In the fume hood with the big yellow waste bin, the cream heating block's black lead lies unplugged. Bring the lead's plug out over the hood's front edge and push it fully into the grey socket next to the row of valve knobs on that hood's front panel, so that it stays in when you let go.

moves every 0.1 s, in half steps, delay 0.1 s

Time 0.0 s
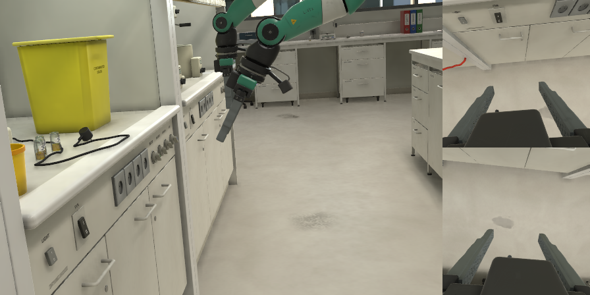C513 R502563667500600500513500599080e543458653 L496562549452588506513500599080e578478539

hold
B500500498
B501500493
B502499485
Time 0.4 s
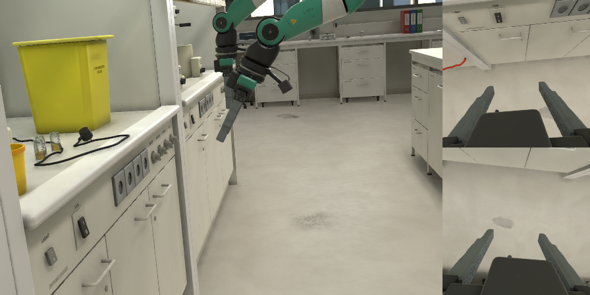C513 R502563667500600500513500599080e543458654 L495562549452588506513500599080e578478539

B503499476
B504498468
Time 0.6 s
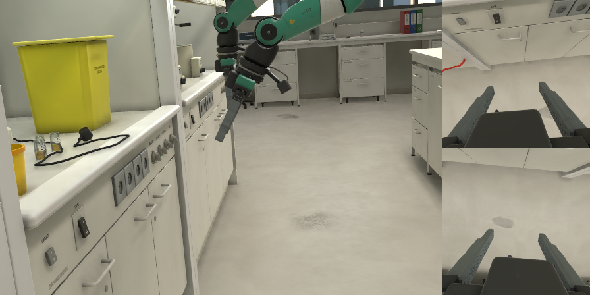C513 R503563669500600500515500599080e544459654 L495562551453588507515500599080e577478539

B506498460
B507497453
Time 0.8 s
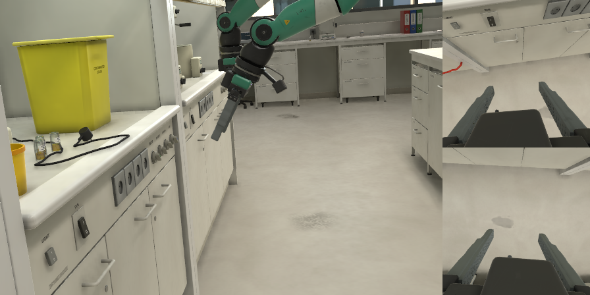C513 R506563672500600500519500598080e546459656 L492562555453588509519500598080e574478540

B507497446
B508496439
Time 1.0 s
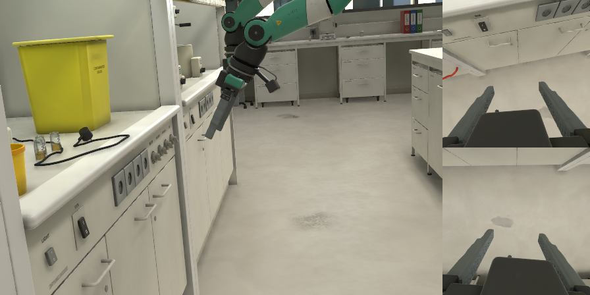C513 R510563678500600500525500597080e549459659 L489562561454588512525500597080e570478541

B509496433
B510496428
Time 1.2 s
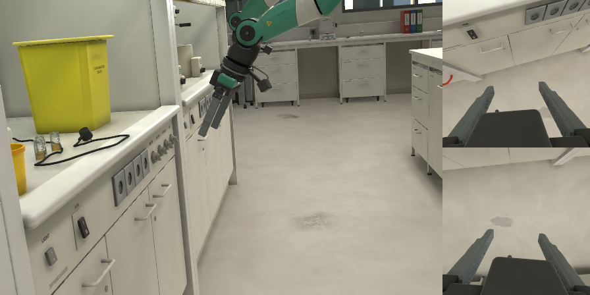C513 R517563684500600500533500595080e554459663 L486562570455588515533500594080e564478543

B510495423
B511495419
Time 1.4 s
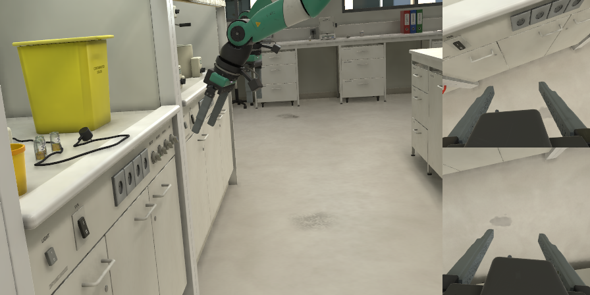C513 R524563692500600500542500591080e560459667 L483562581456588520542500591080e558478547

B511495415
B511495413
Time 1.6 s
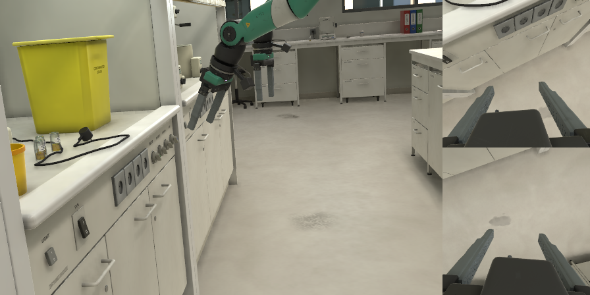C513 R535563699500600500552500586080e567459670 L481562594459588524552500586080e552478551

B512494410
B512494409
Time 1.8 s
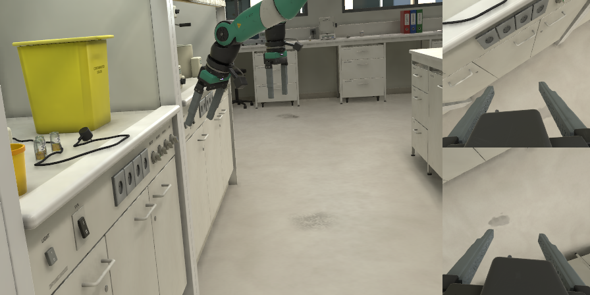C513 R546563706500600500561500579080e574459673 L480562607462588529562501579080e546478557

B512494408
B512494409
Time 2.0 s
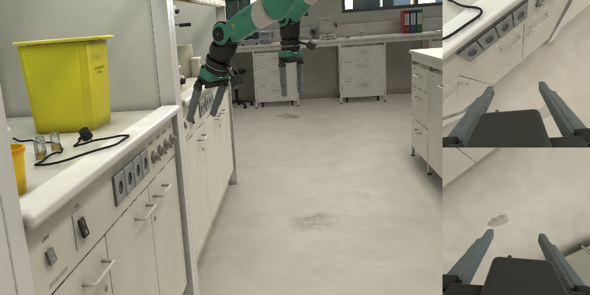C513 R559563711500600500571500570080e583459675 L481562622466588534571501570080e540478563

B512495409
B512495411
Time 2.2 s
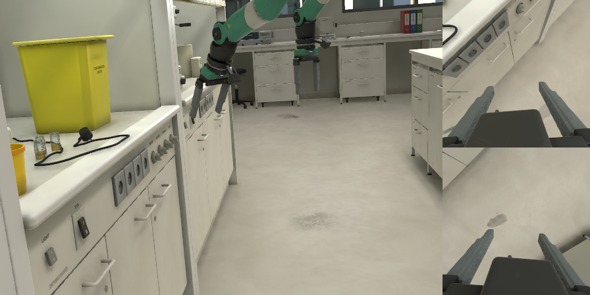C513 R573563715500600500579500561080e592459676 L484562636471588538579501561080e535478571

B511495413
B511494417
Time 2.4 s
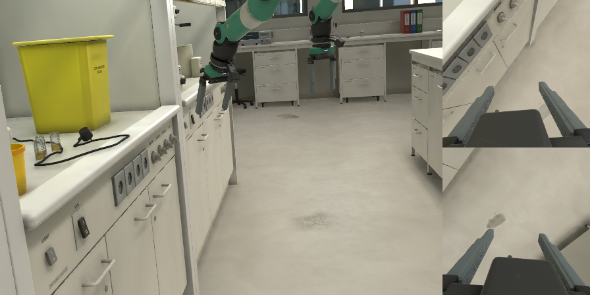C513 R586563717500600500586500551080e601459676 L488562650475588541586501550080e531478578

B511495420
B510495425
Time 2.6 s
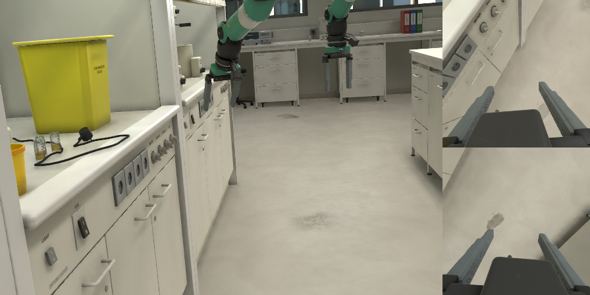C513 R599563717500600500592500540080e609459675 L494562662480588544592501540080e528478586

B509496430
B508496436
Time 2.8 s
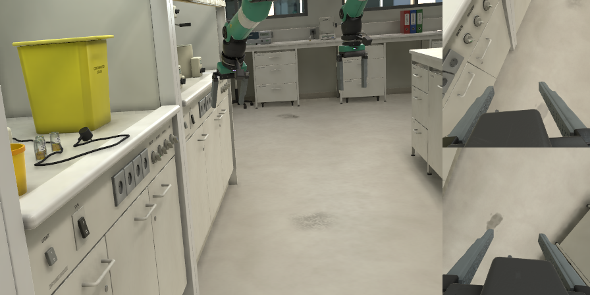C513 R611563716500600500595500530080e616459673 L501562673485588546595501530080e526478593

B508497442
B507497448
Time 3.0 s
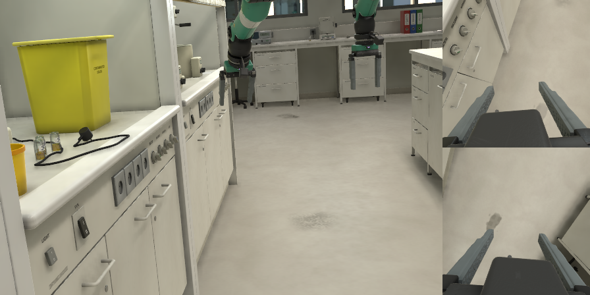C513 R621563714500600500598500521080e622459671 L507562681489588547598501521080e525478600

B506498456
B505498463
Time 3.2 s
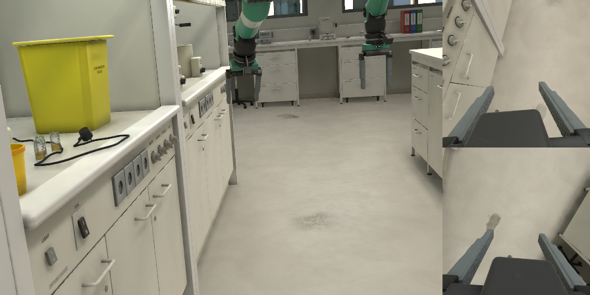C513 R629563712500600500599500514080e627459669 L513562687493588547599501514080e525478605

B504499471
B503499479
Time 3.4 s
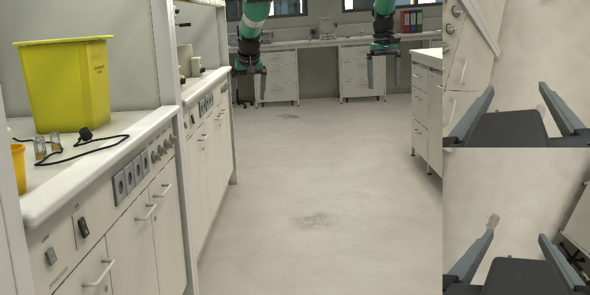C513 R634563710500600500600500509080e630459667 L518562691496588548600501508080e525478609

B501499487
hold
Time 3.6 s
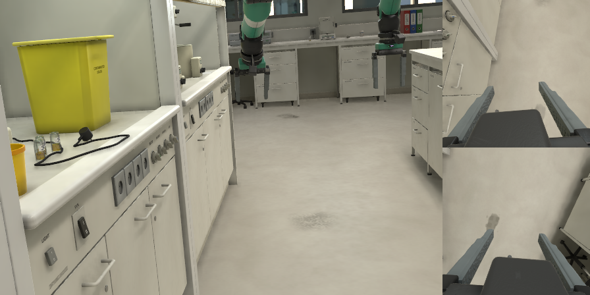C513 R638563708500600500600500505080e632459666 L520562694497588548600500505080e525478611

hold
hold
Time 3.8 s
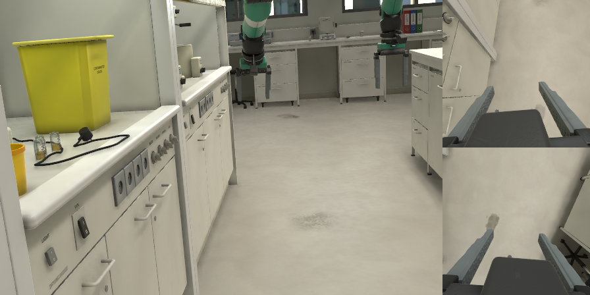C513 R639563708500600500600500504080e633459665 L521562694498588548600500504080e525478612

hold
hold
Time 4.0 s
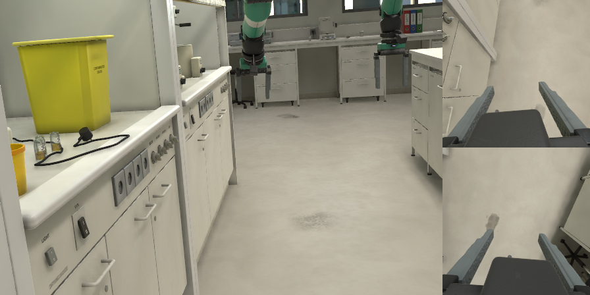C513 R639563708500600500600500504080e632458665 L521562694498588548600500504080e525478611

hold
R500504500e500504500 L500504500
R500512500e500512500 L500512500e500512500
R500522500e500522500 L500522500e500522500
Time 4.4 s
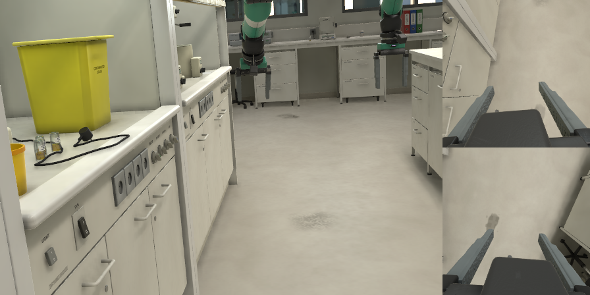C513 R639563708500600500600500504080e632459665 L521562694498588548600500504080e525478611

R500532500e500532500 L500532500e500532500
R500540500e500542500 L500540500e500542500
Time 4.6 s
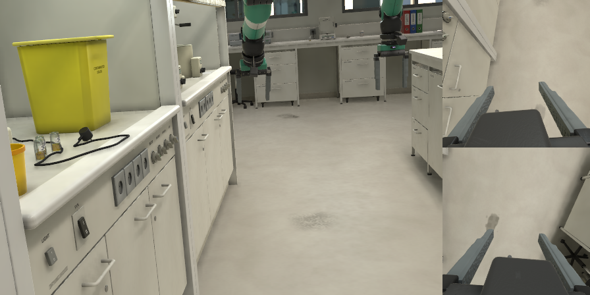C513 R639565708500600500600500504080e632460665 L521564694498588548600500504080e525479611

R500550500e502542506 L500548500e500548500
R500556500e501542512 L500556500e500552503
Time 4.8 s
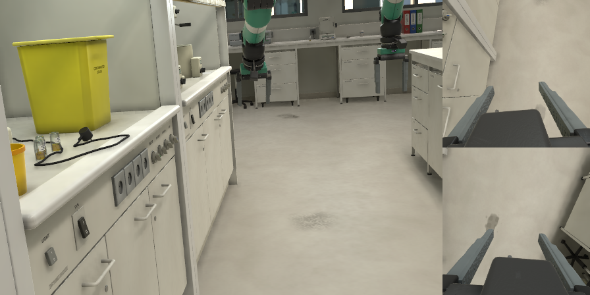C513 R639568708500600500600500504080e632463665 L521567694498588548600500504080e525483612

R501564502e501544512 L500564500e499554506
R501564502e501550504 L500564500e499554506
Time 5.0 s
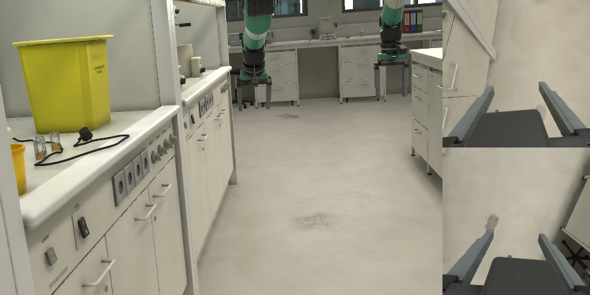C513 R639573708500600500600500504080e633467666 L521572694498588548600500504080e525487612

R500564503e500554500 L500562500e500556503
R500560503e499556498 L500558500e501556502
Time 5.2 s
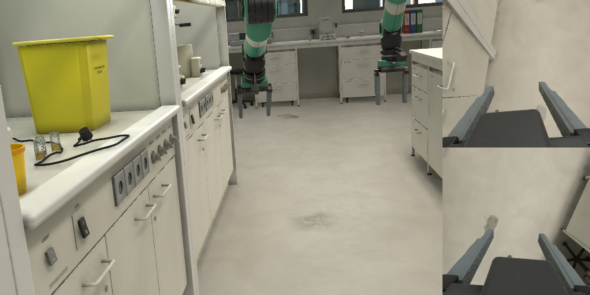C513 R639578707500600501600500504080e633471667 L521578694498588548600500504080e525492612

R500558503e500556500 L500556500e500556500
R501560502e499556498 L500556500e500556500
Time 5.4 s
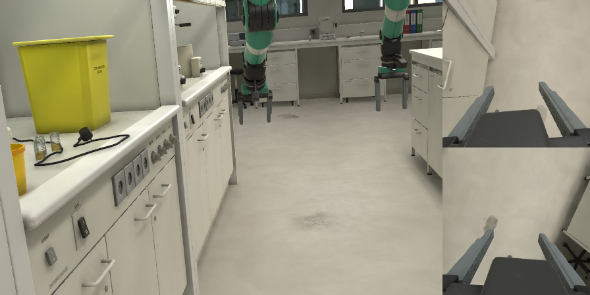C513 R639583707500600501600500504080e633476667 L521583694498588548600500504080e525497612

R501560502e500556500 L500556500e500556500
R501560502e499556498 L500558500e500556500
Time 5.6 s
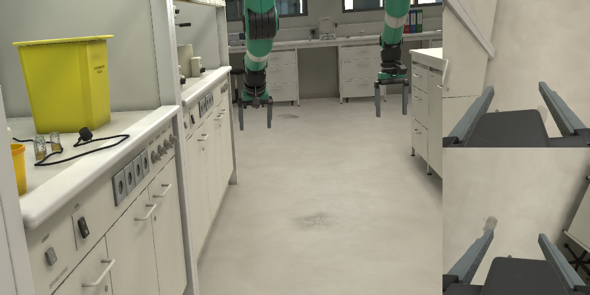C513 R639588707500600501600500504080e633481667 L521588694498588548600500504080e525502612

R500560503e499556498 L500556500e500556500
R501558504e499556498 L500558500e500556500
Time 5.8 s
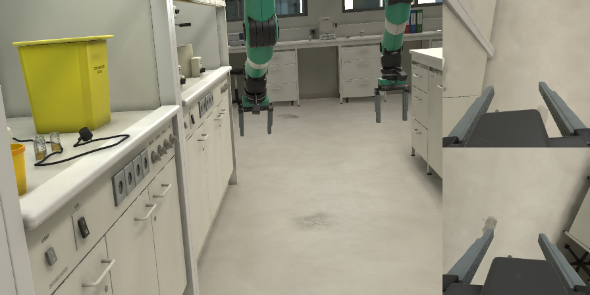C513 R639594707500600501600500504080e633486667 L521593694498588548600500504080e525507612

R500560503e499556498 L500558500e500556500
R500560503e499556498 L500558500e501556502
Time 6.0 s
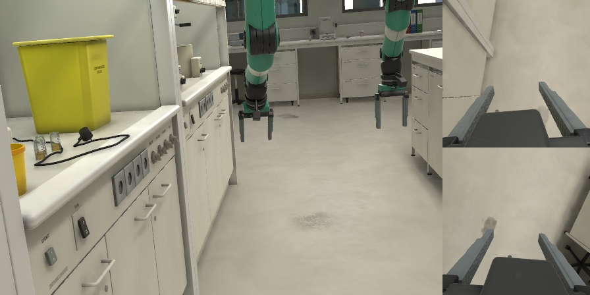C513 R639598707500600501600500504080e633491667 L521598694498588548600500504080e525512612

R500562503e499556498 L500558500e500556500
R500558503e500556500 L500554500e500556500
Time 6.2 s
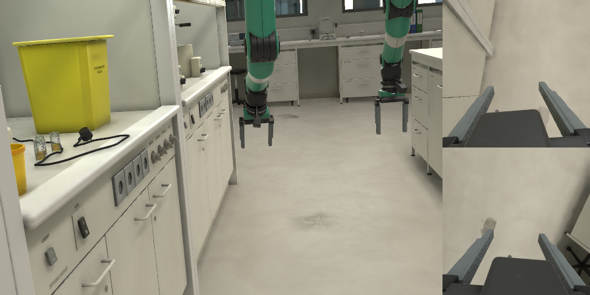C513 R639603707500600501600500504080e633496667 L521603694498588548600500504080e525517612

R501558502e500556500 L500554500e500556500
R501556502e500556500 L500554500e500556500
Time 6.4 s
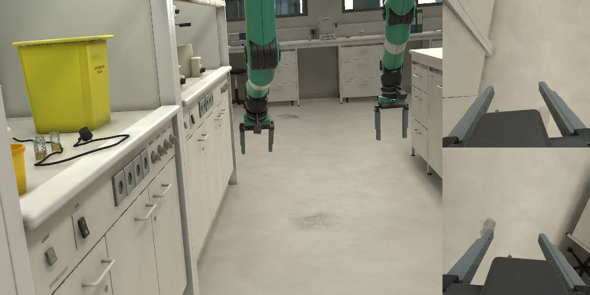C513 R639609707500600501600500504080e633502667 L521608694498588548600500504080e525522612

R501558502e500556500 L500556500e500556500
R500560503e499556498 L500560500e500556503
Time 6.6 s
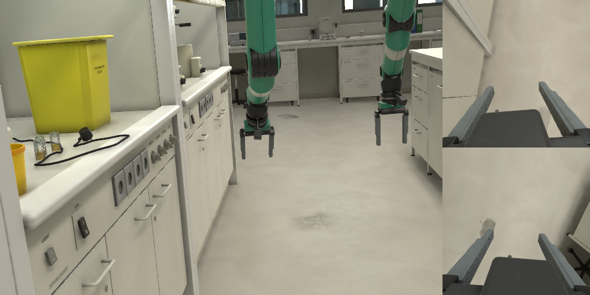C513 R639613707500600501600500504080e633506667 L521612694498588548600500504080e525527612

R500560503e500556500 L500558500e500556500
R500562503e499556498 L500560500e501556502
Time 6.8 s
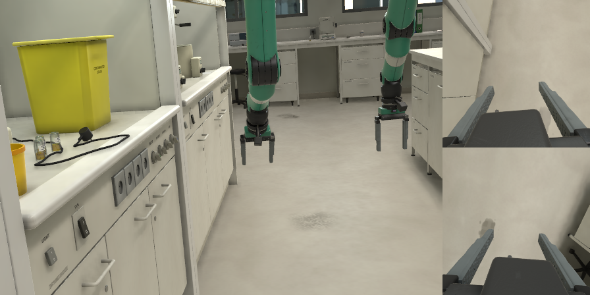C513 R639618707500600501600500504080e633511667 L521618694498588548600500504080e525532612

R501558502e500556500 L500554500e500556500
R501560502e500556497 L500558500e500556500
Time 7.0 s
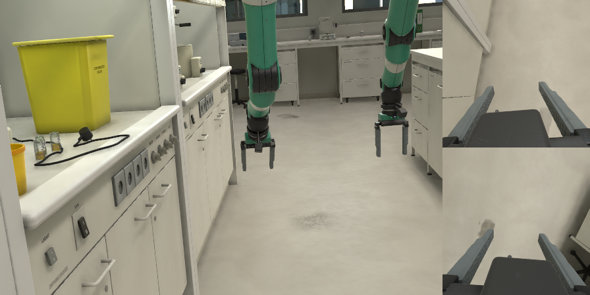C513 R639623707500600501600500504080e633516667 L521623694498588548600500504080e525537612

R501558502e500556500 L500556500e500556500
R500560503e500556500 L500558500e500556500
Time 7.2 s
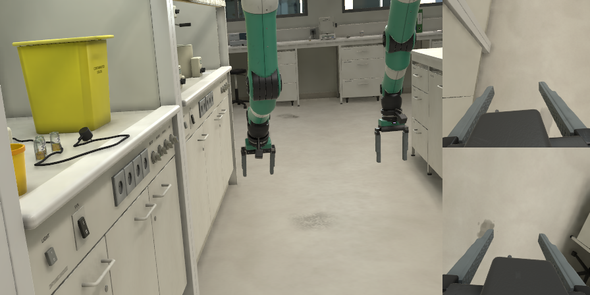C513 R639628707500600501600500504080e633521667 L521628694498588548600500504080e525542612

R500560503e500556500 L500556500e500556500
R500560503e499556498 L500556500e500556500
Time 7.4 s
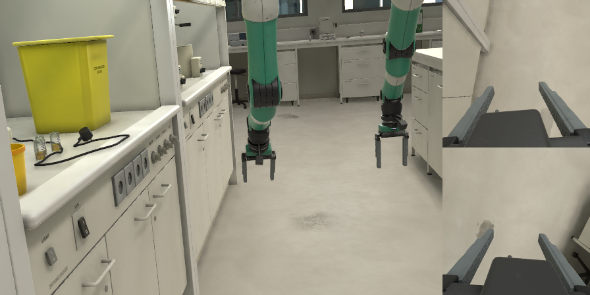C513 R639633707500600501600500504080e633526667 L521633694498588548600500504080e525547612

R501556502e500556500 L500554500e499556498
R501550502e500558497 L500548500e499556496
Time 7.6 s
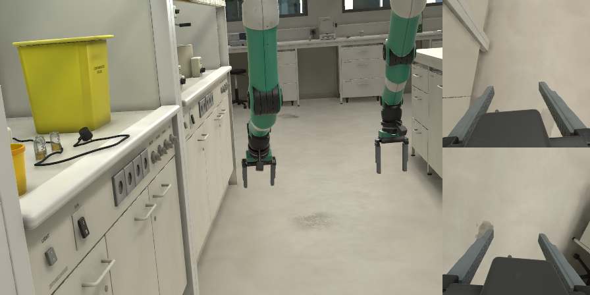C513 R639638707500600501600500504080e633531667 L521638694498588548600500504080e525552612

R502542503e498564487 L500540500e500552493
R501532502e498552487 L500532500e501540494
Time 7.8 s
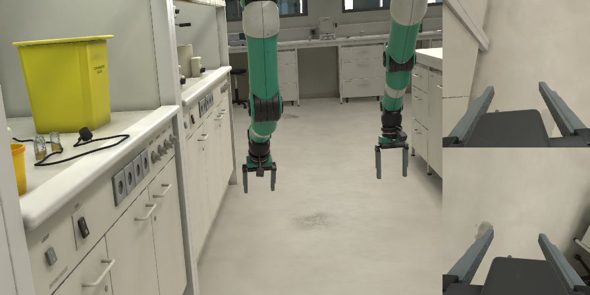C513 R639643708500600500600500504080e633536667 L521642694498588548600500504080e525557612

R500522500e499534491 L499522498e500524497
R499512498e499512498 L500514500
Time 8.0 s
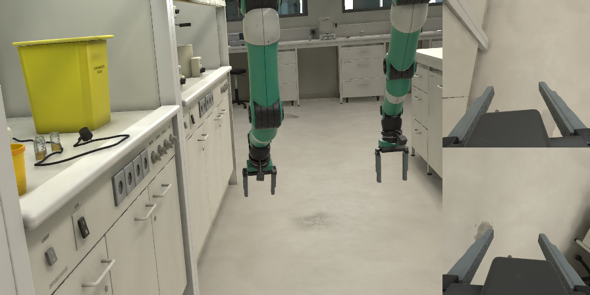C513 R639646708500600500600500504080e632542665 L521645694498588548600500504080e525561611

Re500504500
hold
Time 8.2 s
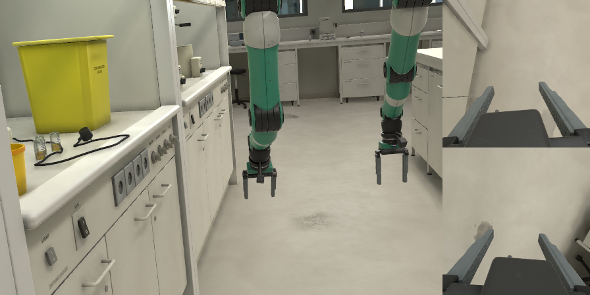C513 R639648708500600500600500504080e632543665 L521646694498588548600500504080e525563611

hold
L485488496510496497478
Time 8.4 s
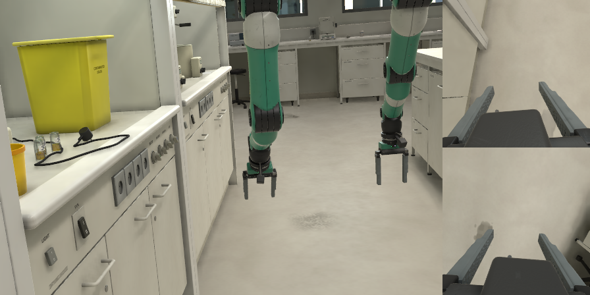C513 R639648708500600500600500504080e632543665 L521647694498588548600500504080e525563612

L470476492521494495500
L454460484533488494500
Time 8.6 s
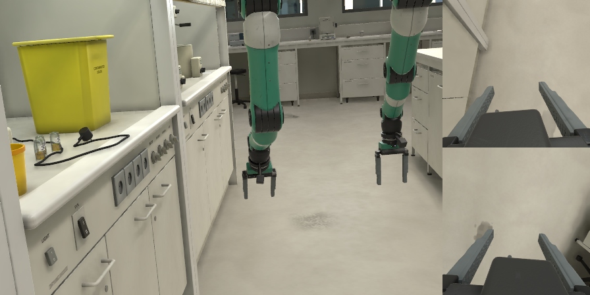C513 R639648708500600500600500504080e632543665 L520646694498586550600499505080e525563611

L449448480538486498500
L448438478542482500500
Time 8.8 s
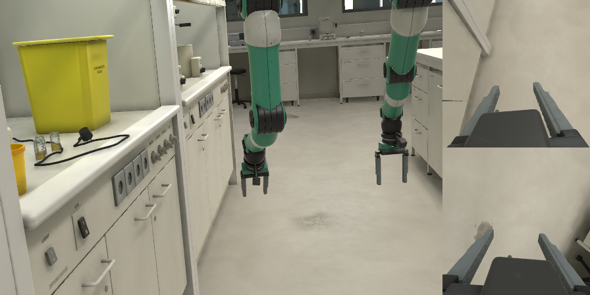C513 R639648708500600500600500504080e632543665 L516642693498581558600497508058e526563606

L449432477541480503500
L448430475541476506500
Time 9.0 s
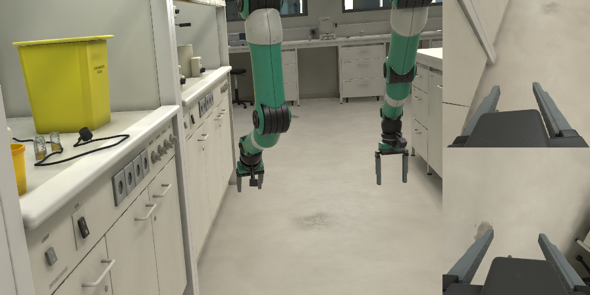C513 R639648708500600500600500504080e632543665 L512637691495573568599495513058e528562599

L447426474540474508500
L444424473539472509500
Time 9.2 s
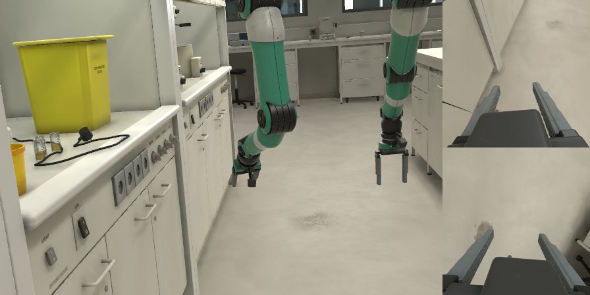C513 R639648708500600500600500504080e632543665 L507630689489565575598495519058e531561593

L443422472535470512500
L440420471534468513500
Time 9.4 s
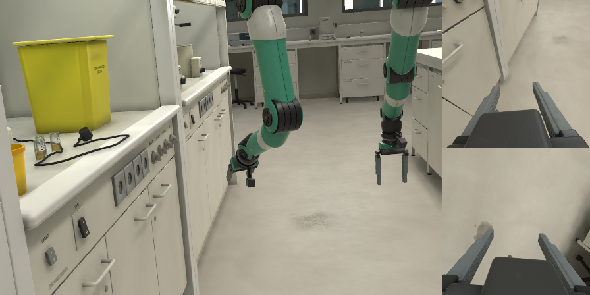C513 R639648708500600500600500504080e632543665 L503624686481556581596495527058e534559588

L438418471532468514500
L433418471530466515500
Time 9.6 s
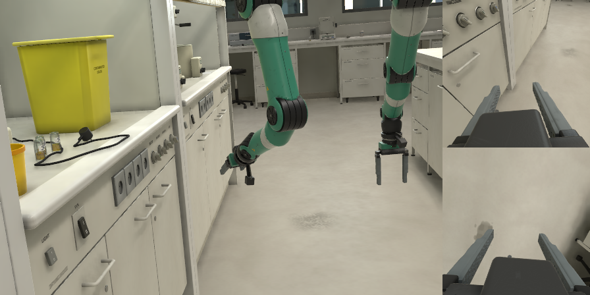C513 R639648708500600500600500504080e632543665 L498617684471547583594495535058e537557585

L430416474528466515500
L425416474526464516500e506492484
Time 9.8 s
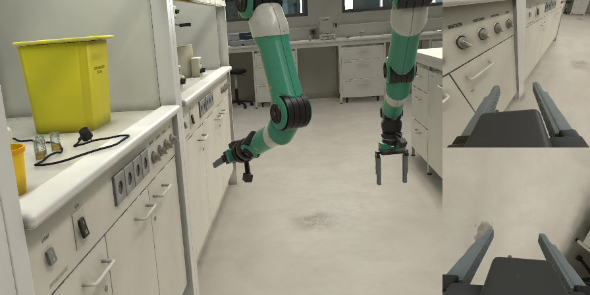C513 R639648708500600500600500504080e632544665 L492610681461538584590496544058e539556582

L422416477522462517500e496498488
Re500500500 L421418478519458516500e487500492
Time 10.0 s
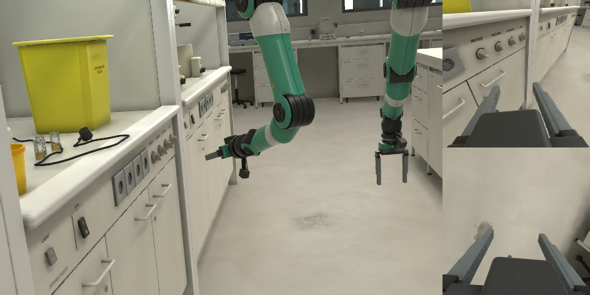C513 R639648708500600500600500504080e632544665 L486602679451529582585496552058e540555581

L420418481516458513500
L419416486517458510500
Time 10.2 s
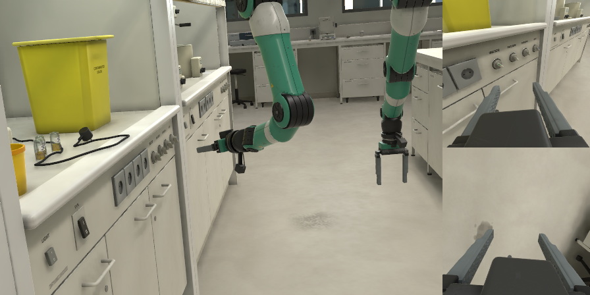C513 R639648708500600500600500504080e633543666 L479595677440522577578496562058e540555580

L420412491517458510500
L419412496516456508500
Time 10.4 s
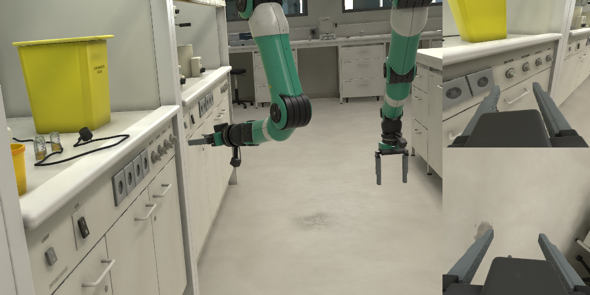C513 R639648708500600500600500504080e632544665 L472587676430517570570495571058e539555580

L420414498513456505500
L422418497513454501500
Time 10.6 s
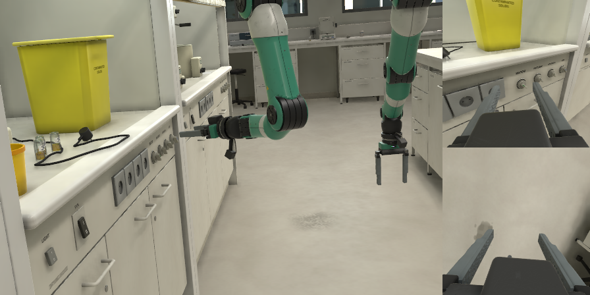C513 R639648708500600500600500504080e632544665 L465580676422512561561493579058e537557583

L426422496512454496500
L429430494511456492500
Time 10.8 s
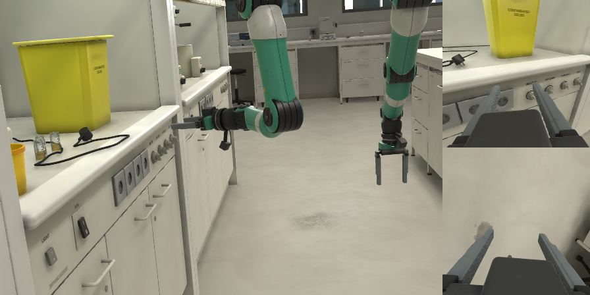C513 R639648708500600500600500504080e632544665 L458573675414510550549490586058e534558587

L431438493509456489500
L433450489507458483500
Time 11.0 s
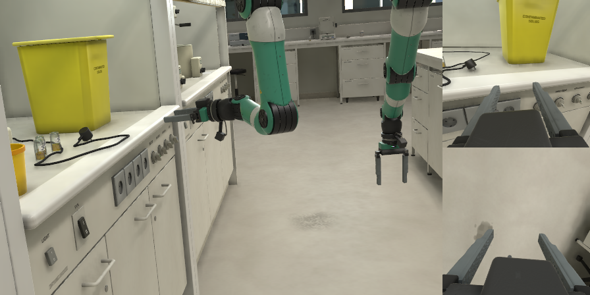C513 R639648708500600500600500504080e632544665 L452567675408511539537486592058e532560593

L436460489506458481500
L438470485505460477500
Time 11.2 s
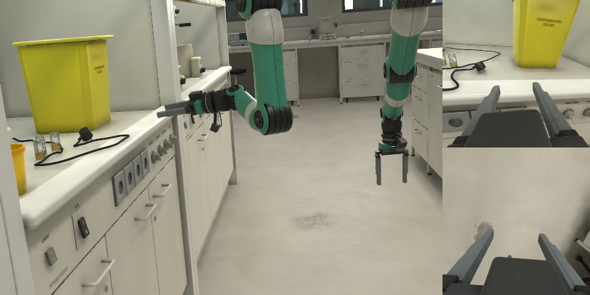C513 R639648708500600500600500504080e632544665 L446562674405515527524482595058e529562600

L440478484504462475500
L438488482505464472500
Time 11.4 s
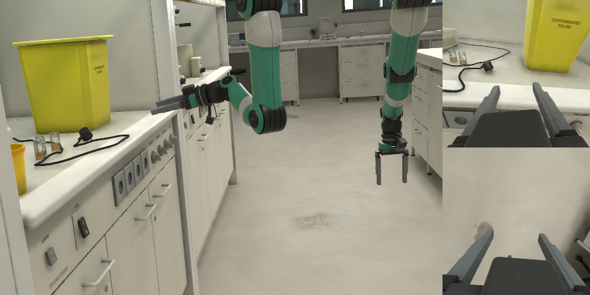C513 R639648708500600500600500504080e632544665 L440560673404521516512479597058e526563608

L438494482505466469500
L437500481505466469500
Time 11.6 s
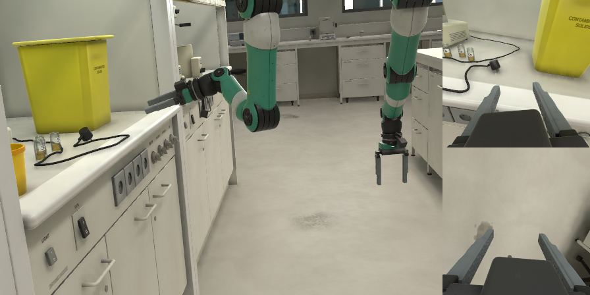C513 R639648708500600500600500504080e632544665 L435559671405529506499478597058e522563616

L437502481507468468500
L437506481507468468500
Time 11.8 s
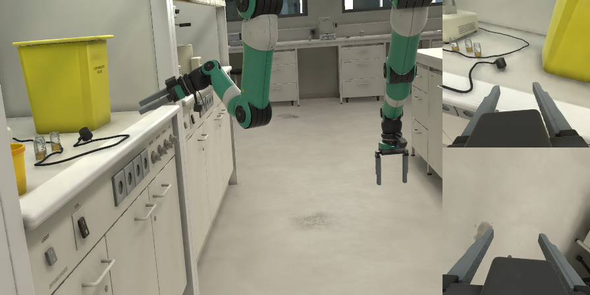C513 R639648708500600500600500504080e632544665 L429559669408538497487476596058e517561624

L436508482507470465500
L435510480509470464500
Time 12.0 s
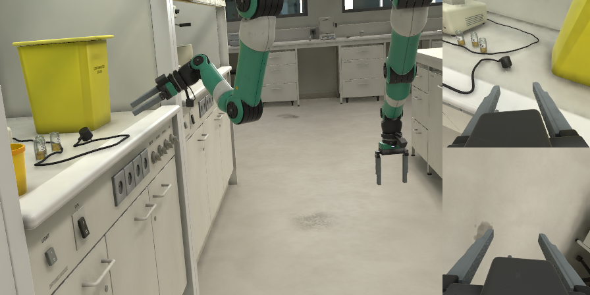C513 R639648708500600500600500504080e632544665 L424560668412547490476476594058e512559630

L432510480510470466500
L432510477511470467500
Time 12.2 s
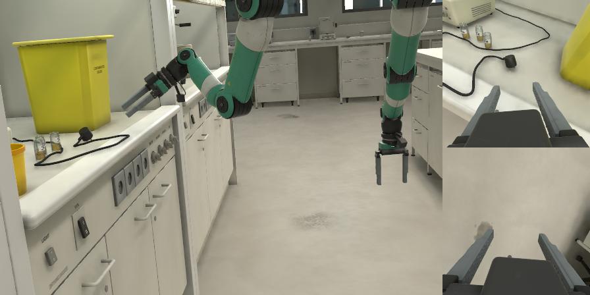C513 R639648708500600500600500504080e632544665 L418560666419556483465477591058e504555636

L432508477513472466500
L434506476516472467500
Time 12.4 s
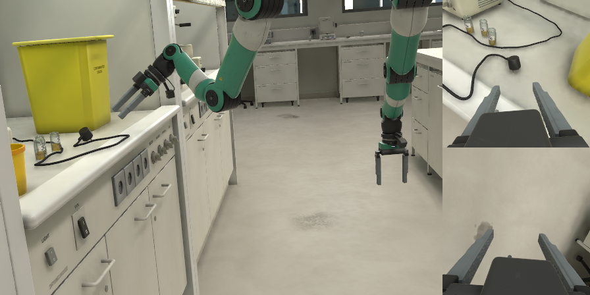C513 R639648708500600500600500504080e632544665 L412561664427565478455478586058e497551640

L437506476516472467500
L441504476517472468500
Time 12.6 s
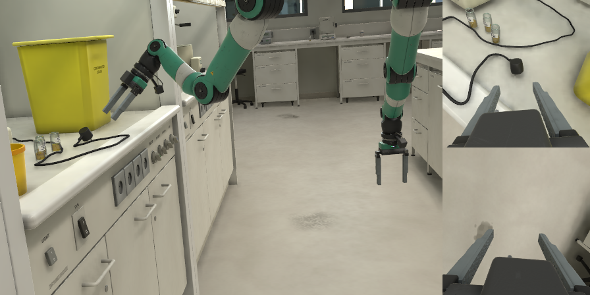C513 R639648708500600500600500504080e632544665 L406562662436573475445479581058e489545643

L445502475518472470500
L451498476522472472500
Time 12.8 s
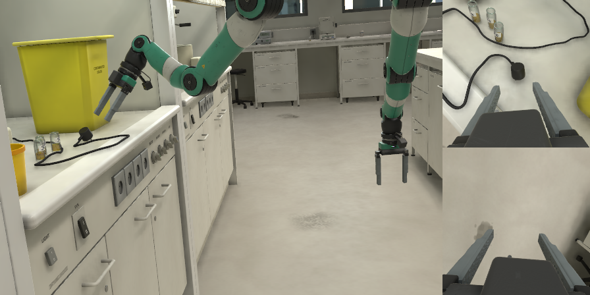C513 R639648708500600500600500504080e632544665 L401563660445580474436481575058e481538644

L457498477523472474500
L467496481521474478500
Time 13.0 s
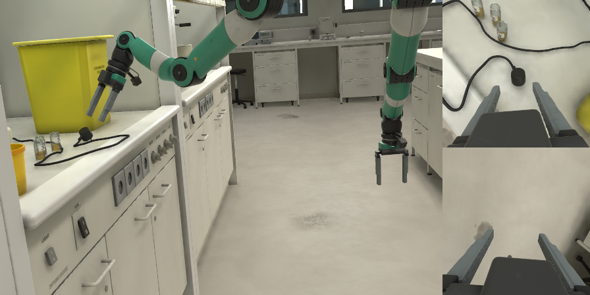C513 R639648708500600500600500504080e632544665 L396563658455586475429482568058e474531644

L476496487517480483500
L488496494512488489500
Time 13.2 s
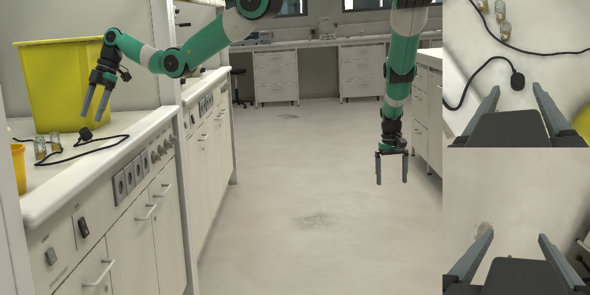C513 R639648708500600500600500504080e632544665 L393562656463590477422484561058e468524643

L495498496507494495500
hold
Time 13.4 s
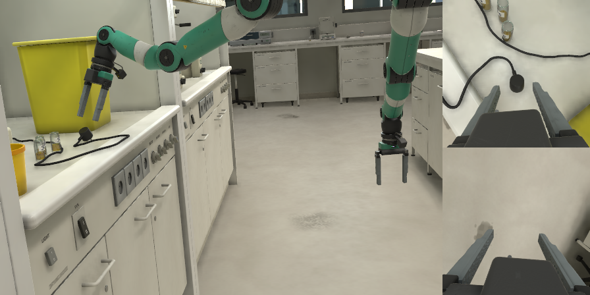C513 R639648708500600500600500504080e632544665 L392562655467592479420484557058e465520643

hold
hold
L493520497
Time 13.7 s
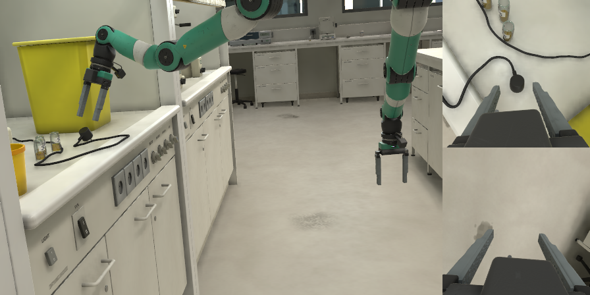C513 R639648708500600500600500504080e632544665 L392562655467592479419484557058e464519642

L487540495500502500500
L483556493
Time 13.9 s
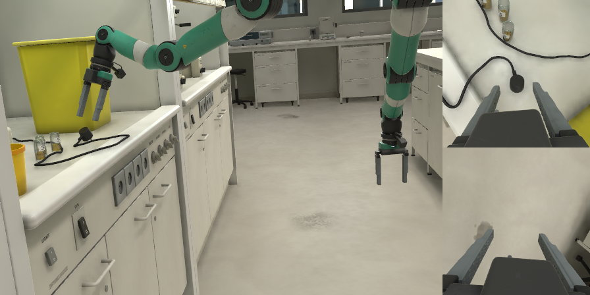C513 R639648708500600500600500504080e632544665 L392562655467592479419484557058e464520642

L481556491
L484544494500502503500
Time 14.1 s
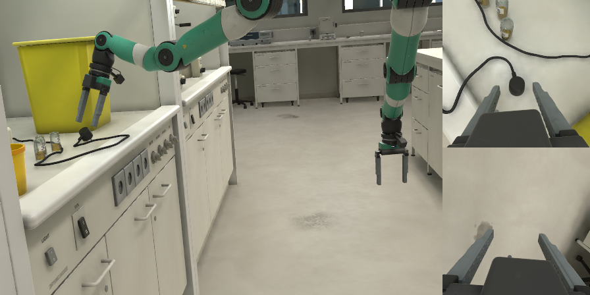C513 R639648708500600500600500504080e632544665 L391567654467592479420484557058e464519641

L489532495
L494516499
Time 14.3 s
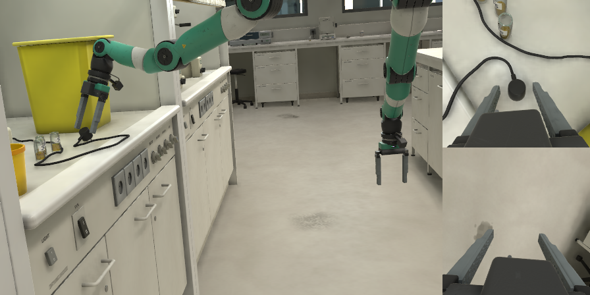C513 R639648708500600500600500504080e632544665 L389572654467592479420484558058e463519641

hold
hold
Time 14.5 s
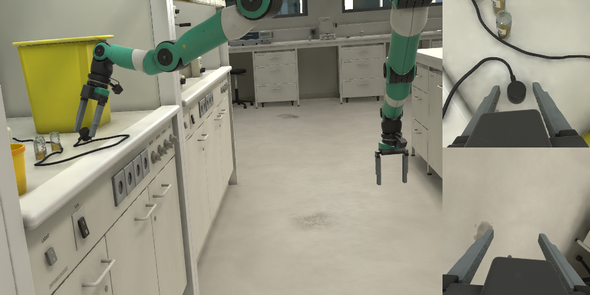C513 R639648708500600500600500504080e632544665 L388574654466592479420484558058e463519641

L500500500500500500460
L500500500500500500460
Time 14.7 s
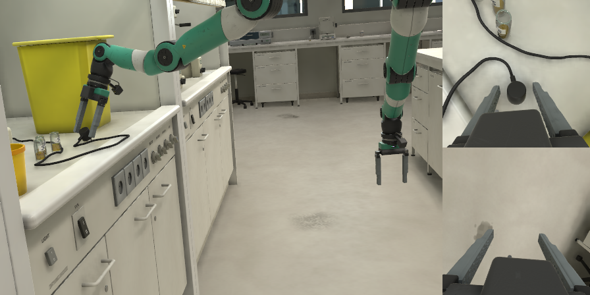C513 R639648708500600500600500504080e632544665 L388574654466592479420483558058e463519641

L500500500500500500460
L500500500500500500460
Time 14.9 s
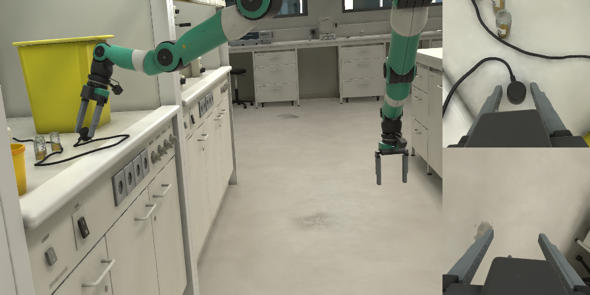C513 R639648708500600500600500504080e632544665 L388574654466592479420483558042e463519641

L500500500500500500490
L500500500500500500490
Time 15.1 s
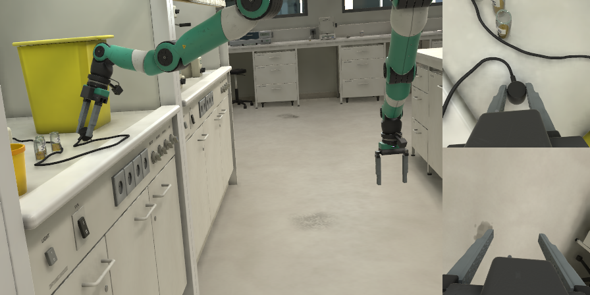C513 R639648708500600500600500504080e632544665 L388574654466592479420483558033e463519641

L500496500500500500490
L507482500
L513464498
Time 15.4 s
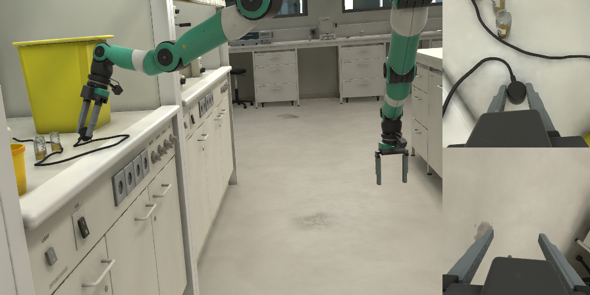C513 R639648708500600500600500504080e632544665 L388574653466592479420483558033e463519641

L525446497
L529436496
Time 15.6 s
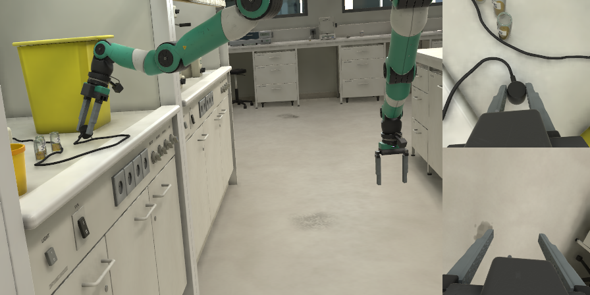C513 R639648708500600500600500504080e632544665 L389571653465591479420483558033e464521641

L522450497
hold
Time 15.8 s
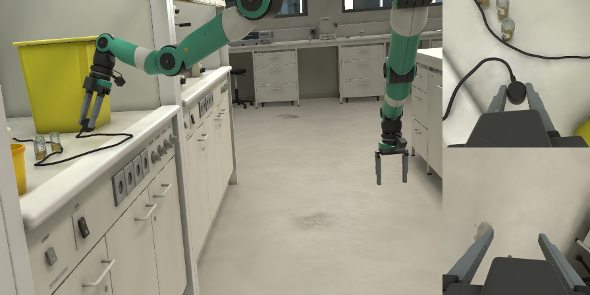C513 R639648708500600500600500504080e632544665 L392566653465591480421483558032e465523641

L503492498
hold
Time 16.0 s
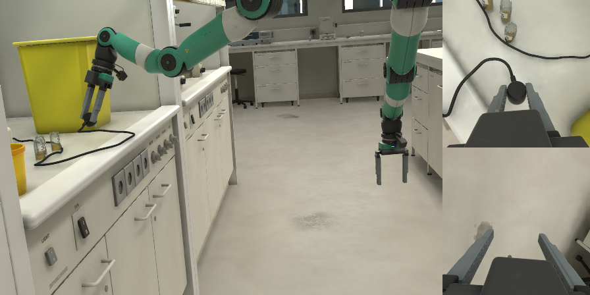C513 R639648708500600500600500504080e632544665 L393563653465592479420483558032e465523641

hold
hold
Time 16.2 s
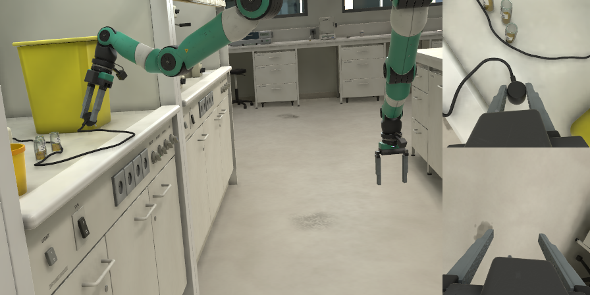C513 R639648708500600500600500504080e632544665 L393563653466592479420483558032e465523641

L507502503505492507500
L515502507508484514500
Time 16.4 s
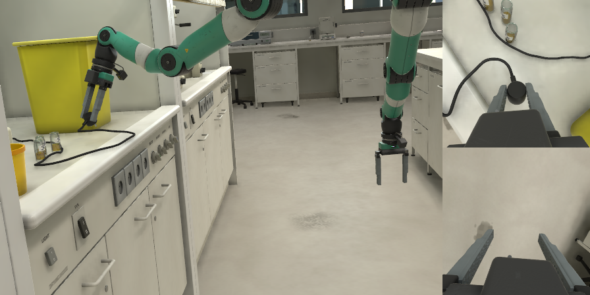C513 R639648708500600500600500504080e632544665 L393563653466592479420483558032e465523641

L528502512511476522500
L536500513513472525500
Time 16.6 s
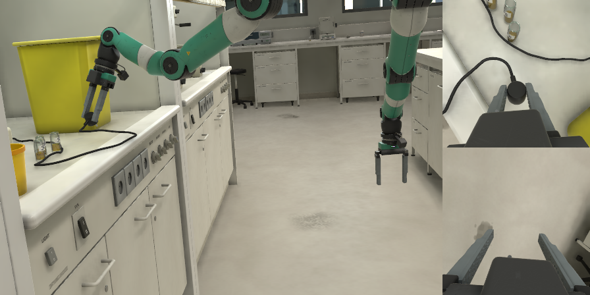C513 R639648708500600500600500504080e632544665 L395563653462590480418478553032e467526641

L545498515515470528500
L548496513517470527500
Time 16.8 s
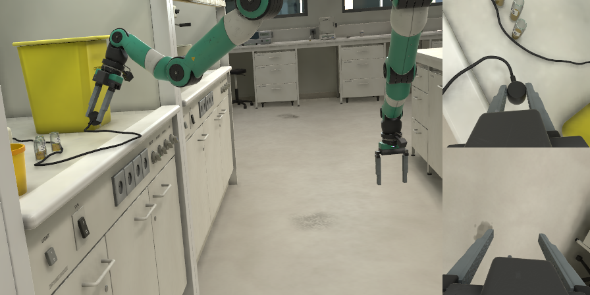C513 R639648708500600500600500504080e632544665 L398563655457588480416469545032e471531641

L554494513518470529500
L555492512520470528500
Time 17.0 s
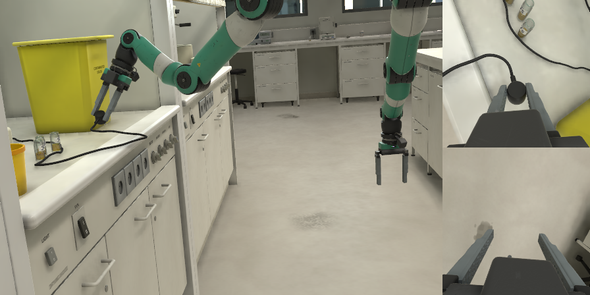C513 R639648708500600500600500504080e632544665 L402562656451585481416459535032e476536641

L560492512521468527500
L563492509520468525500
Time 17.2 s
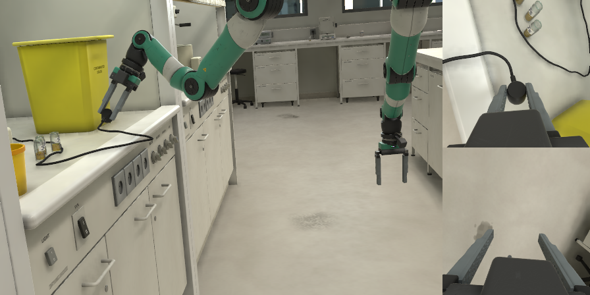C513 R639648708500600500600500504080e632544665 L407561657445582481417450525032e481541641

L569492510523470525500
L570492509525472524500
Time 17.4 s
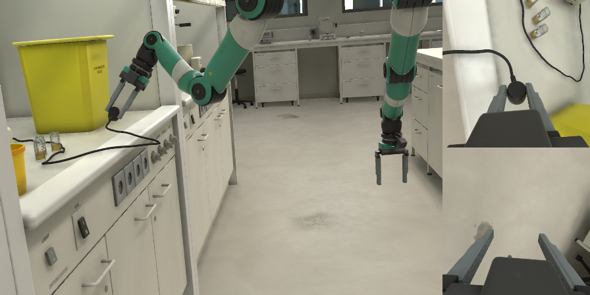C513 R639648708500600500600500504080e632544665 L413561658441578481419442513032e487545640

L575496508526472523500
L576498507528472522500
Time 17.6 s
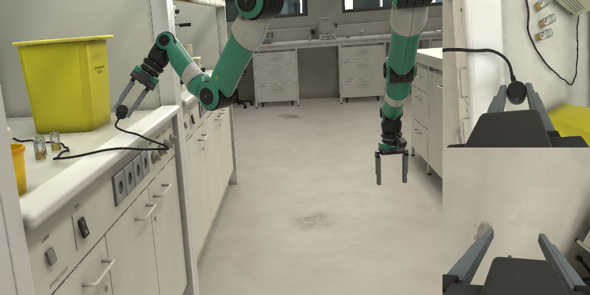C513 R639648708500600500600500504080e632544665 L419560659436575482423436502032e492549639

L580502509529472521500
L583506507531472520500
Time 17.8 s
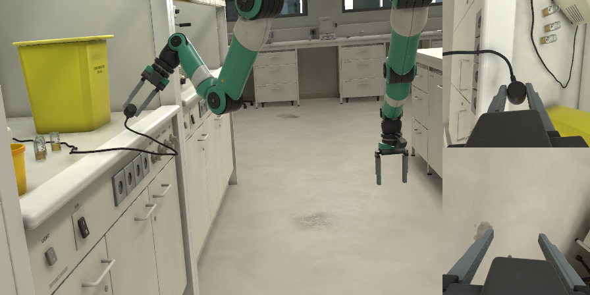C513 R639648708500600500600500504080e632544665 L426560659433572483428431490032e498552638

L586516508532472517500
L587526509532472514500
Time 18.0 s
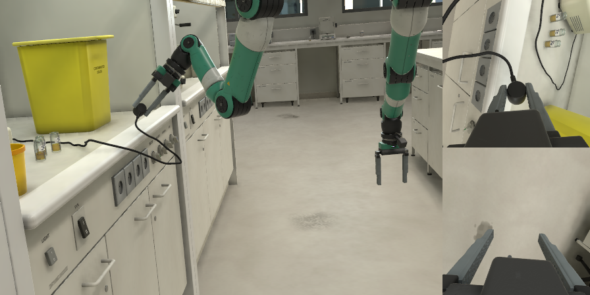C513 R639648708500600500600500504080e632544665 L434560660430570484434428478032e504555636

L585540513533472511500
L579552518533472509500
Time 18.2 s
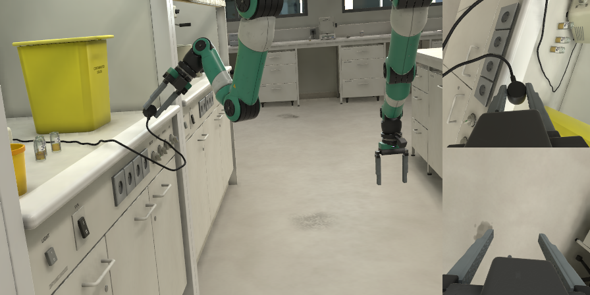C513 R639648708500600500600500504080e632544665 L441562661428568485440428465032e510558633

L567568521532472504500
L553578523532472500500
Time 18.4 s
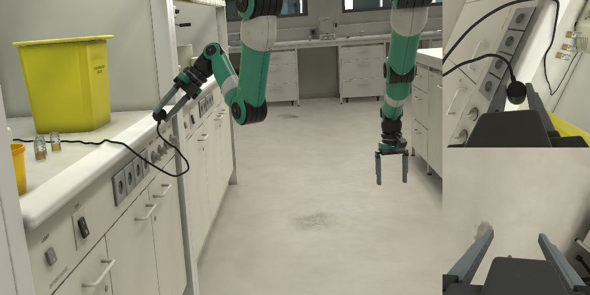C513 R639648708500600500600500504080e632544665 L448567662427567486445431453032e515560630

L536584526532470497500
L521584527532470497500
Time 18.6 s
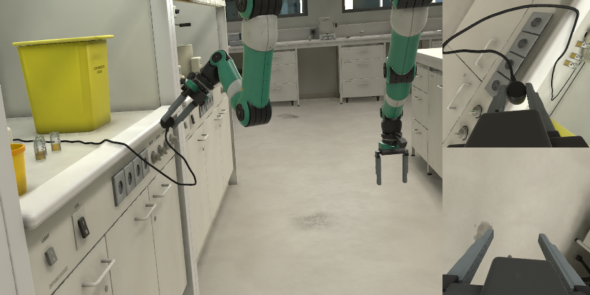C513 R639648708500600500600500504080e632544665 L453574664428568486450436443032e518561627

L507582527532468497500
L497578527533466499500
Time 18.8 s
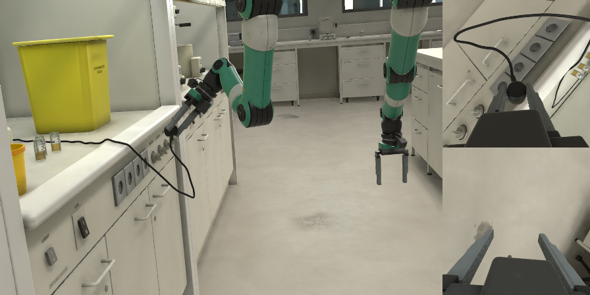C513 R639648708500600500600500504080e632544665 L454581667430570486455442432032e519561626

L487574526533466499500
L481570528532466500500
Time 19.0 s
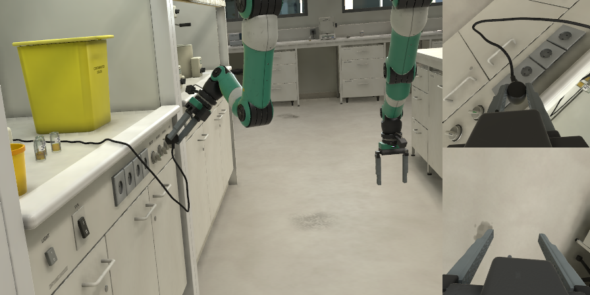C513 R639648708500600500600500504080e632544665 L454588669432572485463449423032e519561626

L472566527532468500500
L465564527533468501500
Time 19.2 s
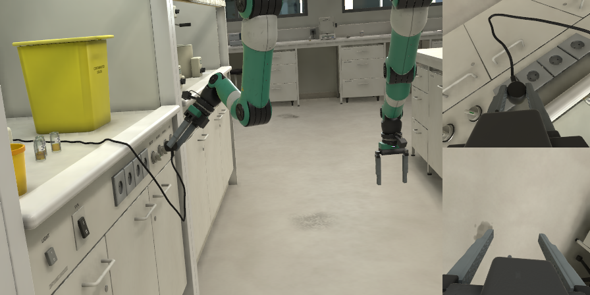C513 R639648708500600500600500504080e632544665 L452595671434573485471456415032e518561627

L456560528534468503500
L454558528535470505500
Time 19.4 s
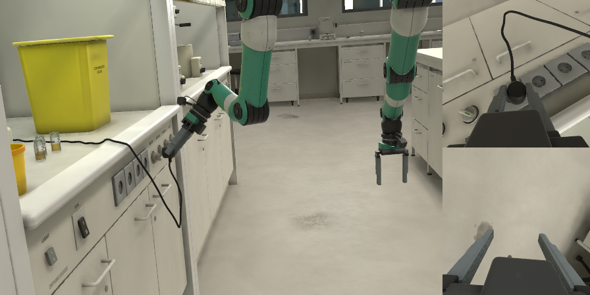C513 R639648708500600500600500504080e632544665 L449600674435574486480465409032e516560629

L457548526530474504500
L462536519524482503500
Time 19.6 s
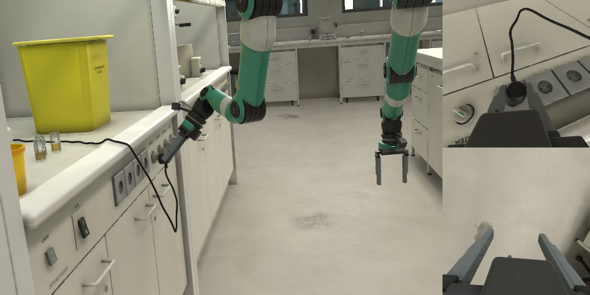C513 R639648708500600500600500504080e632544665 L445605676435575487489474404032e514559632

L476520512514490502500
L487508506
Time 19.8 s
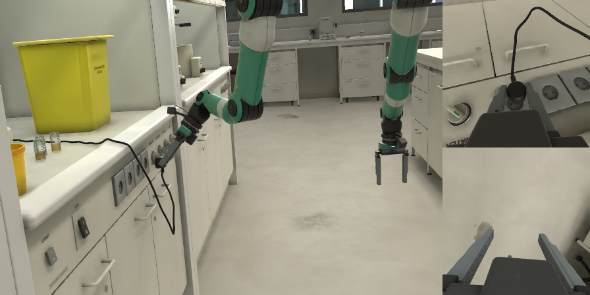C513 R639648708500600500600500504080e632544665 L441609678435575488494480402032e512558633

hold
hold
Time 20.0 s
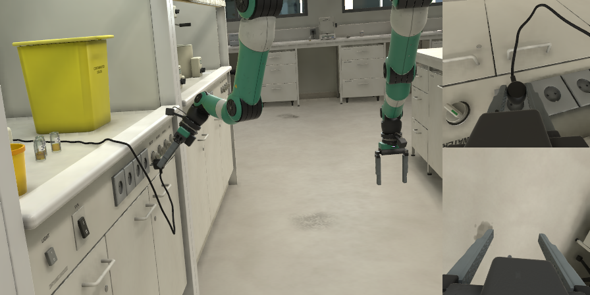C513 R639648708500600500600500504080e632544665 L441609678435575489495481402032e512558634

hold
L491496504503500500500
L483492507504500502500
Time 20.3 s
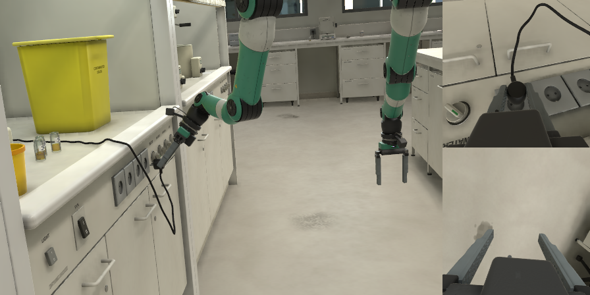C513 R639648708500600500600500504080e632544665 L441609678435575489495482402032e512558634

L477492509
L480496507
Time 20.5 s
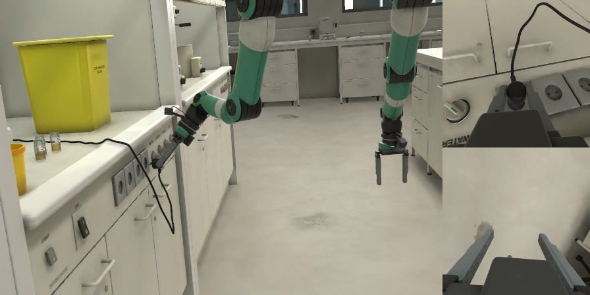C513 R639648708500600500600500504080e632544665 L439608679434575490495483402032e511558634

L482498503
L484500502
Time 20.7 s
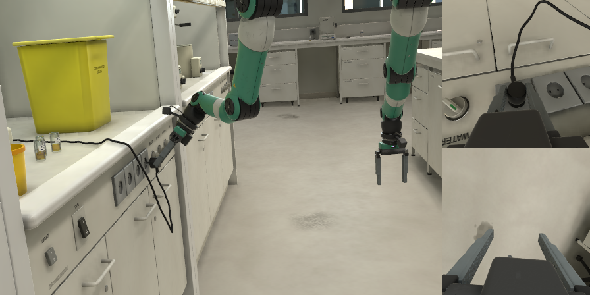C513 R639648708500600500600500504080e632544665 L437608680434574490496483402032e510557635

L481500501
L478500503
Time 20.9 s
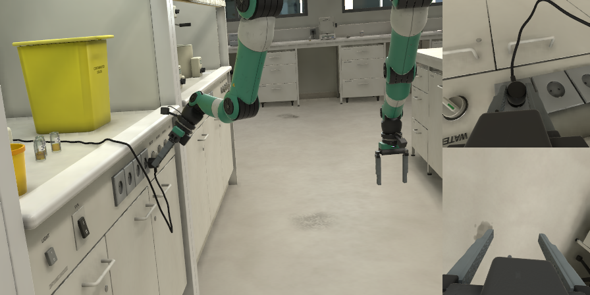C513 R639648708500600500600500504080e632544665 L436608680434575490495483402032e510557636

L475500503
L469500505
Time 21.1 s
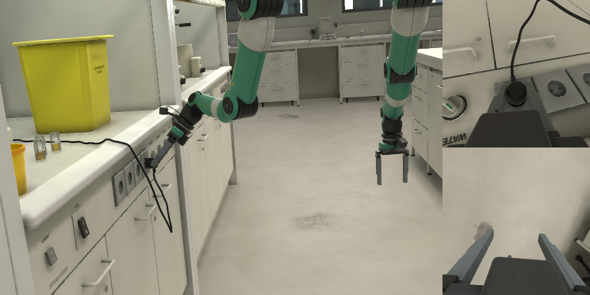C513 R639648708500600500600500504080e632544665 L435608680434575490496483402032e509556636

L465500505
L465500505
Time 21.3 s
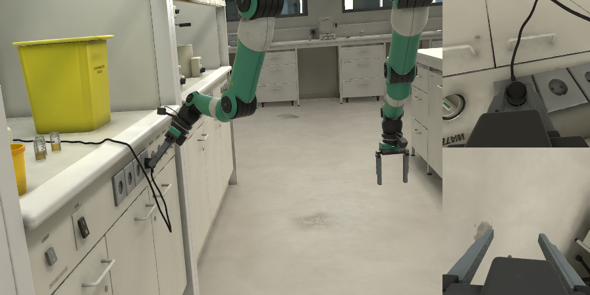C513 R639648708500600500600500504080e632544665 L433608680434575490496482402032e508556637

L459502504
L459502504
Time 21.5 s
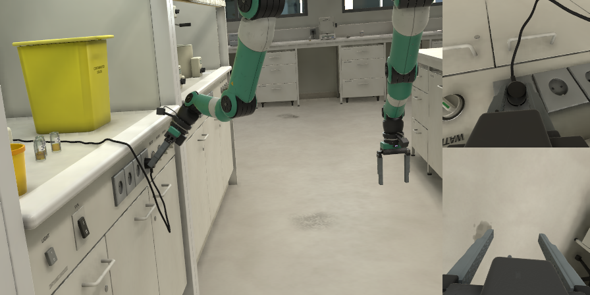C513 R640648707500600500600500504080e632544665 L432608680434575489496482402032e507555638

L491496501501500502500
hold
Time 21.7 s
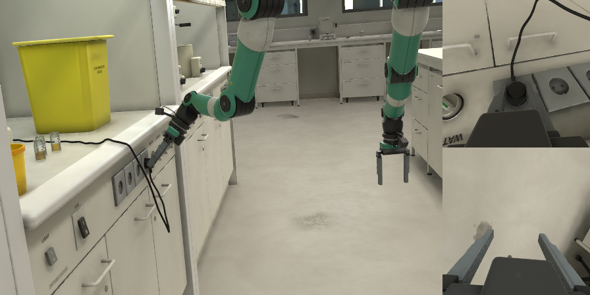C513 R640648708500600500600500504080e632544665 L432608680435575489496482402032e506555638

hold
L490496503
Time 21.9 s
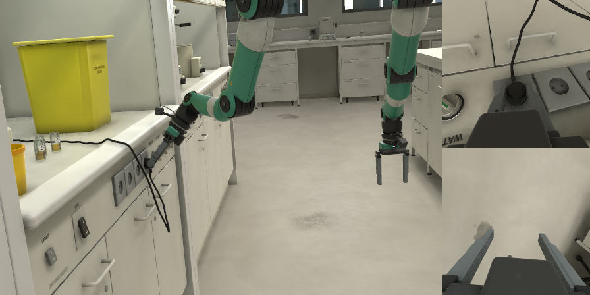C513 R639648708500600500600500504080e632544665 L432608680435575489496482402032e506555638

hold
hold
L491496501
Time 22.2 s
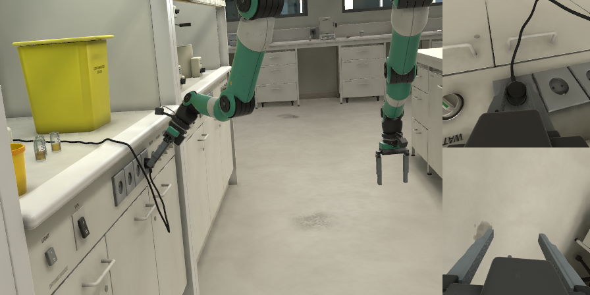C513 R639648708500600500600500504080e632544665 L432608680435575489496482402032e506555638

L494496502
L496496501
L498498501
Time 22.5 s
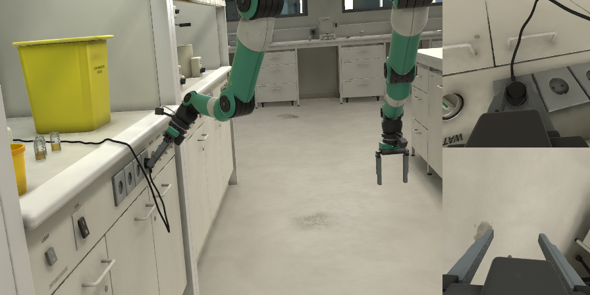C513 R639648708500600500600500504080e632544665 L432608680435575489496482402032e506555638

L500498500
L504498499501500504500
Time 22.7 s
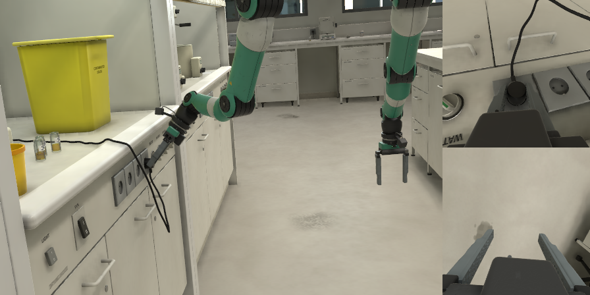C513 R639648708500600500600500504080e632544665 L432608680435575489496482402032e507555638

L509496499502500506500
hold
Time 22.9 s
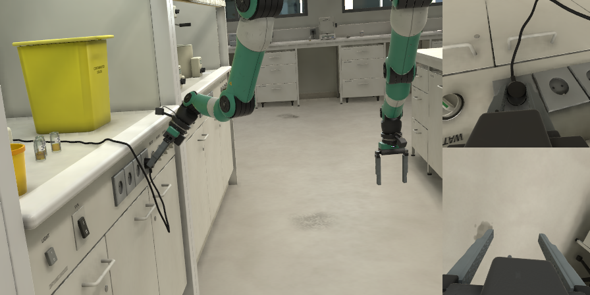C513 R639648708500600500600500504080e632544665 L432608680435575490495482402032e507555638

hold
hold
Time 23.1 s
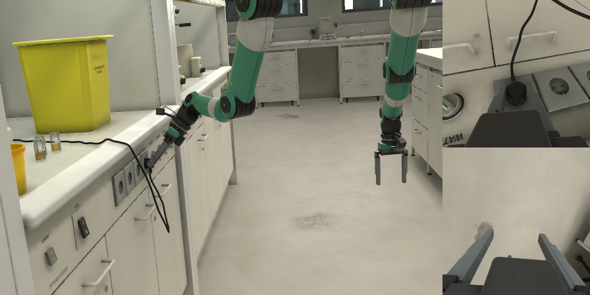C513 R638648708500600500600500504080e632544665 L432608680434574490495483402032e507556637

L506496501
L503496500501498502526
hold
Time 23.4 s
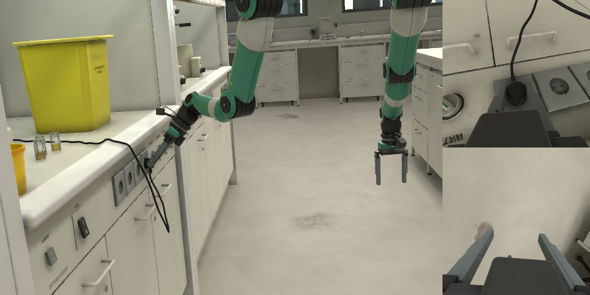C513 R638648708500600500600500504080e632544665 L432608680434574490495483402032e507556637

hold
hold
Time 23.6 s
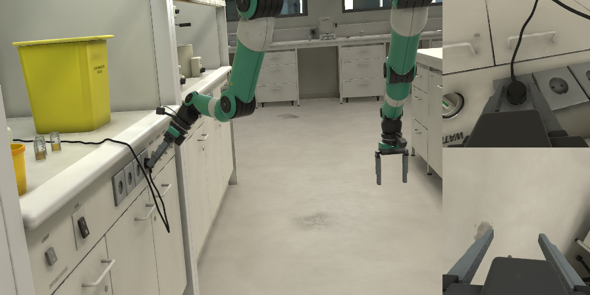C513 R639648708500600500600500504080e632544665 L432608680434574490496483402051e507556637

hold
hold
hold
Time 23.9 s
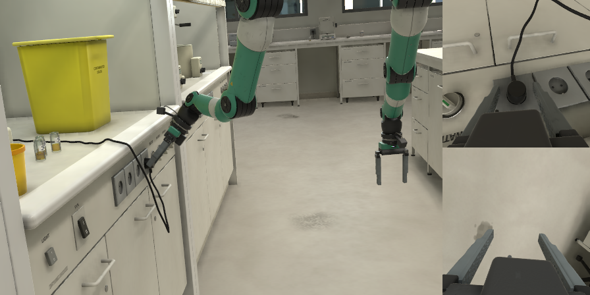C513 R639648708500600500600500504080e632544665 L432608680433574490496483402058e508556637

L510496500
L524488500
L547476501
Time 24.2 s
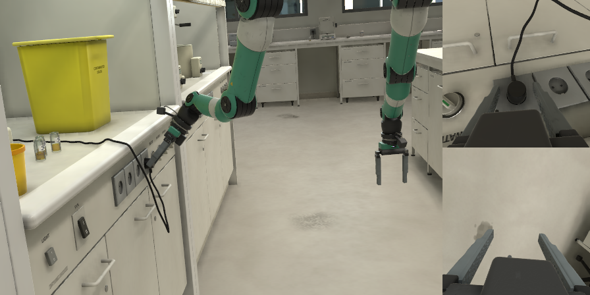C513 R639648708500600500600500504080e632544665 L433608680433574490496483402058e508556637

L566466500
L576460500
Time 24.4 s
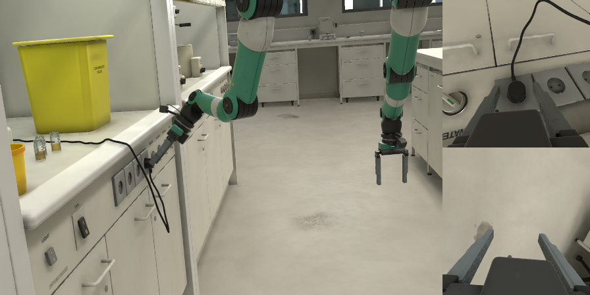C513 R639648708500600500600500504080e632544665 L436606680433574490496483401058e510557636

L576460500
L553472499
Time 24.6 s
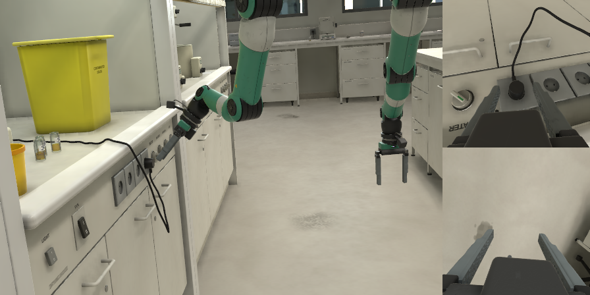C513 R639648708500600500600500504080e632544665 L443602680433574490496483401058e513558634

L527486500
hold
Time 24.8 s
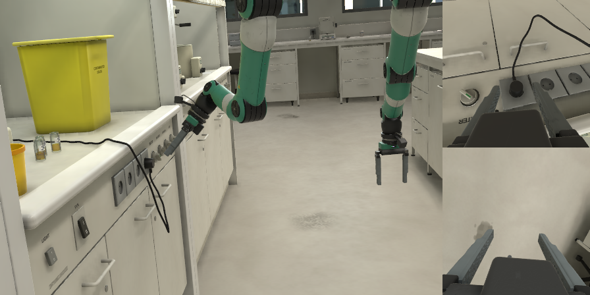C513 R639648708500600500600500504080e632544665 L449599680433574491496484401058e515559632

hold
hold
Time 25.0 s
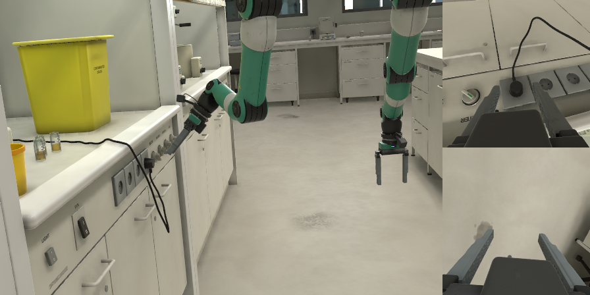C513 R639648708500600500600500504080e632544665 L449599680433574490496483401058e516559632

hold
hold
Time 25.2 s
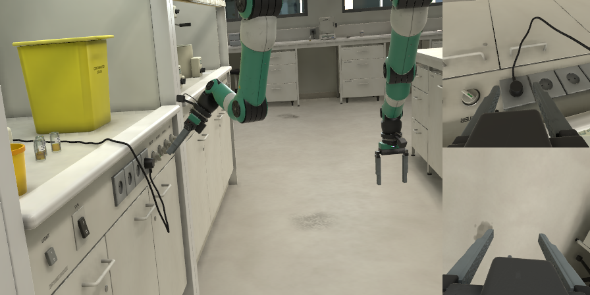C513 R639648708500600500600500504080e632544665 L449599680433574490496483401058e516559632

hold
hold
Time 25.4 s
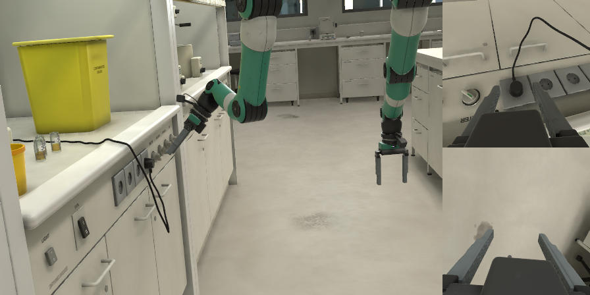C513 R639648708500600500600500504080e632544665 L449599680433574490496483401058e516559632

hold
hold
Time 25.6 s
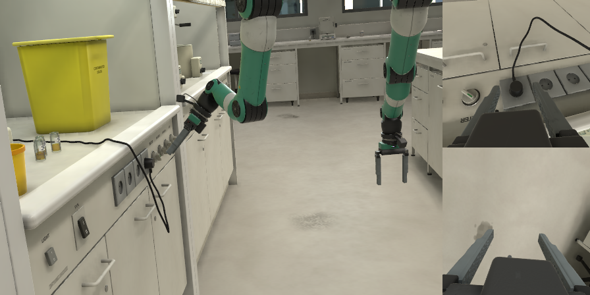C513 R639648708500600500600500504080e632544665 L449599680433574490496483401058e516559632

hold
hold
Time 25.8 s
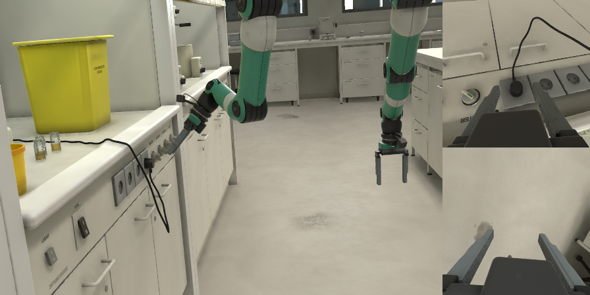C513 R639648708500600500600500504080e632544665 L449599680433574490496483401058e516559632

done
